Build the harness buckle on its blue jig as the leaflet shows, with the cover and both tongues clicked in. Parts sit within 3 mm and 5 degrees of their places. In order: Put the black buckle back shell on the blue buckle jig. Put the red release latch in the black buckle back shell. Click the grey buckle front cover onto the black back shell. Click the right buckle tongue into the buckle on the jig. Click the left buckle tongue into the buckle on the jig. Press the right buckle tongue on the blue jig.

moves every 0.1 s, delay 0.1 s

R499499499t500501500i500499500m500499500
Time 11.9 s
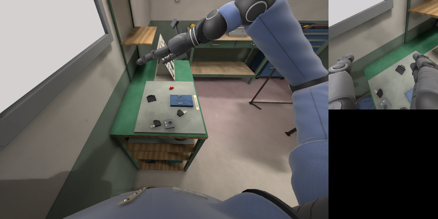C549 R488558376422554530551529581152t500408677i515590678m485590678e646567339

R498500500497503500500t500509500i500491500m500491500
R497503502491507500500t500512500i500488500m500488500
R494509505483515501500t500511499i500489499m500489499
R492515509474523502500t500508499i500490499m500490499
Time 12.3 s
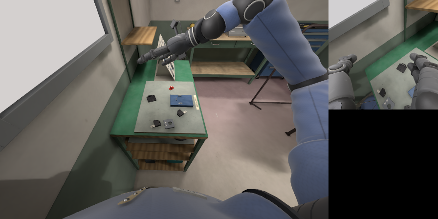C549 R487559377423557530557537574139t500418677i515580679m485580679e644566340

R491520511470529501500t500507500i500489500m500489500
R491523511471533500500t500506500i500488500m500488500
R490525511473535499500t500506500i500488500m500488500
R490526511475536499500t500507500i500488500m500488500
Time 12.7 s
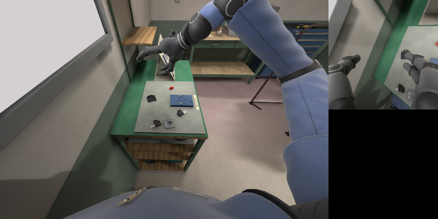C549 R485569382436569535577560523117t500427677i515566678m485566678e635561347

R491527511478537499500t500508500i500488500m500488500
R491528510481538499500t500508500i500488500m500488500e474447513
R491527509484539500500t500509500i500488500m500488500e477432508
R492526509486540502500t500509500i500488500m500488500e475432505
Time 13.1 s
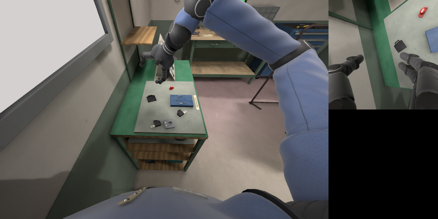C549 R482582387456580541572558462093t500436677i515552678m485552678e621548355

R492528508487539505500t500510500i500488500m500488500e473438502
R493526510488539508500t500510500i500488500m500488500e474439498
R493526510489540511500t500510500i500495500m500495500e474444496
R494527509489540515500t500511500i500495500m500495500e478457495
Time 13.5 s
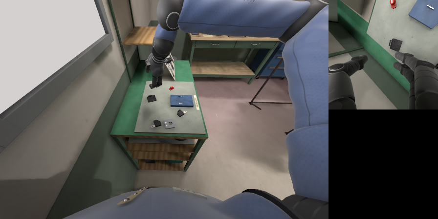C549 R479594392474585546531552420068t500448677i515538678m485538678e610520357

R494527509489540519500t500512500e486488501
R495529509487540520500t500503500i500499500m500499500e492517508
R494533510485541519500t500502499i500496499m500496499e492528512
R494535510480542514500t500503500i500499500m500499500e480513511
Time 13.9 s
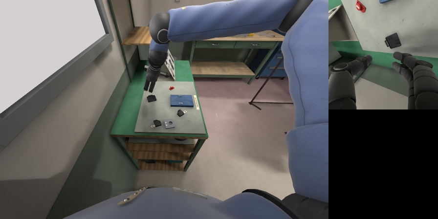C549 R477606397478587545466537413055t500458677i515536678m485536678e602512358

R493536509475542509500t500503500i500499500m500499500e471506511
R492533507471542503500t500506500i500497500m500497500e458490509
R495531505470541498500t500502500i500501500m500501500e452487508
R497520504476532495500t500502500i500499500m500499500e454485505
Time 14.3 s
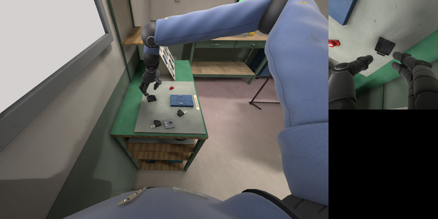C549 R475622400490597520417503444049t500462677i515533678m485533678e589514362

R499513502482521494500t500501500i500502500m500502500e462493504
R499504501490511496500e477496502
Re491502502
hold
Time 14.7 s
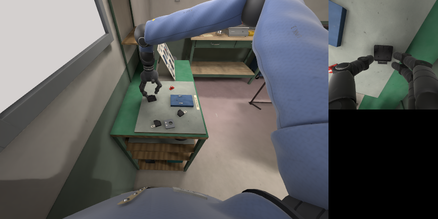C549 R476627401499600500405499470049t500463676i515535678m485535678e575509363

hold
hold
hold
hold
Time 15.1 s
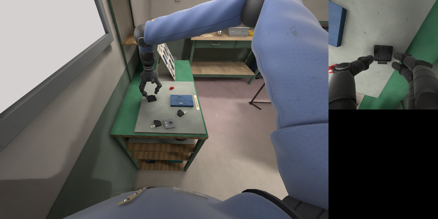C549 R475627401499600500405499469049t500463676i515535678m485535678e574510364

R499498499
hold
hold
hold
R499505496
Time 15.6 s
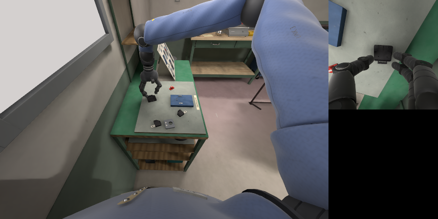C549 R475627401499600500405499469049t500463676i515535678m485535678e574510364

R500512493499499500500
R500515494
R499514497
R499512498
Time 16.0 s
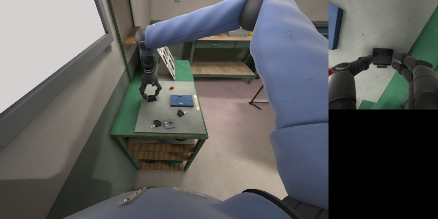C549 R476632399499600499405499468049t500463676i515535678m485535678e574513364

R499508498
R499503498
hold
R499499499
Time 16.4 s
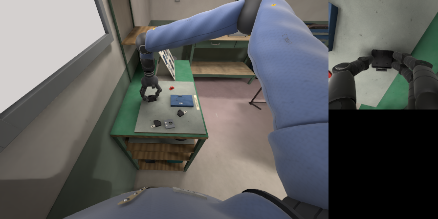C549 R475635399499600499405499468049t500463676i515535678m485535678e574515365

hold
hold
R499500499
R499501499
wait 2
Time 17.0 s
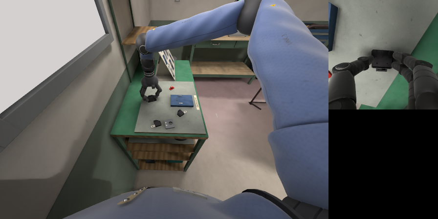C549 R475636399499600499405499468049t500464676i515535678m485535678e574515365

Rt500504500i500496500m500496500
Ri500495500m500495500
Rt500505500
Rt500505500i500495500m500495500
R499501499t500505500i500501500m500495500
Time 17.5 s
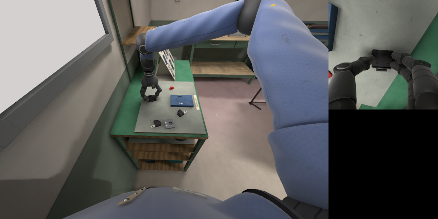C549 R475636399499600499405499468043t500466676i515532678m485531678e574515366

Rt500505500m500501500
Rt500505500i500501500
R499501499500500500500t500501500i500499500m500499500
R499501499t500503499i500496499m500495499
Rt500507498i500493498m500492498
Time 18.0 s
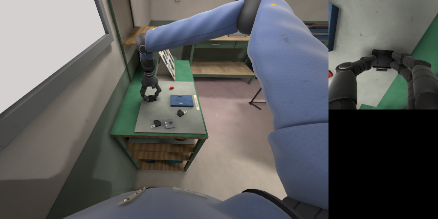C549 R476635399500600499405499468040t500470677i515532678m485532678e573515366

Rt500509497i500492498m500490498
R499498499i500492498m500491498
R499494499
R499489499
R499485499e500490497
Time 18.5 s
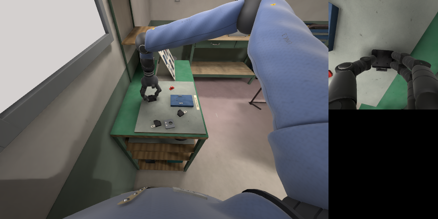C549 R475635399499600499405499468039t500469676i515531678m485531678e574515365

R499485499
R499487499
R499492499
hold
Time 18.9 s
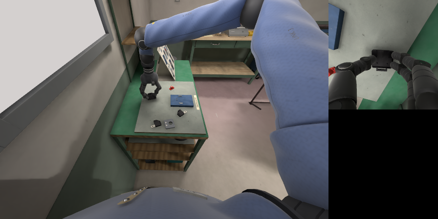C549 R475629399499600499405499468039t500469676i515531678m485531678e574511364

hold
R507492497509495503500
R516485494518488506500
R532481491524481506500
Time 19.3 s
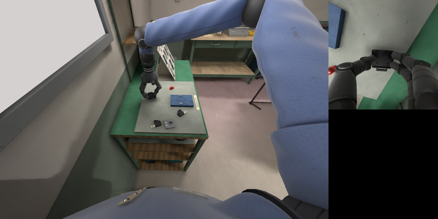C549 R477628398498600504406499466039t500469676i515531678m485531678e578509363

R543483489527476503500e569484475
R553485489527472498500e569486471
R559489489524470492500e567490469
R562494491513469486500e560494470
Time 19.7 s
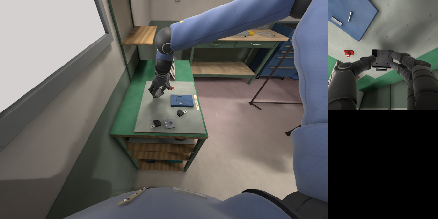C549 R493621396487592537423514438039t500469676i515531678m485531678e604502353

R561500493497469481500e544494474
R556505495484469479500e529494481
R549510497476470481500e513499492
R539512499475473486500e499501501
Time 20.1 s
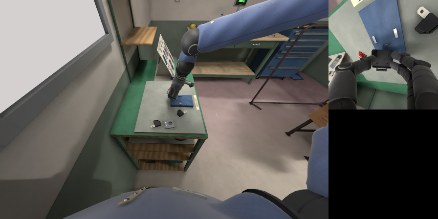C549 R519621393491594533464528411039t500469676i515531678m485531678e623498342

R525513500478480491500e489503508
R512510499484489495500
R504504499492496497500
hold
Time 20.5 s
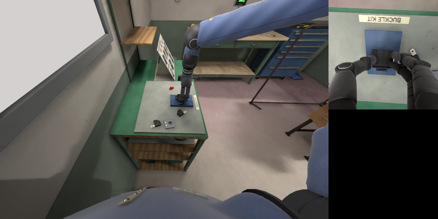C549 R532627392499600502496502400039t500469676i515531678m485531678e621499343

hold
hold
R498499501500500500500
R498500502
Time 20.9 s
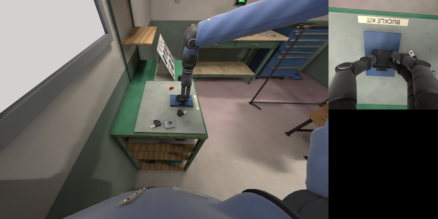C549 R532627392500600500496500400039t500469676i515531678m485531678e620499344

R498501501
R498501499
R499502499
R499504499
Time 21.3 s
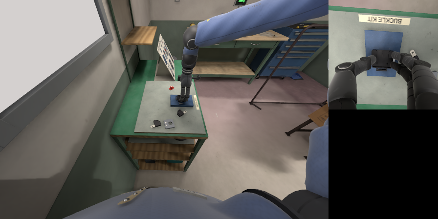C549 R532628393500600500497500400039t500469676i515531678m485531678e620499344

R499506499
R499505499
R499503499
hold
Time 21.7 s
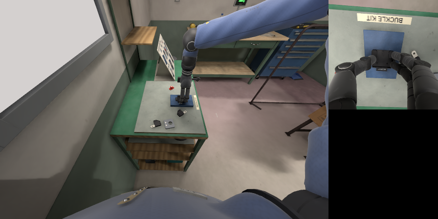C549 R532630393500600499496499400039t500469676i515531678m485531678e619501345

hold
R499499499t500508498i500493499m500492498
Rt500503499i500497499m500497499
R499498499t500497500i500502500m500502500
Rt500495500i500503500m500504500
R499496499t500494500i500504500
R499495499t500497500
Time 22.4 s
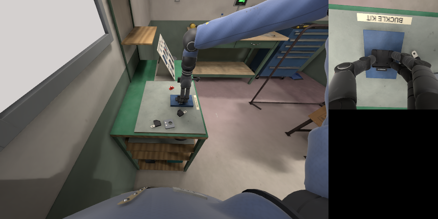C549 R532630393500600500496500400042t500467676i515532678m485532678e620501345

R499491499
R498487500501499500500t500504500i500496500m500496500
R495485507509495501500t500511500i500488500m500489500
R491487516518490502500t500501500i500499500m500499500e509492491
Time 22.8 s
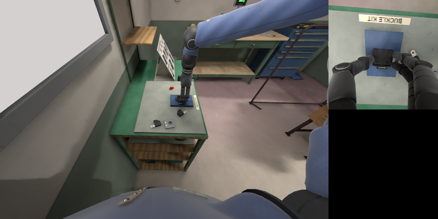C549 R532627393500600500497500400047t500465676i515534678m485534678e620499344

R486488527526482501500t500504499i500497499m500496499e508493492
R481490534531476499500t500504500i500495500m500495500e506497495
R479493538530473496500t500504500i500496500m500495500e502503500
R479495539524473493500t500503501i500496501m500496501e497506505
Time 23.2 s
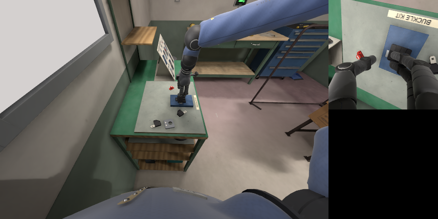C549 R527623405495595532521532408034t500471676i515528677m485528678e622496342

R480500542507472490500t500501500i500499500m500499500e482505513
R481504544491472486500t500505499i500496499m500496499e465504521
R482507539481475487500t500501500i500499500m500498500e459516528
R485509532477477488500t500504499i500497499m500496499e452523531
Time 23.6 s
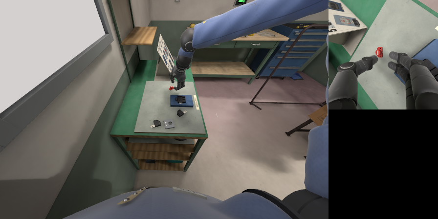C549 R518623423493591540560536428027t500474676i515524678m485524678e613497347

R490510524477481491500t500501500i500499500m500499500e451528530
R492510515479486493500t500500501i500500501m500501500e451524525
R496509506485491496500i500501501e461517518
Re479508509
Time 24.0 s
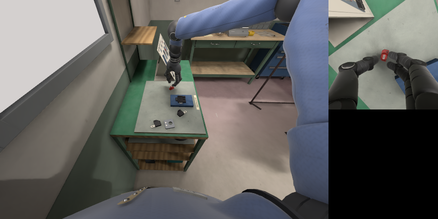C549 R515628432499600505581504442022t500477676i515522678m485521678e593506358

R499499499
hold
hold
R498505499500500499500
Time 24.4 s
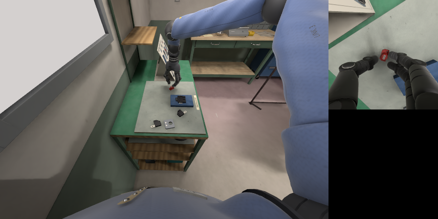C549 R514629432500600500583500444024t500476677i515523678m485522678e589507360

R498509497
R498511497
R499509498
R499508498
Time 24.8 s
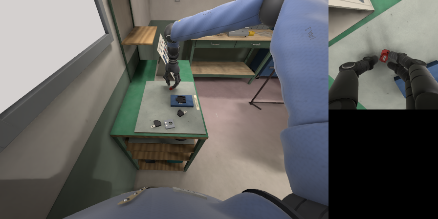C549 R514632432501600499583499445024t500476677i515523678m485522678e588509360

R499505499
R499502499
hold
R499499499500499500500t500505500i500495500m500496500
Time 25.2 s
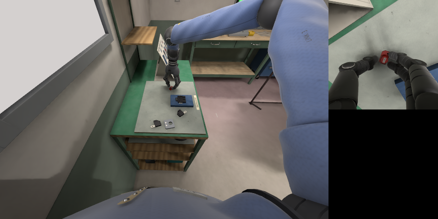C549 R514635432501600500583499445024t500476677i515523678m485522678e588511361

Rt500506500
Rt500506500i500494500m500496500
Rt500506500i500494500m500495500
Rt500506500i500494500
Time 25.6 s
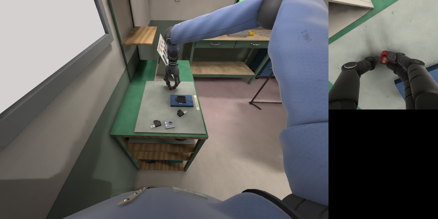C549 R514635432501600499584499445015t500481677i515518678m485519678e588511361

Rt500501499i500499499m500499500
Rt500504498i500497498m500498499
Rt500508496i500494497m500495498
Rt500511495i500492497m500493497
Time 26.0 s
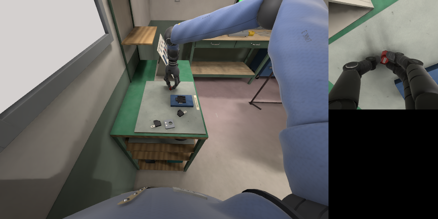C549 R514635432501600499584499445012t500483677i515517678m485518678e588511361

R499496499t500510496
R499493498i500492497
R499489498
R499486499
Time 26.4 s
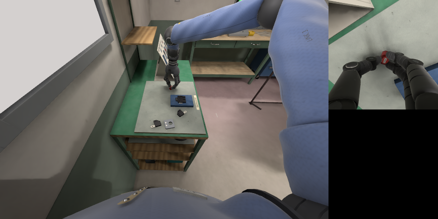C549 R514634432501600499584499445010t500484676i515516678m485517678e588510361

R499485500m500493498
R499486499
R499491499
hold
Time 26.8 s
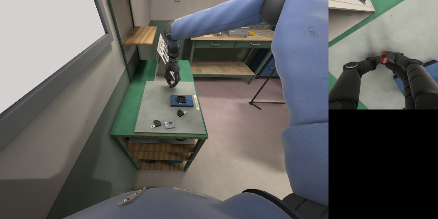C549 R514629432500600500584499445010t500484676i515516678m485517678e589507360

hold
R501495495510507502500
R502490491519514505500
R505486484524522510500
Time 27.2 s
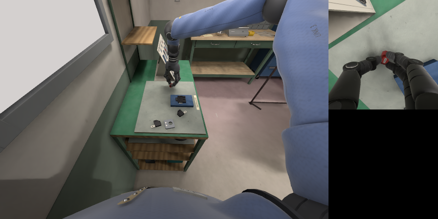C549 R514628431500600504582502442010t500484676i515516678m485517678e593507358

R506487479525528514500e560507478
R507489476523532517500e555509478
R507491473518535520500
R508493472510536521500
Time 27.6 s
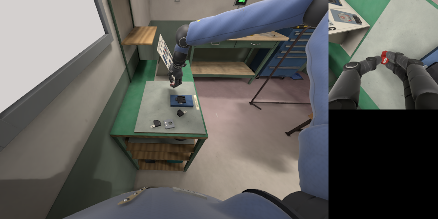C549 R516623425492591540552538423010t500484676i515516678m485517678e616507350

R510494472502536521500
R510495473496536521500e519508491
R510497473494535520500e516506492
R510498473494535520500e516507492
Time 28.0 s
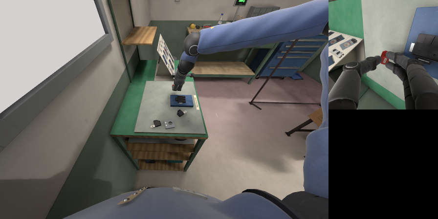C549 R521621414490585552493551415010t500484676i515516678m485517678e628512345

R510500473494535520500e516508492
R511502473489536518500e511506494
R510503475480537516500e506505497
R509506479472537513500e501505501
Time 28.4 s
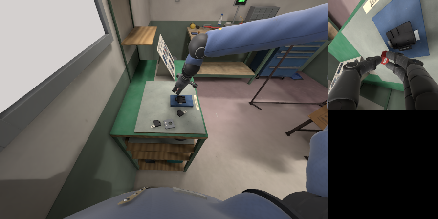C549 R525621403491587548438533429010t500484676i515516678m485517678e633514342

R507510482468536509500e492501506
R505510487469531505500t500508497m500492497e485494508
R502508494475522502500e483497510
R500505498483512500500
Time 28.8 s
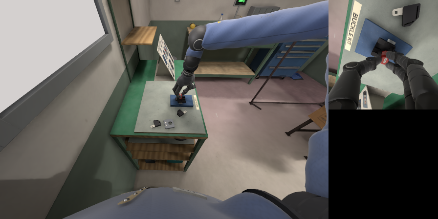C549 R529626394494599514407499464010t500484676i515516678m485517678e631513343

R500502499492505500500
hold
hold
hold
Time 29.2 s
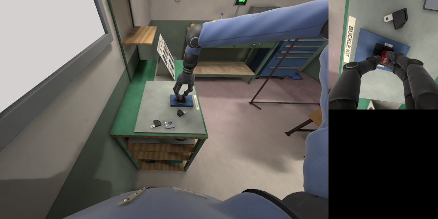C549 R530627393493600499403493476010t500484676i515516678m485517678e628514345

R498500499500500498500
R498501499501500497500
R498502499
R499503499
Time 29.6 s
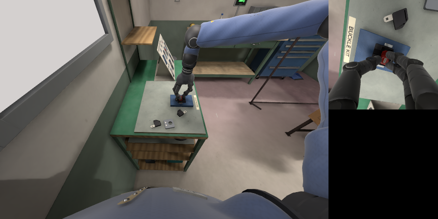C549 R529628393495600500403496476010t500484676i515516678m485517678e626513346

R500503498
R500503499
R499502499
R498502499
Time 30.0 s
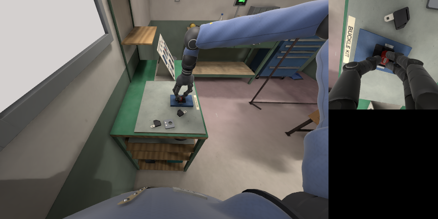C549 R529629393496600500403496476010t500484676i515516678m485517678e626514346

hold
hold
R499500499t500504499i500496499m500496499
Rt500499500i500499500m500499500
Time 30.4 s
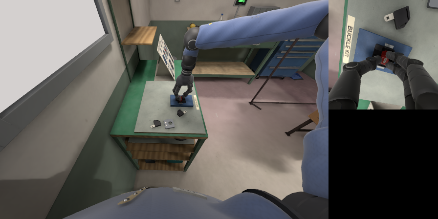C549 R529630394496600500403496476009t500484676i515516678m485517678e626514347

R499499499t500498500i500502500m500502500
R499498499t500497500i500503500m500503500
R499497499t500496500i500504500m500504500
R499495498t500496500i500504500m500504500
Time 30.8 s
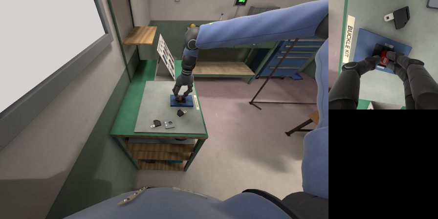C549 R529629393496600500403496476015t500482676i515518678m485520678e626514347

R499491498t500496500m500502500
R498486497502499500500t500496500i500503500m500502500
R493484486509493501500t500488500i500511500m500510500e509488490
R488484472517485500500t500486500i500513500m500513500e514486486
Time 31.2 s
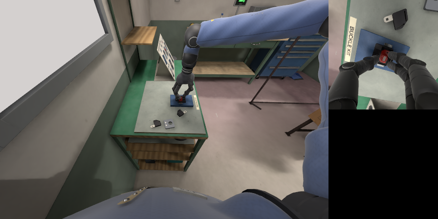C549 R529626393496600503403497474023t500477676i515522678m485523678e627513346

R482485456524473498500i500511500e512486487
R477487447527464496500e507486490
R475490443525459493500e495486497
R475495443518458490500e485488504
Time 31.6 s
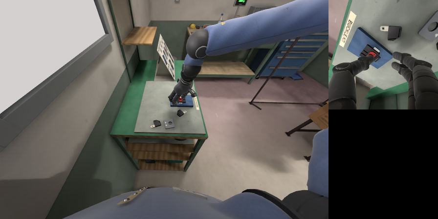C549 R521620375492594534423516438048t500464676i515534678m485535678e630505341

R475501446503457486500
R475507449490457483500
R477512456481458482500e472500516
R480516464478460483500e468503518
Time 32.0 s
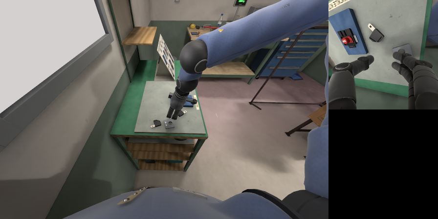C549 R511622353490595529479526406049t500463676i515535678m485535678e619500345

R486516476480469488500e474508516
R492515487484480492500
R497508495490491496500
R499502498
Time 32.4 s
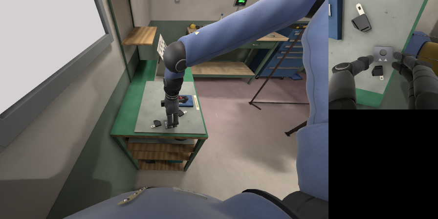C549 R507629344500600501521501402049t500463676i515535678m485535678e606501352

R499499499499500500500
hold
hold
R499504500
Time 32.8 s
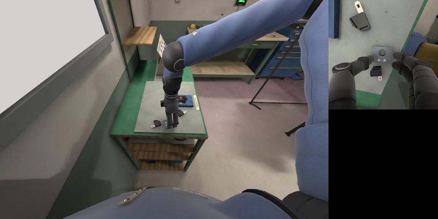C549 R506629344500600500522499402049t500463676i515535678m485535678e606503353

R499509500
R499512500500499500500
R499512500
R499509499
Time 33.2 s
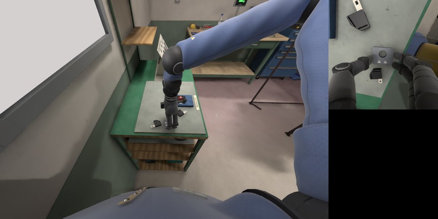C549 R506634344500600499522499403049t500463676i515535678m485535678e605505354

R499506499
hold
R499500499
Rt500504500i500496500m500496500
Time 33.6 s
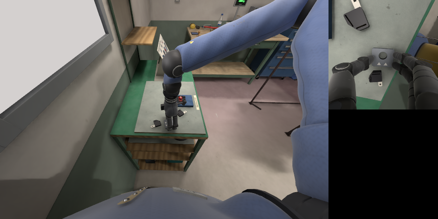C549 R506636344500600499522499403049t500463676i515535678m485535678e605508355

Ri500495500m500495500
Rt500504500i500495500m500495500
Rt500505500i500494500m500495500
Ri500494500m500499500
Rt500504501i500494500
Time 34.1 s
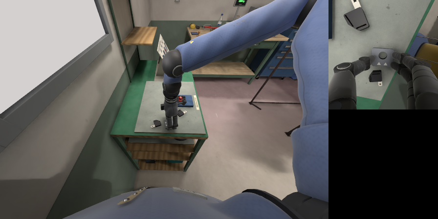C549 R506636344500600499522499403042t500467676i515532678m485531678e605508355

Rt500499500i500494499
Ri500493500
Rt500504498i500496498m500497499
Rt500509498i500493498m500494499
Rt500512497i500491497m500492498
R499497499
R499493499
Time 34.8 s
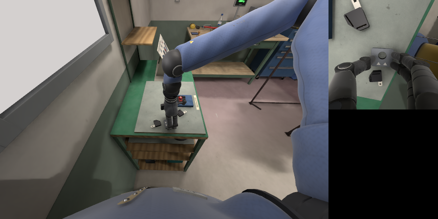C549 R506636344500600499522499403039t500468676i515530678m485530678e605508355

R499489499
R499486499e503490494
R499485499
R499486499
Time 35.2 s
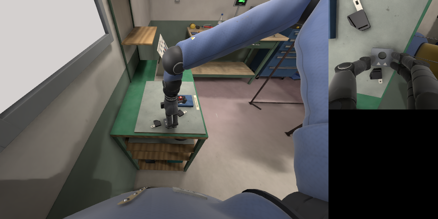C549 R506632344500600499522499403039t500468677i515530678m485530678e605505354

R499492499
hold
hold
R500493500506508503500
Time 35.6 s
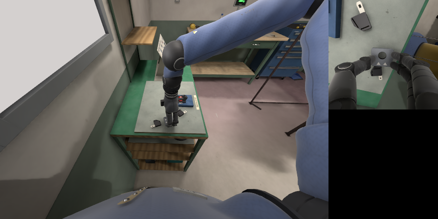C549 R506628344500600499522499403039t500468677i515530678m485530678e606502353

R502486501513517507500
R506482505518527511500e527492485
R508482510518535514500e525493485
R506486510513528512500e518496489
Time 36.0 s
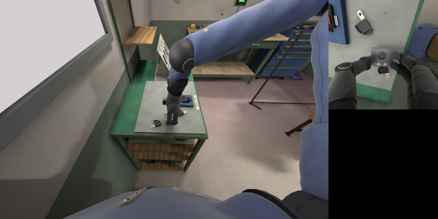C549 R508624346493598516499516401039t500468677i515530678m485530678e612500349

R502493506506514506500
R499498502502505502500
R499499500501502501500
R500498500501502501500
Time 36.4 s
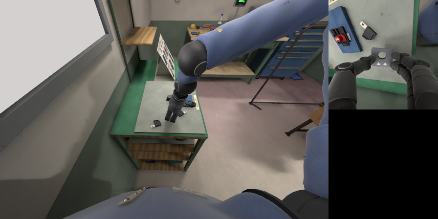C549 R509621350488594531471526408039t500468677i515530678m485530678e615498346

R500498500501502501500
R500499500501502501500
R500499500501503501500
R499498500500503501500
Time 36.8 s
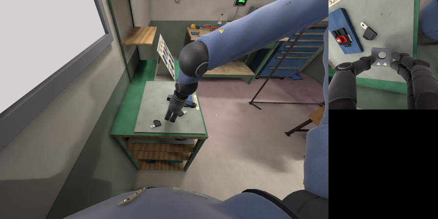C549 R510621350487594532467527409039t500468677i515530678m485530678e616498346

R499498500500502501500
R500498500501502501500
R500498500501503501500
R499498500501503501500
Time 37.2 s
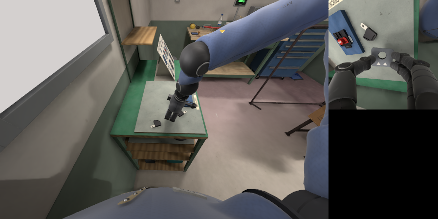C549 R510620351487593533464527411039t500468677i515530678m485530678e617498346

R499498501500502501500
R500499500500502501500
R500499500501503501500
R500498500501503501500
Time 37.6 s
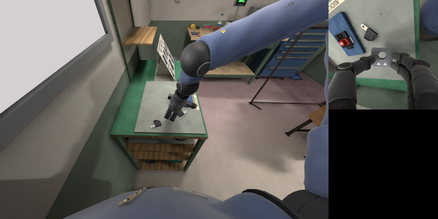C549 R510620351486593534460526412039t500468677i515530678m485530678e617499345

R499498501501502501500
R499498500501502501500
R500498500500503501500
R500498500500503501500
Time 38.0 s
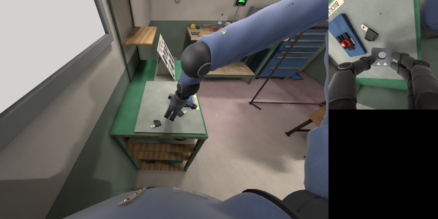C549 R510620352486592536456527414039t500468677i515530678m485530678e617499346

R500498500501502501500
R500498500501502501500
R499498500501502501500
R499499500501503501500
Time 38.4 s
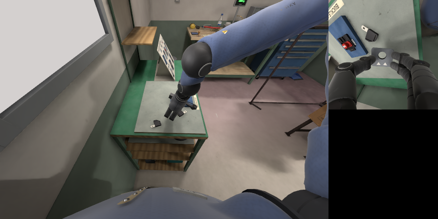C549 R511619353486592537453527416039t500468677i515530678m485530678e618499345

R500499500500503501500
R500498501500502501500
R500498501501502501500
R499498500501503501500
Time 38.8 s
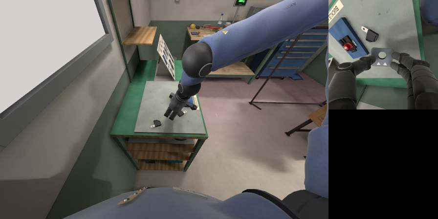C549 R511619353486591538449526418039t500468677i515530678m485530678e619499345

R499498499501503501500e503498498
R494500497500501501500e492478493
R489502494499500501500e476452487
R490502494499500501500e465436479
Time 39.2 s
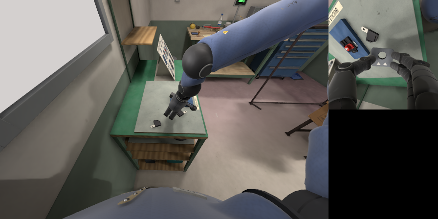C549 R510619353485591539446526420039t500468677i515530678m485530678e616495344

R496500497500502501500e465434472
R504497502500503501500e467436465
R511493507501505502500e470441462
R514491514499517507500e494468474
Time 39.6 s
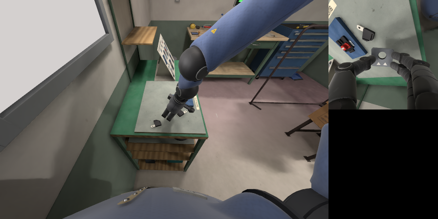C549 R509620353485590540444526421039t500468677i515530678m485530678e598466334

R513493520496531513500e515496489
R512497524495539516500e523508499
R512498526495541517500e519509500
R510496525495542518500e518508499
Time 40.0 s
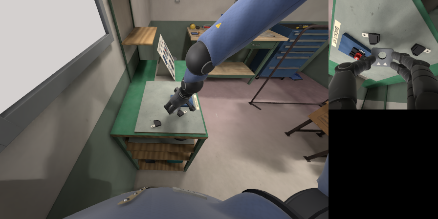C549 R515618361486590542415511449039t500468677i515530678m485530678e598459327

R510494525496543519500e519508498
R511494524496543519500e519509499
R512495525496543519500e519510500
R512496526496543520500e518511501
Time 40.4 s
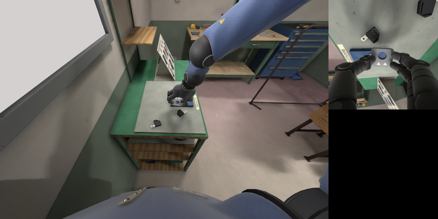C549 R520616372488589545402483509039t500468677i515530678m485530678e605461326

R511498527496543520500e517513502
R511501527492543518500e513514505
R511505527485544516500e511516508
R510508526478544512500e504518514
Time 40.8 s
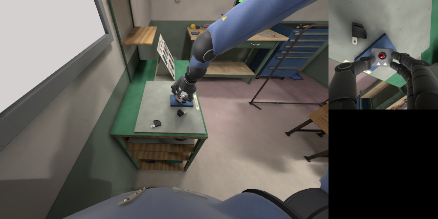C549 R526616384491590544435462565039t500468677i515530678m485530678e611466327

R509512524473543508500e497523521
R506512519475535504500e499531525
R503511512480525501500e508542527
R501506504488514500500e511538521
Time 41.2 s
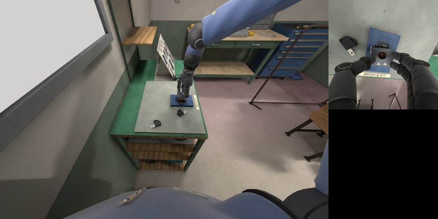C549 R530621393496599514491486599039t500468677i515530678m485530678e612475334

Re507521511
R499499498499501499500
R498498498
hold
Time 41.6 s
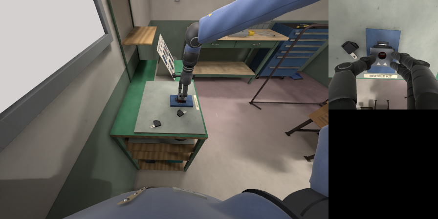C549 R530624394497600503504497600039t500468677i515530678m485530678e614485339

hold
R499499500500499499500
R497499501500499498500e496507506
R497499501499500498500e499513508
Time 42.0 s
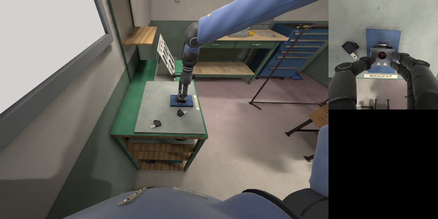C549 R531624394498600503504497600039t500468677i515530678m485530678e613484339

R498500500e503515507
R499501500500500499500e506514505
R499502499e506516506
R498504498e507516506
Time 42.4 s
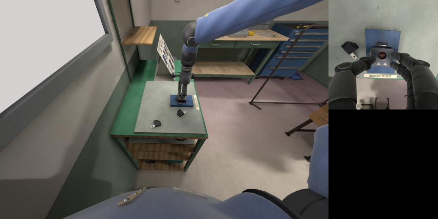C549 R530624394500600502503498600039t500468677i515530678m485530678e614489342

R499506499e506516506
R499507500e507517505
R500507499e507518505
R499504499e506514504
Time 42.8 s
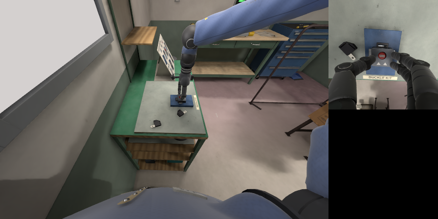C549 R530627394500600502503498600039t500468677i515530678m485530678e616495344

R499502499e503508503
Re502504501
hold
hold
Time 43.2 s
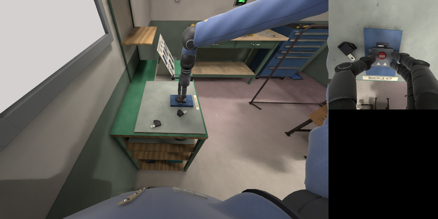C549 R530628395500600502503498600039t500468677i515530678m485530678e618498345

R499503499
R499505499e505513504
R499508499e508519505
R499509499e508520505
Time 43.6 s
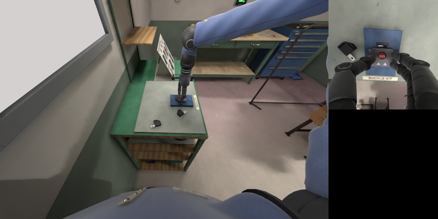C549 R530628395500600502503498600039t500468677i515530678m485530678e618499346

R499511499e505517505
R499512499e503513504
R499513499e502510503
Re502509503
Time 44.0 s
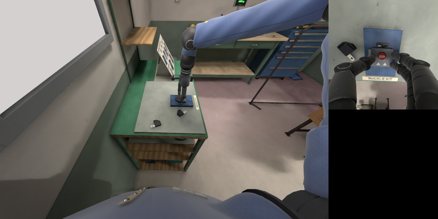C549 R530629395500600502503498600039t500468676i515529678m485529678e620504347

hold
R499513499
R499513499501500500500
R499509499
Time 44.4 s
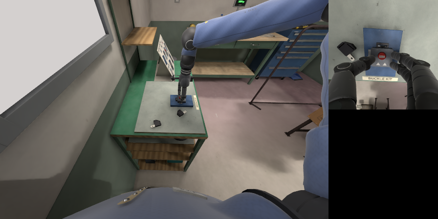C548 R530629395500600502503498600039t500467676i515529678m485529677e620504347

R499504499
R499500499
R499496499
R499495498
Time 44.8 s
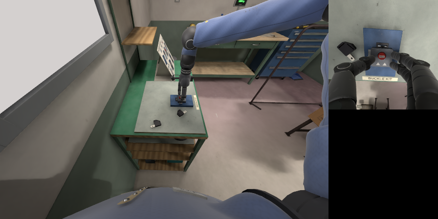C549 R530628395500600502503498600039t500467676i515529678m485529678e620504346

hold
R499496499
hold
hold
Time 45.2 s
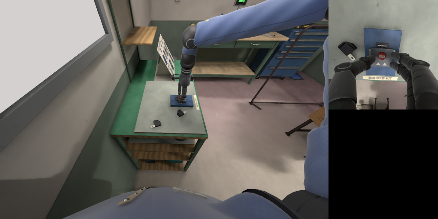C549 R530627394500600502503498600039t500467677i515529678m485529678e620503346

R499501499
R499503499i500492498
Rt500509498i500495499m500496499
Rt500502499i500501499m500501499
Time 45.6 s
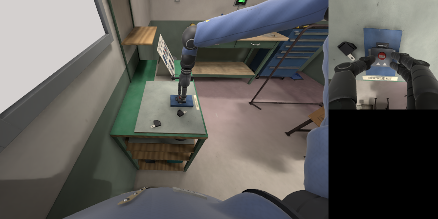C549 R530628394500600502503498600039t500467677i515529678m485529678e621504346

R499498499t500497500i500505500m500505500
Rt500496500i500506500m500505500
R499497499e499498499
R499496499i500502500
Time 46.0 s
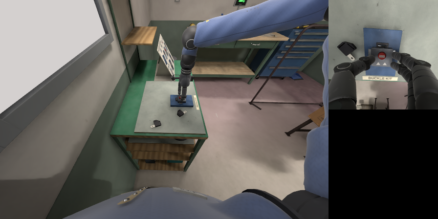C549 R530628394500600502503498600044t500466676i515533678m485533678e621504346

R499491499
R498487498501499500500t500496500i500504500m500505500
R495486493507492501500
R491488488513483501500
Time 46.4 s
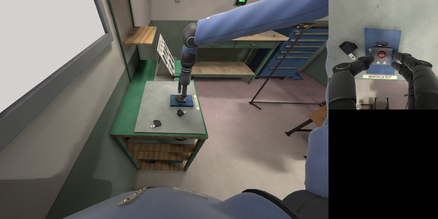C549 R530625394500600503503497600049t500463677i515535678m485535678e621501344

R487489481519471499500e512488487
R483490477523460496500e510487487
R481492475523454493500e507490490
R481495476520453489500e502495496
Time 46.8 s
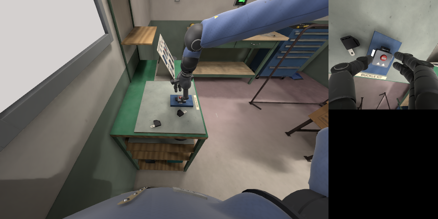C549 R525620388496596527463473589056t500460677i515538678m485539678e624495339

R482499478516454486500e498496500
R482502478513455484500e493498503
R482504478509456482500e489499506
R481504478507456481500e487498507
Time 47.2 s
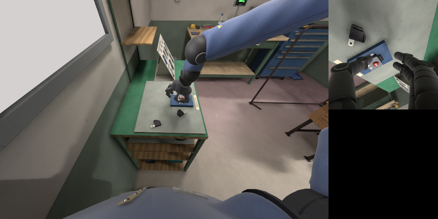C549 R517620380489589545412470537056t500460677i515538678m485539678e622492339

R481502479506456480500e486496506
R482498479506456480500e487494504
R481496478506456480500e487492503
R482494478506456481500e487492502
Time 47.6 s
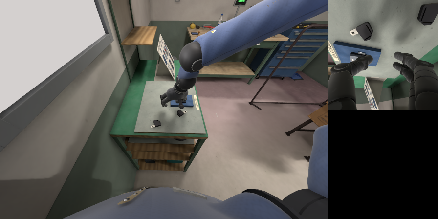C549 R510621371486588544404498473056t500460677i515538678m485539678e614489342

R482496479506456481500e486493502
R482497479507456481500e486495504
R481498479508455482500e484496504
R481499479507455482500e485496504
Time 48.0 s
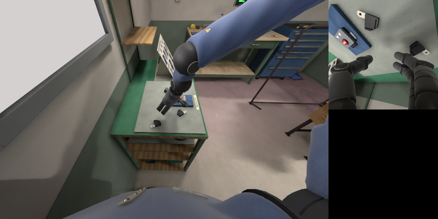C549 R502620362483589542444526422056t500460677i515538678m485539678e606485344

R481502479504455481500e484500506
R482505480501455480500e483501507
R482508482496455481500e482501507
R482510483492456481500e478502508
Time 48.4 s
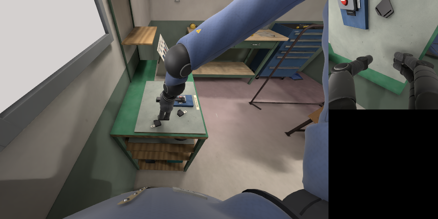C549 R495621354483592536512538408056t500460677i515538678m485539678e596482346

R484512486489457482500e476506510
R486515488487457483500e472508512
R490514492487465487500e475508511
R494511496488476491500e480509509
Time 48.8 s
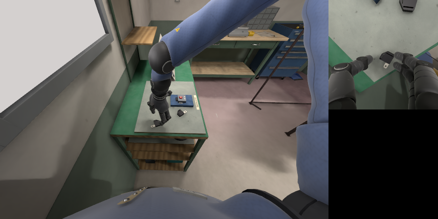C549 R489627347493599513573514433056t500460677i515538678m485539678e584483350

R497506498492487495500
R499502499496495498500
hold
hold
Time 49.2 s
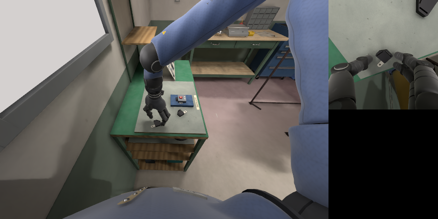C549 R488630346501600499587499451056t500460677i515538678m485539678e579485352

R498505500501500500500
R498510500501499500500
R498512500
R499511500
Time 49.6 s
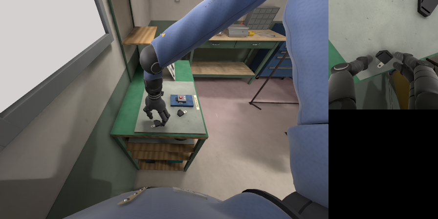C549 R487633346501600500588499452056t500460677i515538678m485539678e577487354

R499509499
R499506498
R499503499
hold
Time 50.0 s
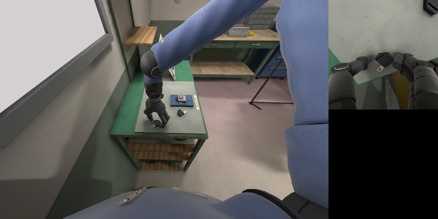C549 R487637346501600500588499452056t500460677i515538678m485539678e577490355

hold
Rt500505500i500495500m500495500
hold
Rt500505500i500495500
Rt500505500i500495500m500495500
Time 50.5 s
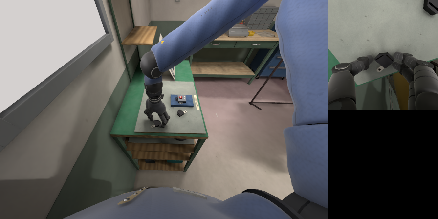C549 R487637346501600500588499452050t500464677i515537678m485536678e576490356

Rt500505500i500495500
Rt500499500i500495500m500501500
Rt500499500i500495500m500501500
Ri500495500
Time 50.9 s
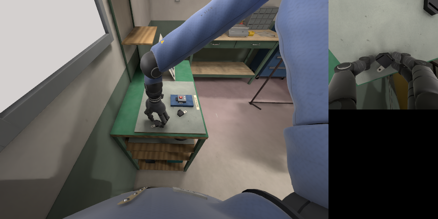C549 R487637346501600500588499452045t500466677i515532678m485534678e576490355

Ri500495500
Rt500501500i500499500
Rt500506498i500495498m500496499
Rt500512497i500491497m500491498
Rt500516495i500488496m500488497
Rt500514496i500489497
R499497498t500514496
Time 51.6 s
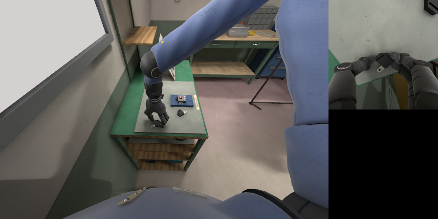C549 R487637346501600500588499452040t500468676i515529677m485533677e576490355

R499494498m500489498
R499491499
R499488499e503491495
R499486499
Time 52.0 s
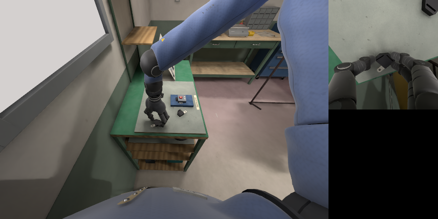C549 R487635346501600500588500452040t500468676i515529677m485533678e577489355

R499485499
R499489500
R499494500
R499498499
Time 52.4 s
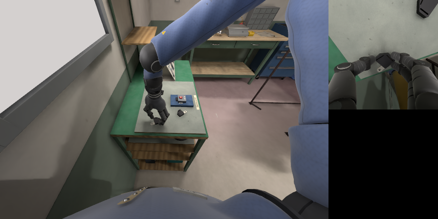C549 R487630347500600500588500452040t500468676i515529677m485533678e578485352

hold
hold
R504490502507501504500
R511481506514503508500
R526475516520505511500
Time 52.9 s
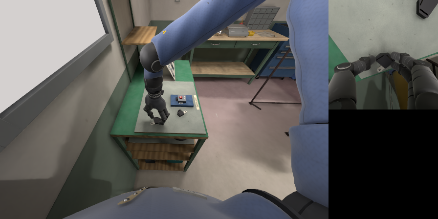C549 R488629347499600503587503452040t500468676i515529677m485533678e581484351

R539477526523507511500e561491475
R547481534522508509500e562497475
R549487538518508505500e558505478
R550493541512508501500e554511480
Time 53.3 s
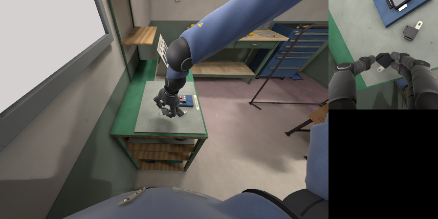C549 R502620358486593534580531449040t500468676i515529677m485533678e603480342

R550497542506509499500e550514481
R549499542503509498500e545515483
R549501542501508498500e541517483
R549506544494508497500e543532489
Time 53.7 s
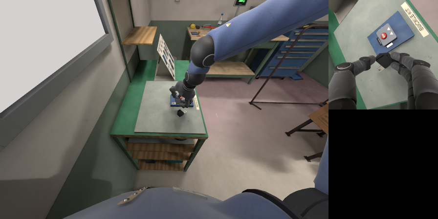C549 R524618376490589545574537444040t500468676i515529677m485533678e624484333

R547511544484508497500e535537496
R542519542476508497500
R533523536472507498500
R519521524475505498500
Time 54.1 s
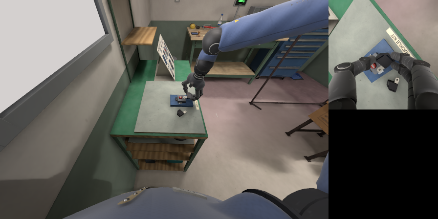C549 R544623394497596526568521430040t500468676i515529677m485533678e636496331

R507516512481503499500
R501508504490501500500
hold
R500498498
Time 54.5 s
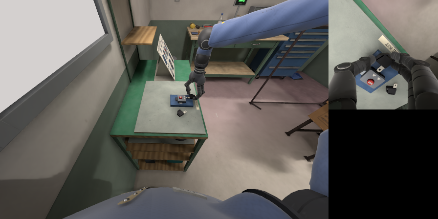C549 R550631399498600497564499423040t500468676i515529677m485533678e631502338

R499499498501500499500
hold
hold
R498500499500501499500
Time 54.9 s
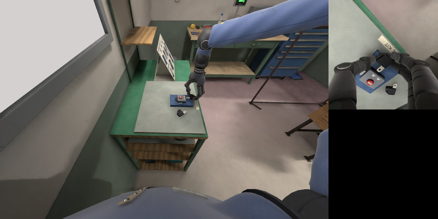C549 R550631400498600498564499423040t500468676i515529677m485533678e630502339

R497501498500502499500
R495501499
R495500499
R493500499
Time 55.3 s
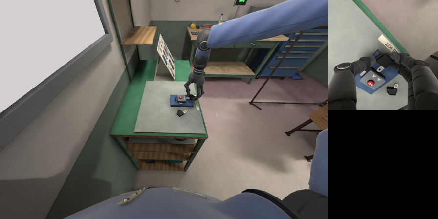C549 R549632400499600498563499422040t500468676i515529677m485533678e629502340

R491499499
R489499499
R488499499
R488499499e492500505
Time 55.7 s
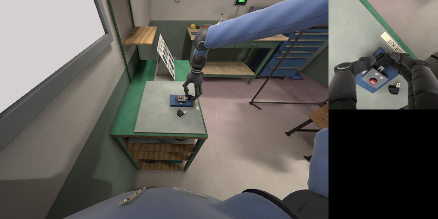C549 R546632400499600498563499422040t500468676i515529677m485533678e627502341

R489499499e492500505
R491499499e493501505
R493499500
R495499499
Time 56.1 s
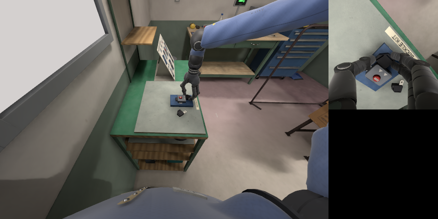C549 R542632400499600498563499422040t500468676i515529677m485533678e624501343

R496499499
R498499499i500489498m500488497
R501499499
R503499499
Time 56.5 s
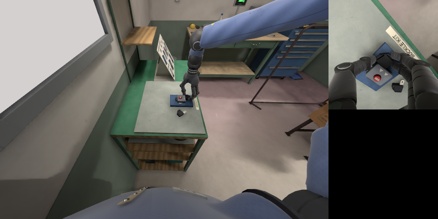C549 R541632400500600498563499422040t500469676i515530678m485533678e623501343

R505499499
R505499499
hold
hold
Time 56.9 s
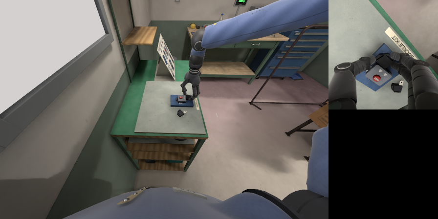C549 R543632400499600498563499422040t500468676i515528678m485532678e625502342

R499499499t500511498i500493499m500492498
R498499499t500504499i500498499m500497499
R498499499t500499500i500501500m500501500
R498499499t500498500i500502500m500502500
R498497499t500497500i500503500m500503500
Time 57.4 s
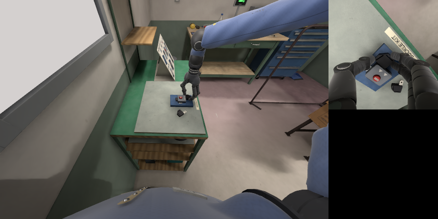C549 R543632400499600498563499422043t500466676i515529678m485533678e624502343

R498495499t500496500i500504500m500504500
R498490499t500495500i500508500m500505500
R498485498501499500500t500501500i500504500m500500501
R496483495509494500500t500502500m500498500
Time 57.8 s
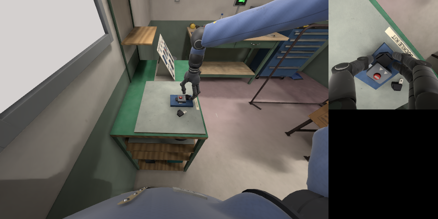C549 R542630400499600498563499422052t500461676i515535678m485537678e624501342

R493482490518486500500t500502500i500499500
R484482479526476498500e518483479
R476482471530468496500e513483481
R469488466527463493500e501487491
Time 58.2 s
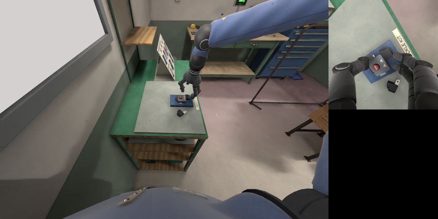C549 R538623395498597526581517444049t500464676i515535678m485535678e629495336

R468494465521462490500e494493500
R468500467513463488500e486495507
R469504468506463487500e484497509
R470506468502463489500e496505506
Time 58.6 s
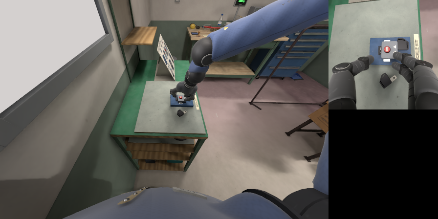C549 R525621382491588547599511500049t500464676i515535678m485535678e626489335

R471508469500462493500e511514501
R475509473500462496500
R479511478501465499500
R486511486501473501500
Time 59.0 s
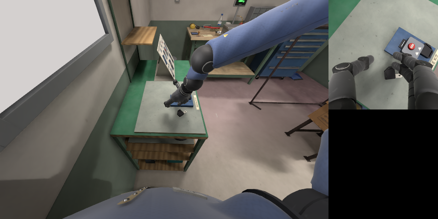C549 R513625370477589540585499552049t500464676i515535678m485535678e625492337

R493508494501482502500
R497504498500491502500
hold
R499499499
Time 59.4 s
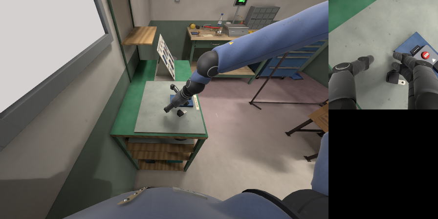C549 R510629367467588534571499570049t500464676i515535678m485535678e634502336

hold
hold
hold
hold
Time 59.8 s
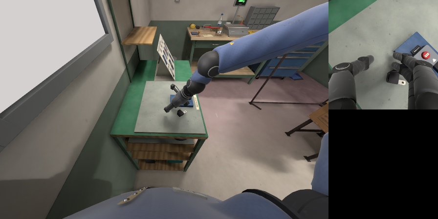C549 R510629367467588534571500570049t500464676i515535678m485535678e635502336

R500499499
hold
hold
hold
R498505499
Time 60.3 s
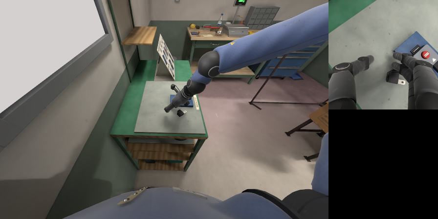C549 R510629367467588534572500570049t500464676i515535678m485535678e635502336

R498511500e499508504
R499514501
R500512500
R502508495
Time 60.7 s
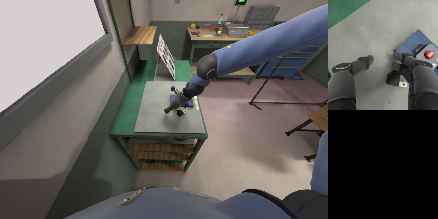C549 R510633368467588534572500570049t500464676i515535678m485535678e634504338

R506502491
R512499486
R516498482
R515498482
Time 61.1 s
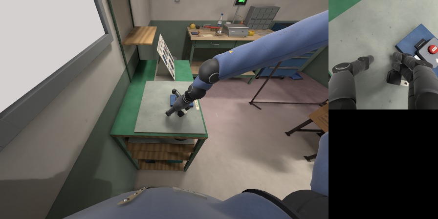C549 R513635365467588534571500570049t500464676i515535678m485535678e638507336

R511498486
R504493494e507495492
R499486500
R498483500
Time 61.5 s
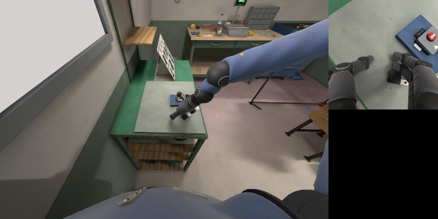C549 R518634360467588534572500570049t500464676i515535678m485535678e642507332

R501484497
R501489497
R500495498
hold
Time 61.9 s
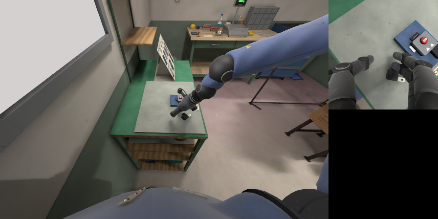C549 R519628359467588534572500570049t500464676i515535678m485535678e644503329

hold
hold
hold
hold
R498498499
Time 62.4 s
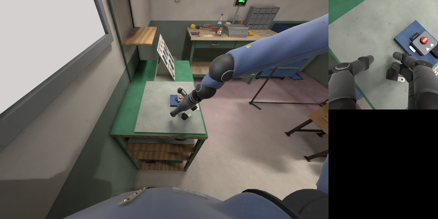C549 R519628359467588534572500570049t500464676i515535678m485535678e644503329

hold
hold
hold
R500497499497507502500t500496500i500504500m500504500
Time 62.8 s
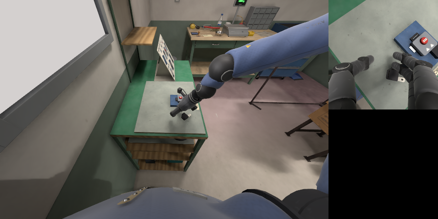C549 R518628359467588534572500570049t500464676i515535678m485535678e643502329

R501494499494515504500
R503491499490526507500i500503500e501492494
R505490499486536509500e500488494
R507491499483540509500e503501497
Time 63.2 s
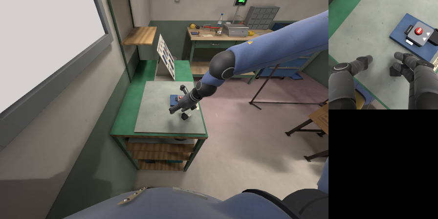C549 R520625359469589533588513546056t500460676i515538678m485538678e643500328

R508494500483540507500e504508502
R509498501483541505500e495501505
R508500501482542503500e486490507
R508502500482543501500e482488509
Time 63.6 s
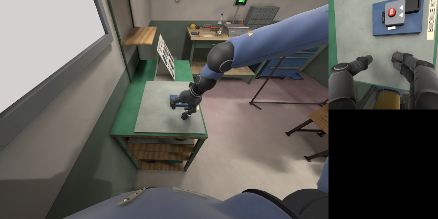C549 R524624359477594527595528483056t500460676i515538678m485539678e642499329

R508503500484544500500e482492510
R509504500485546499500e483494510
R510506501484548497500e482498513
R509508501485549497500e483501513
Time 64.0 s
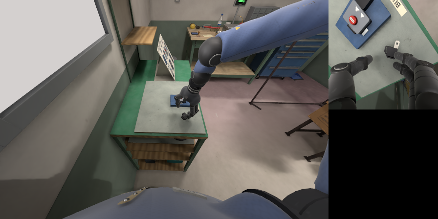C549 R529626359490598515562518424056t500460676i515538678m485539678e634495333

R506509501487547496500
R504508500490541496500
R501506500494530497500
R500503499497518499500
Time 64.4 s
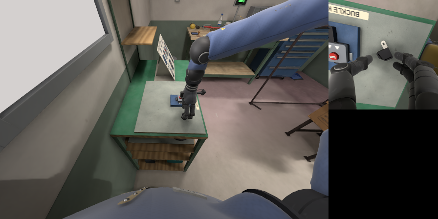C549 R532630360499600501503501400056t500460676i515538678m485539678e628496338

R499500499499508499500
hold
hold
hold
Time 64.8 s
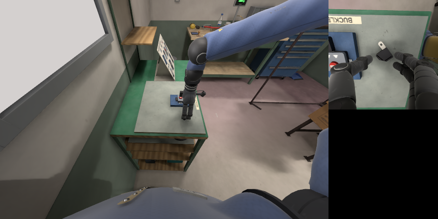C549 R532631360500600499492499400056t500460676i515538678m485539678e627498339

R499504499
R499509498500499500500e502507503
R499512498e501508504
R499511499e502509504
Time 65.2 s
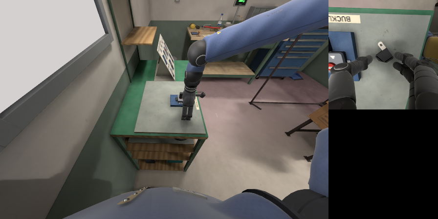C549 R532633359500600499493499400056t500460676i515538678m485539678e626499340

R499509499e502508503
R499506499e503507502
Re503505501
hold
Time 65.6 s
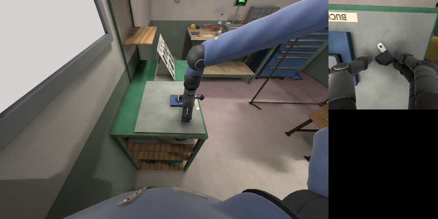C549 R532637359500600499493499400056t500460676i515538678m485539678e626502342

hold
Rt500504500i500496500m500496500
Rt500505500i500495500m500495500
hold
Rt500505500i500495500m500495500
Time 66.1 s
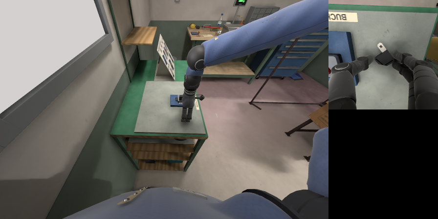C549 R532637359500600499493499400050t500463676i515535678m485535678e626502342

Rt500505500i500495500m500495500
Rm500495500
Rt500499500i500499500m500499500
Rt500506498i500497499m500497499
R499500499t500511497i500493498m500493498
Rt500516496i500489497m500489497
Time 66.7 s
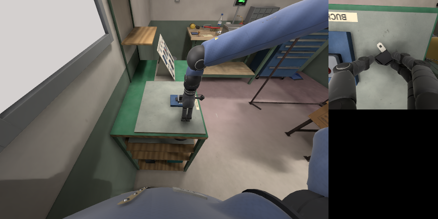C549 R532637359500600499493499400043t500465676i515531678m485531678e626502342

R499499499
R499496499t500515496
R499493499i500489497m500489497
R499489499
R499486499
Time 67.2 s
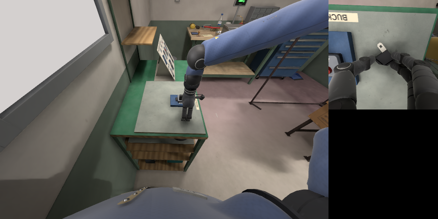C549 R532636359500600499493499400040t500467676i515530678m485530678e626501341

R499485499e504491493
R499486499500500500500e504492493
R499491499e504496496
hold
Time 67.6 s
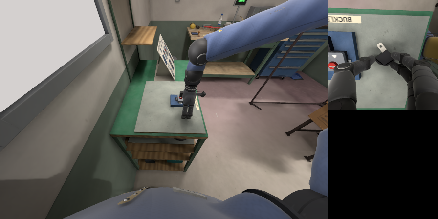C549 R532631359500600499493499400040t500467676i515530678m485530678e627497339

hold
hold
R500493498508492501500
R502486499516482501500
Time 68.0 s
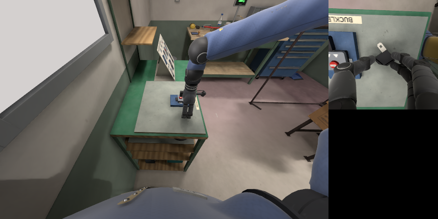C549 R532630359500600499493499400040t500467676i515530678m485530678e627497339

R506480503524469499500e518488480
R510479508527459495500e523491478
R513483512525457490500e522497481
R514488515520458486500e520504485
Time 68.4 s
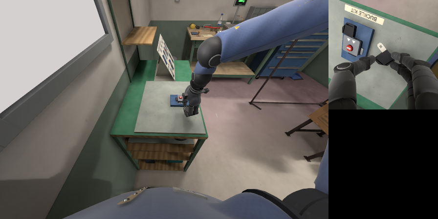C549 R535623362496596528534528410040t500467676i515530678m485530678e633492332

R513494517514460483500e519507489
R513498517508463482500e517509491
R513501517505464481500e515510493
R513503517504463480500e514510494
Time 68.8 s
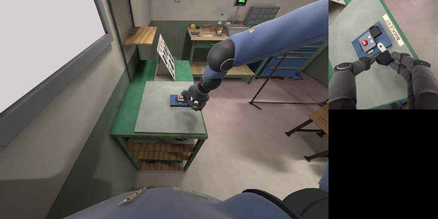C549 R541620370495590544583528452040t500467676i515530678m485530678e640493327

R512504517503463480500e512511495
R511506516499465482500e512511495
R510507516493467483500e508508498
R509506517489467484500e500504502
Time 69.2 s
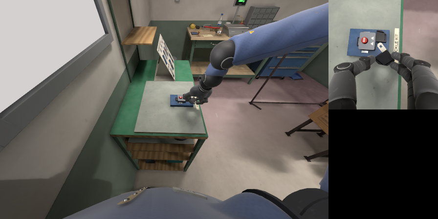C549 R546623377497590544600502503040t500467676i515530678m485530678e644496325

R505508515485466487500e495502506
R502510513481466489500e488502513
R501511511480468491500e480502519
R500510508482475495500e478503519
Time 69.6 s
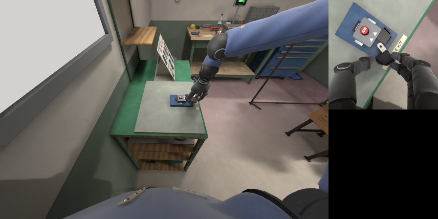C549 R549627383499598522585490551040t500467676i515530678m485530678e640497328

R499507504486483497500
R499502501493492499500
R499499499
hold
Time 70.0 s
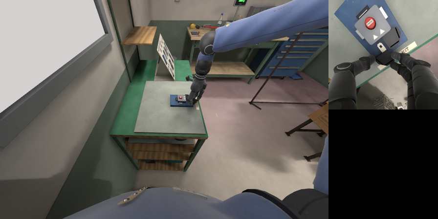C549 R550631385501600501568499573040t500467676i515530678m485530678e633497334

hold
hold
hold
R498499500
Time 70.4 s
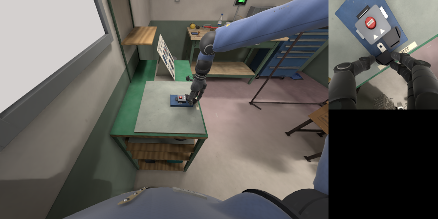C549 R550631385501600501568499573040t500467676i515530678m485530678e633497334

hold
hold
R498500502500499498500
R496502504
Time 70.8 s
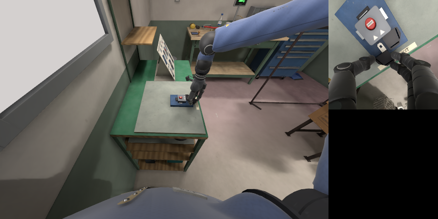C549 R549631385501600501568499573040t500467676i515530678m485530678e633497334

R494502503501499498500
R495500501501500499500
R496499499
Rt500510497i500491498m500492498
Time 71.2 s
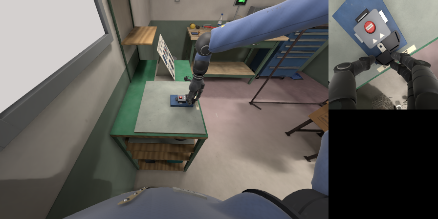C549 R548632387503600502567497574040t500467676i515530678m485530678e630497337

R498499499499500501500t500503499i500497499m500497499
R498498499t500499500i500501500m500501500
R499497499499500501500t500498500i500502500m500502500
R499497500498500501500t500497500i500503500m500503500
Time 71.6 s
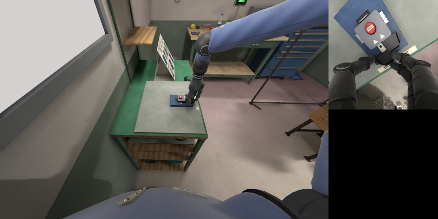C549 R547632387502600501568498574042t500466676i515531678m485531678e630497337

R499496500497500503500t500496500i500504500m500504500
R500495501495500505500
R502493502489503511500i500503500m500503500
R502491504484508516500i500502500m500502500
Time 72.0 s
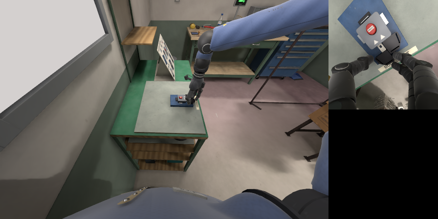C549 R548631387498600496567504574050t500462676i515535678m485535678e632499336

R504491508483519520500i500502500
R503492510486532520500m500501500
R504494510491541516500e557545465
R504495507496544511500e553540460
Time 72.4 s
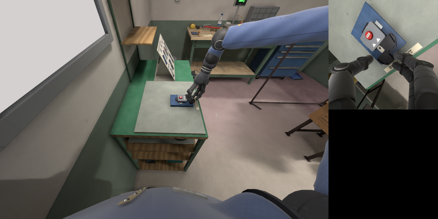C549 R548628390469593480579537549053t500462676i515537678m485537678e647512329

R503496505500543506500e543532462
R502497504501539503500e533524468
R498498503501524502500
R494499501501510501500
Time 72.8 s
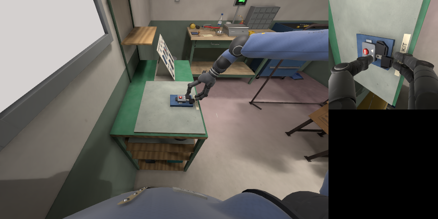C549 R549627394453588502588547497053t500462676i515537678m485537678e664524315

R491499500501502500500
R490499500
R489499499
R488499498
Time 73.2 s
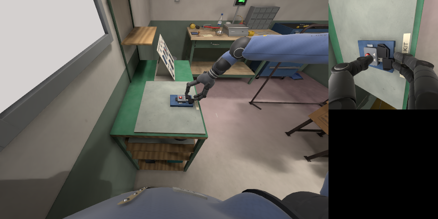C549 R547627394453588507588547490053t500462676i515537678m485537678e665525315

R489499499
R489499499
R491499499
R493499499
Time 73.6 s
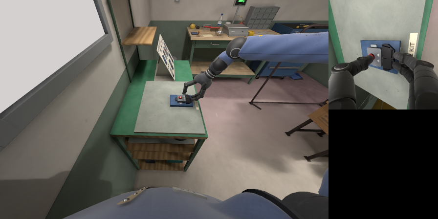C549 R542627394453588507588547490053t500462676i515537678m485538678e663525318

Rt500499501m500498501
Rm500497501
Rm500496501
hold
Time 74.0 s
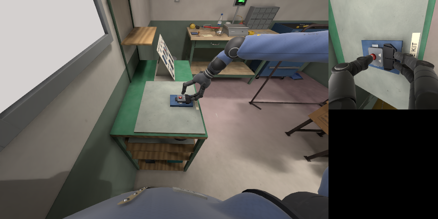C549 R541627394454588507588547490056t500461677i515538678m485541678e662525319

Rm500495500
R501500499i500499501m500494500
R505499499m500493500
R508495499
R510489498t500496500i500504500m500501500
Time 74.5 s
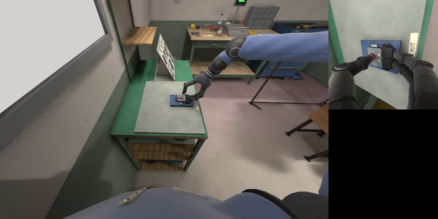C549 R543627394454588507588547490054t500461677i515537679m485536678e663525318

R510482496503501497500t500488500i500513500m500514500e507490488
R511475492506502493500t500480500i500521500m500523500e503482488
R518465485511503486500t500481500i500519500m500522500e503472483
R527458479516505479500i500512499e503463479
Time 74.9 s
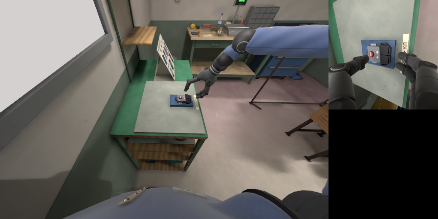C549 R548619392460591513590542490083t500446677i515552679m485551679e665521313

R533457475520506474500e497459482
R534463475520506473500e491459488
R527474481516505478500i500501500
R518483488511504484500
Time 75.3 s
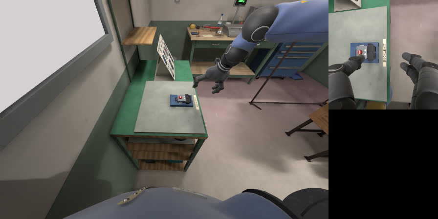C549 R563602384493591541599512491100t500438677i515560678m485560678e665505305

R509492494505502491500
hold
hold
R499498499
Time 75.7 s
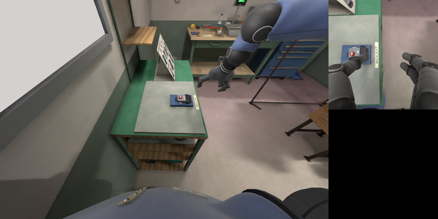C549 R567599382503588547599503489100t500438677i515561678m485560678e662498305

hold
hold
hold
R499499498
hold
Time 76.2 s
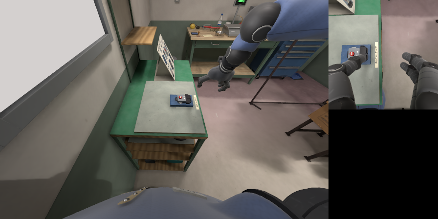C549 R567599382503588547599502489100t500438677i515561678m485560678e661498306

hold
hold
hold
hold
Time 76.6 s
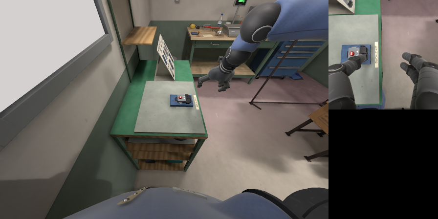C549 R567599382503588547599502489100t500438677i515561678m485560678e661498306

hold
hold
hold
hold
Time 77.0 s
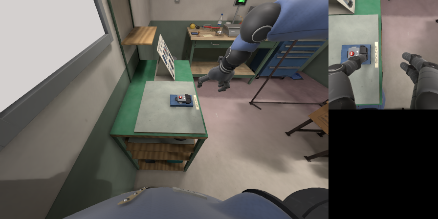C549 R567599382503588547599502489100t500438677i515561678m485560678e661498306

done
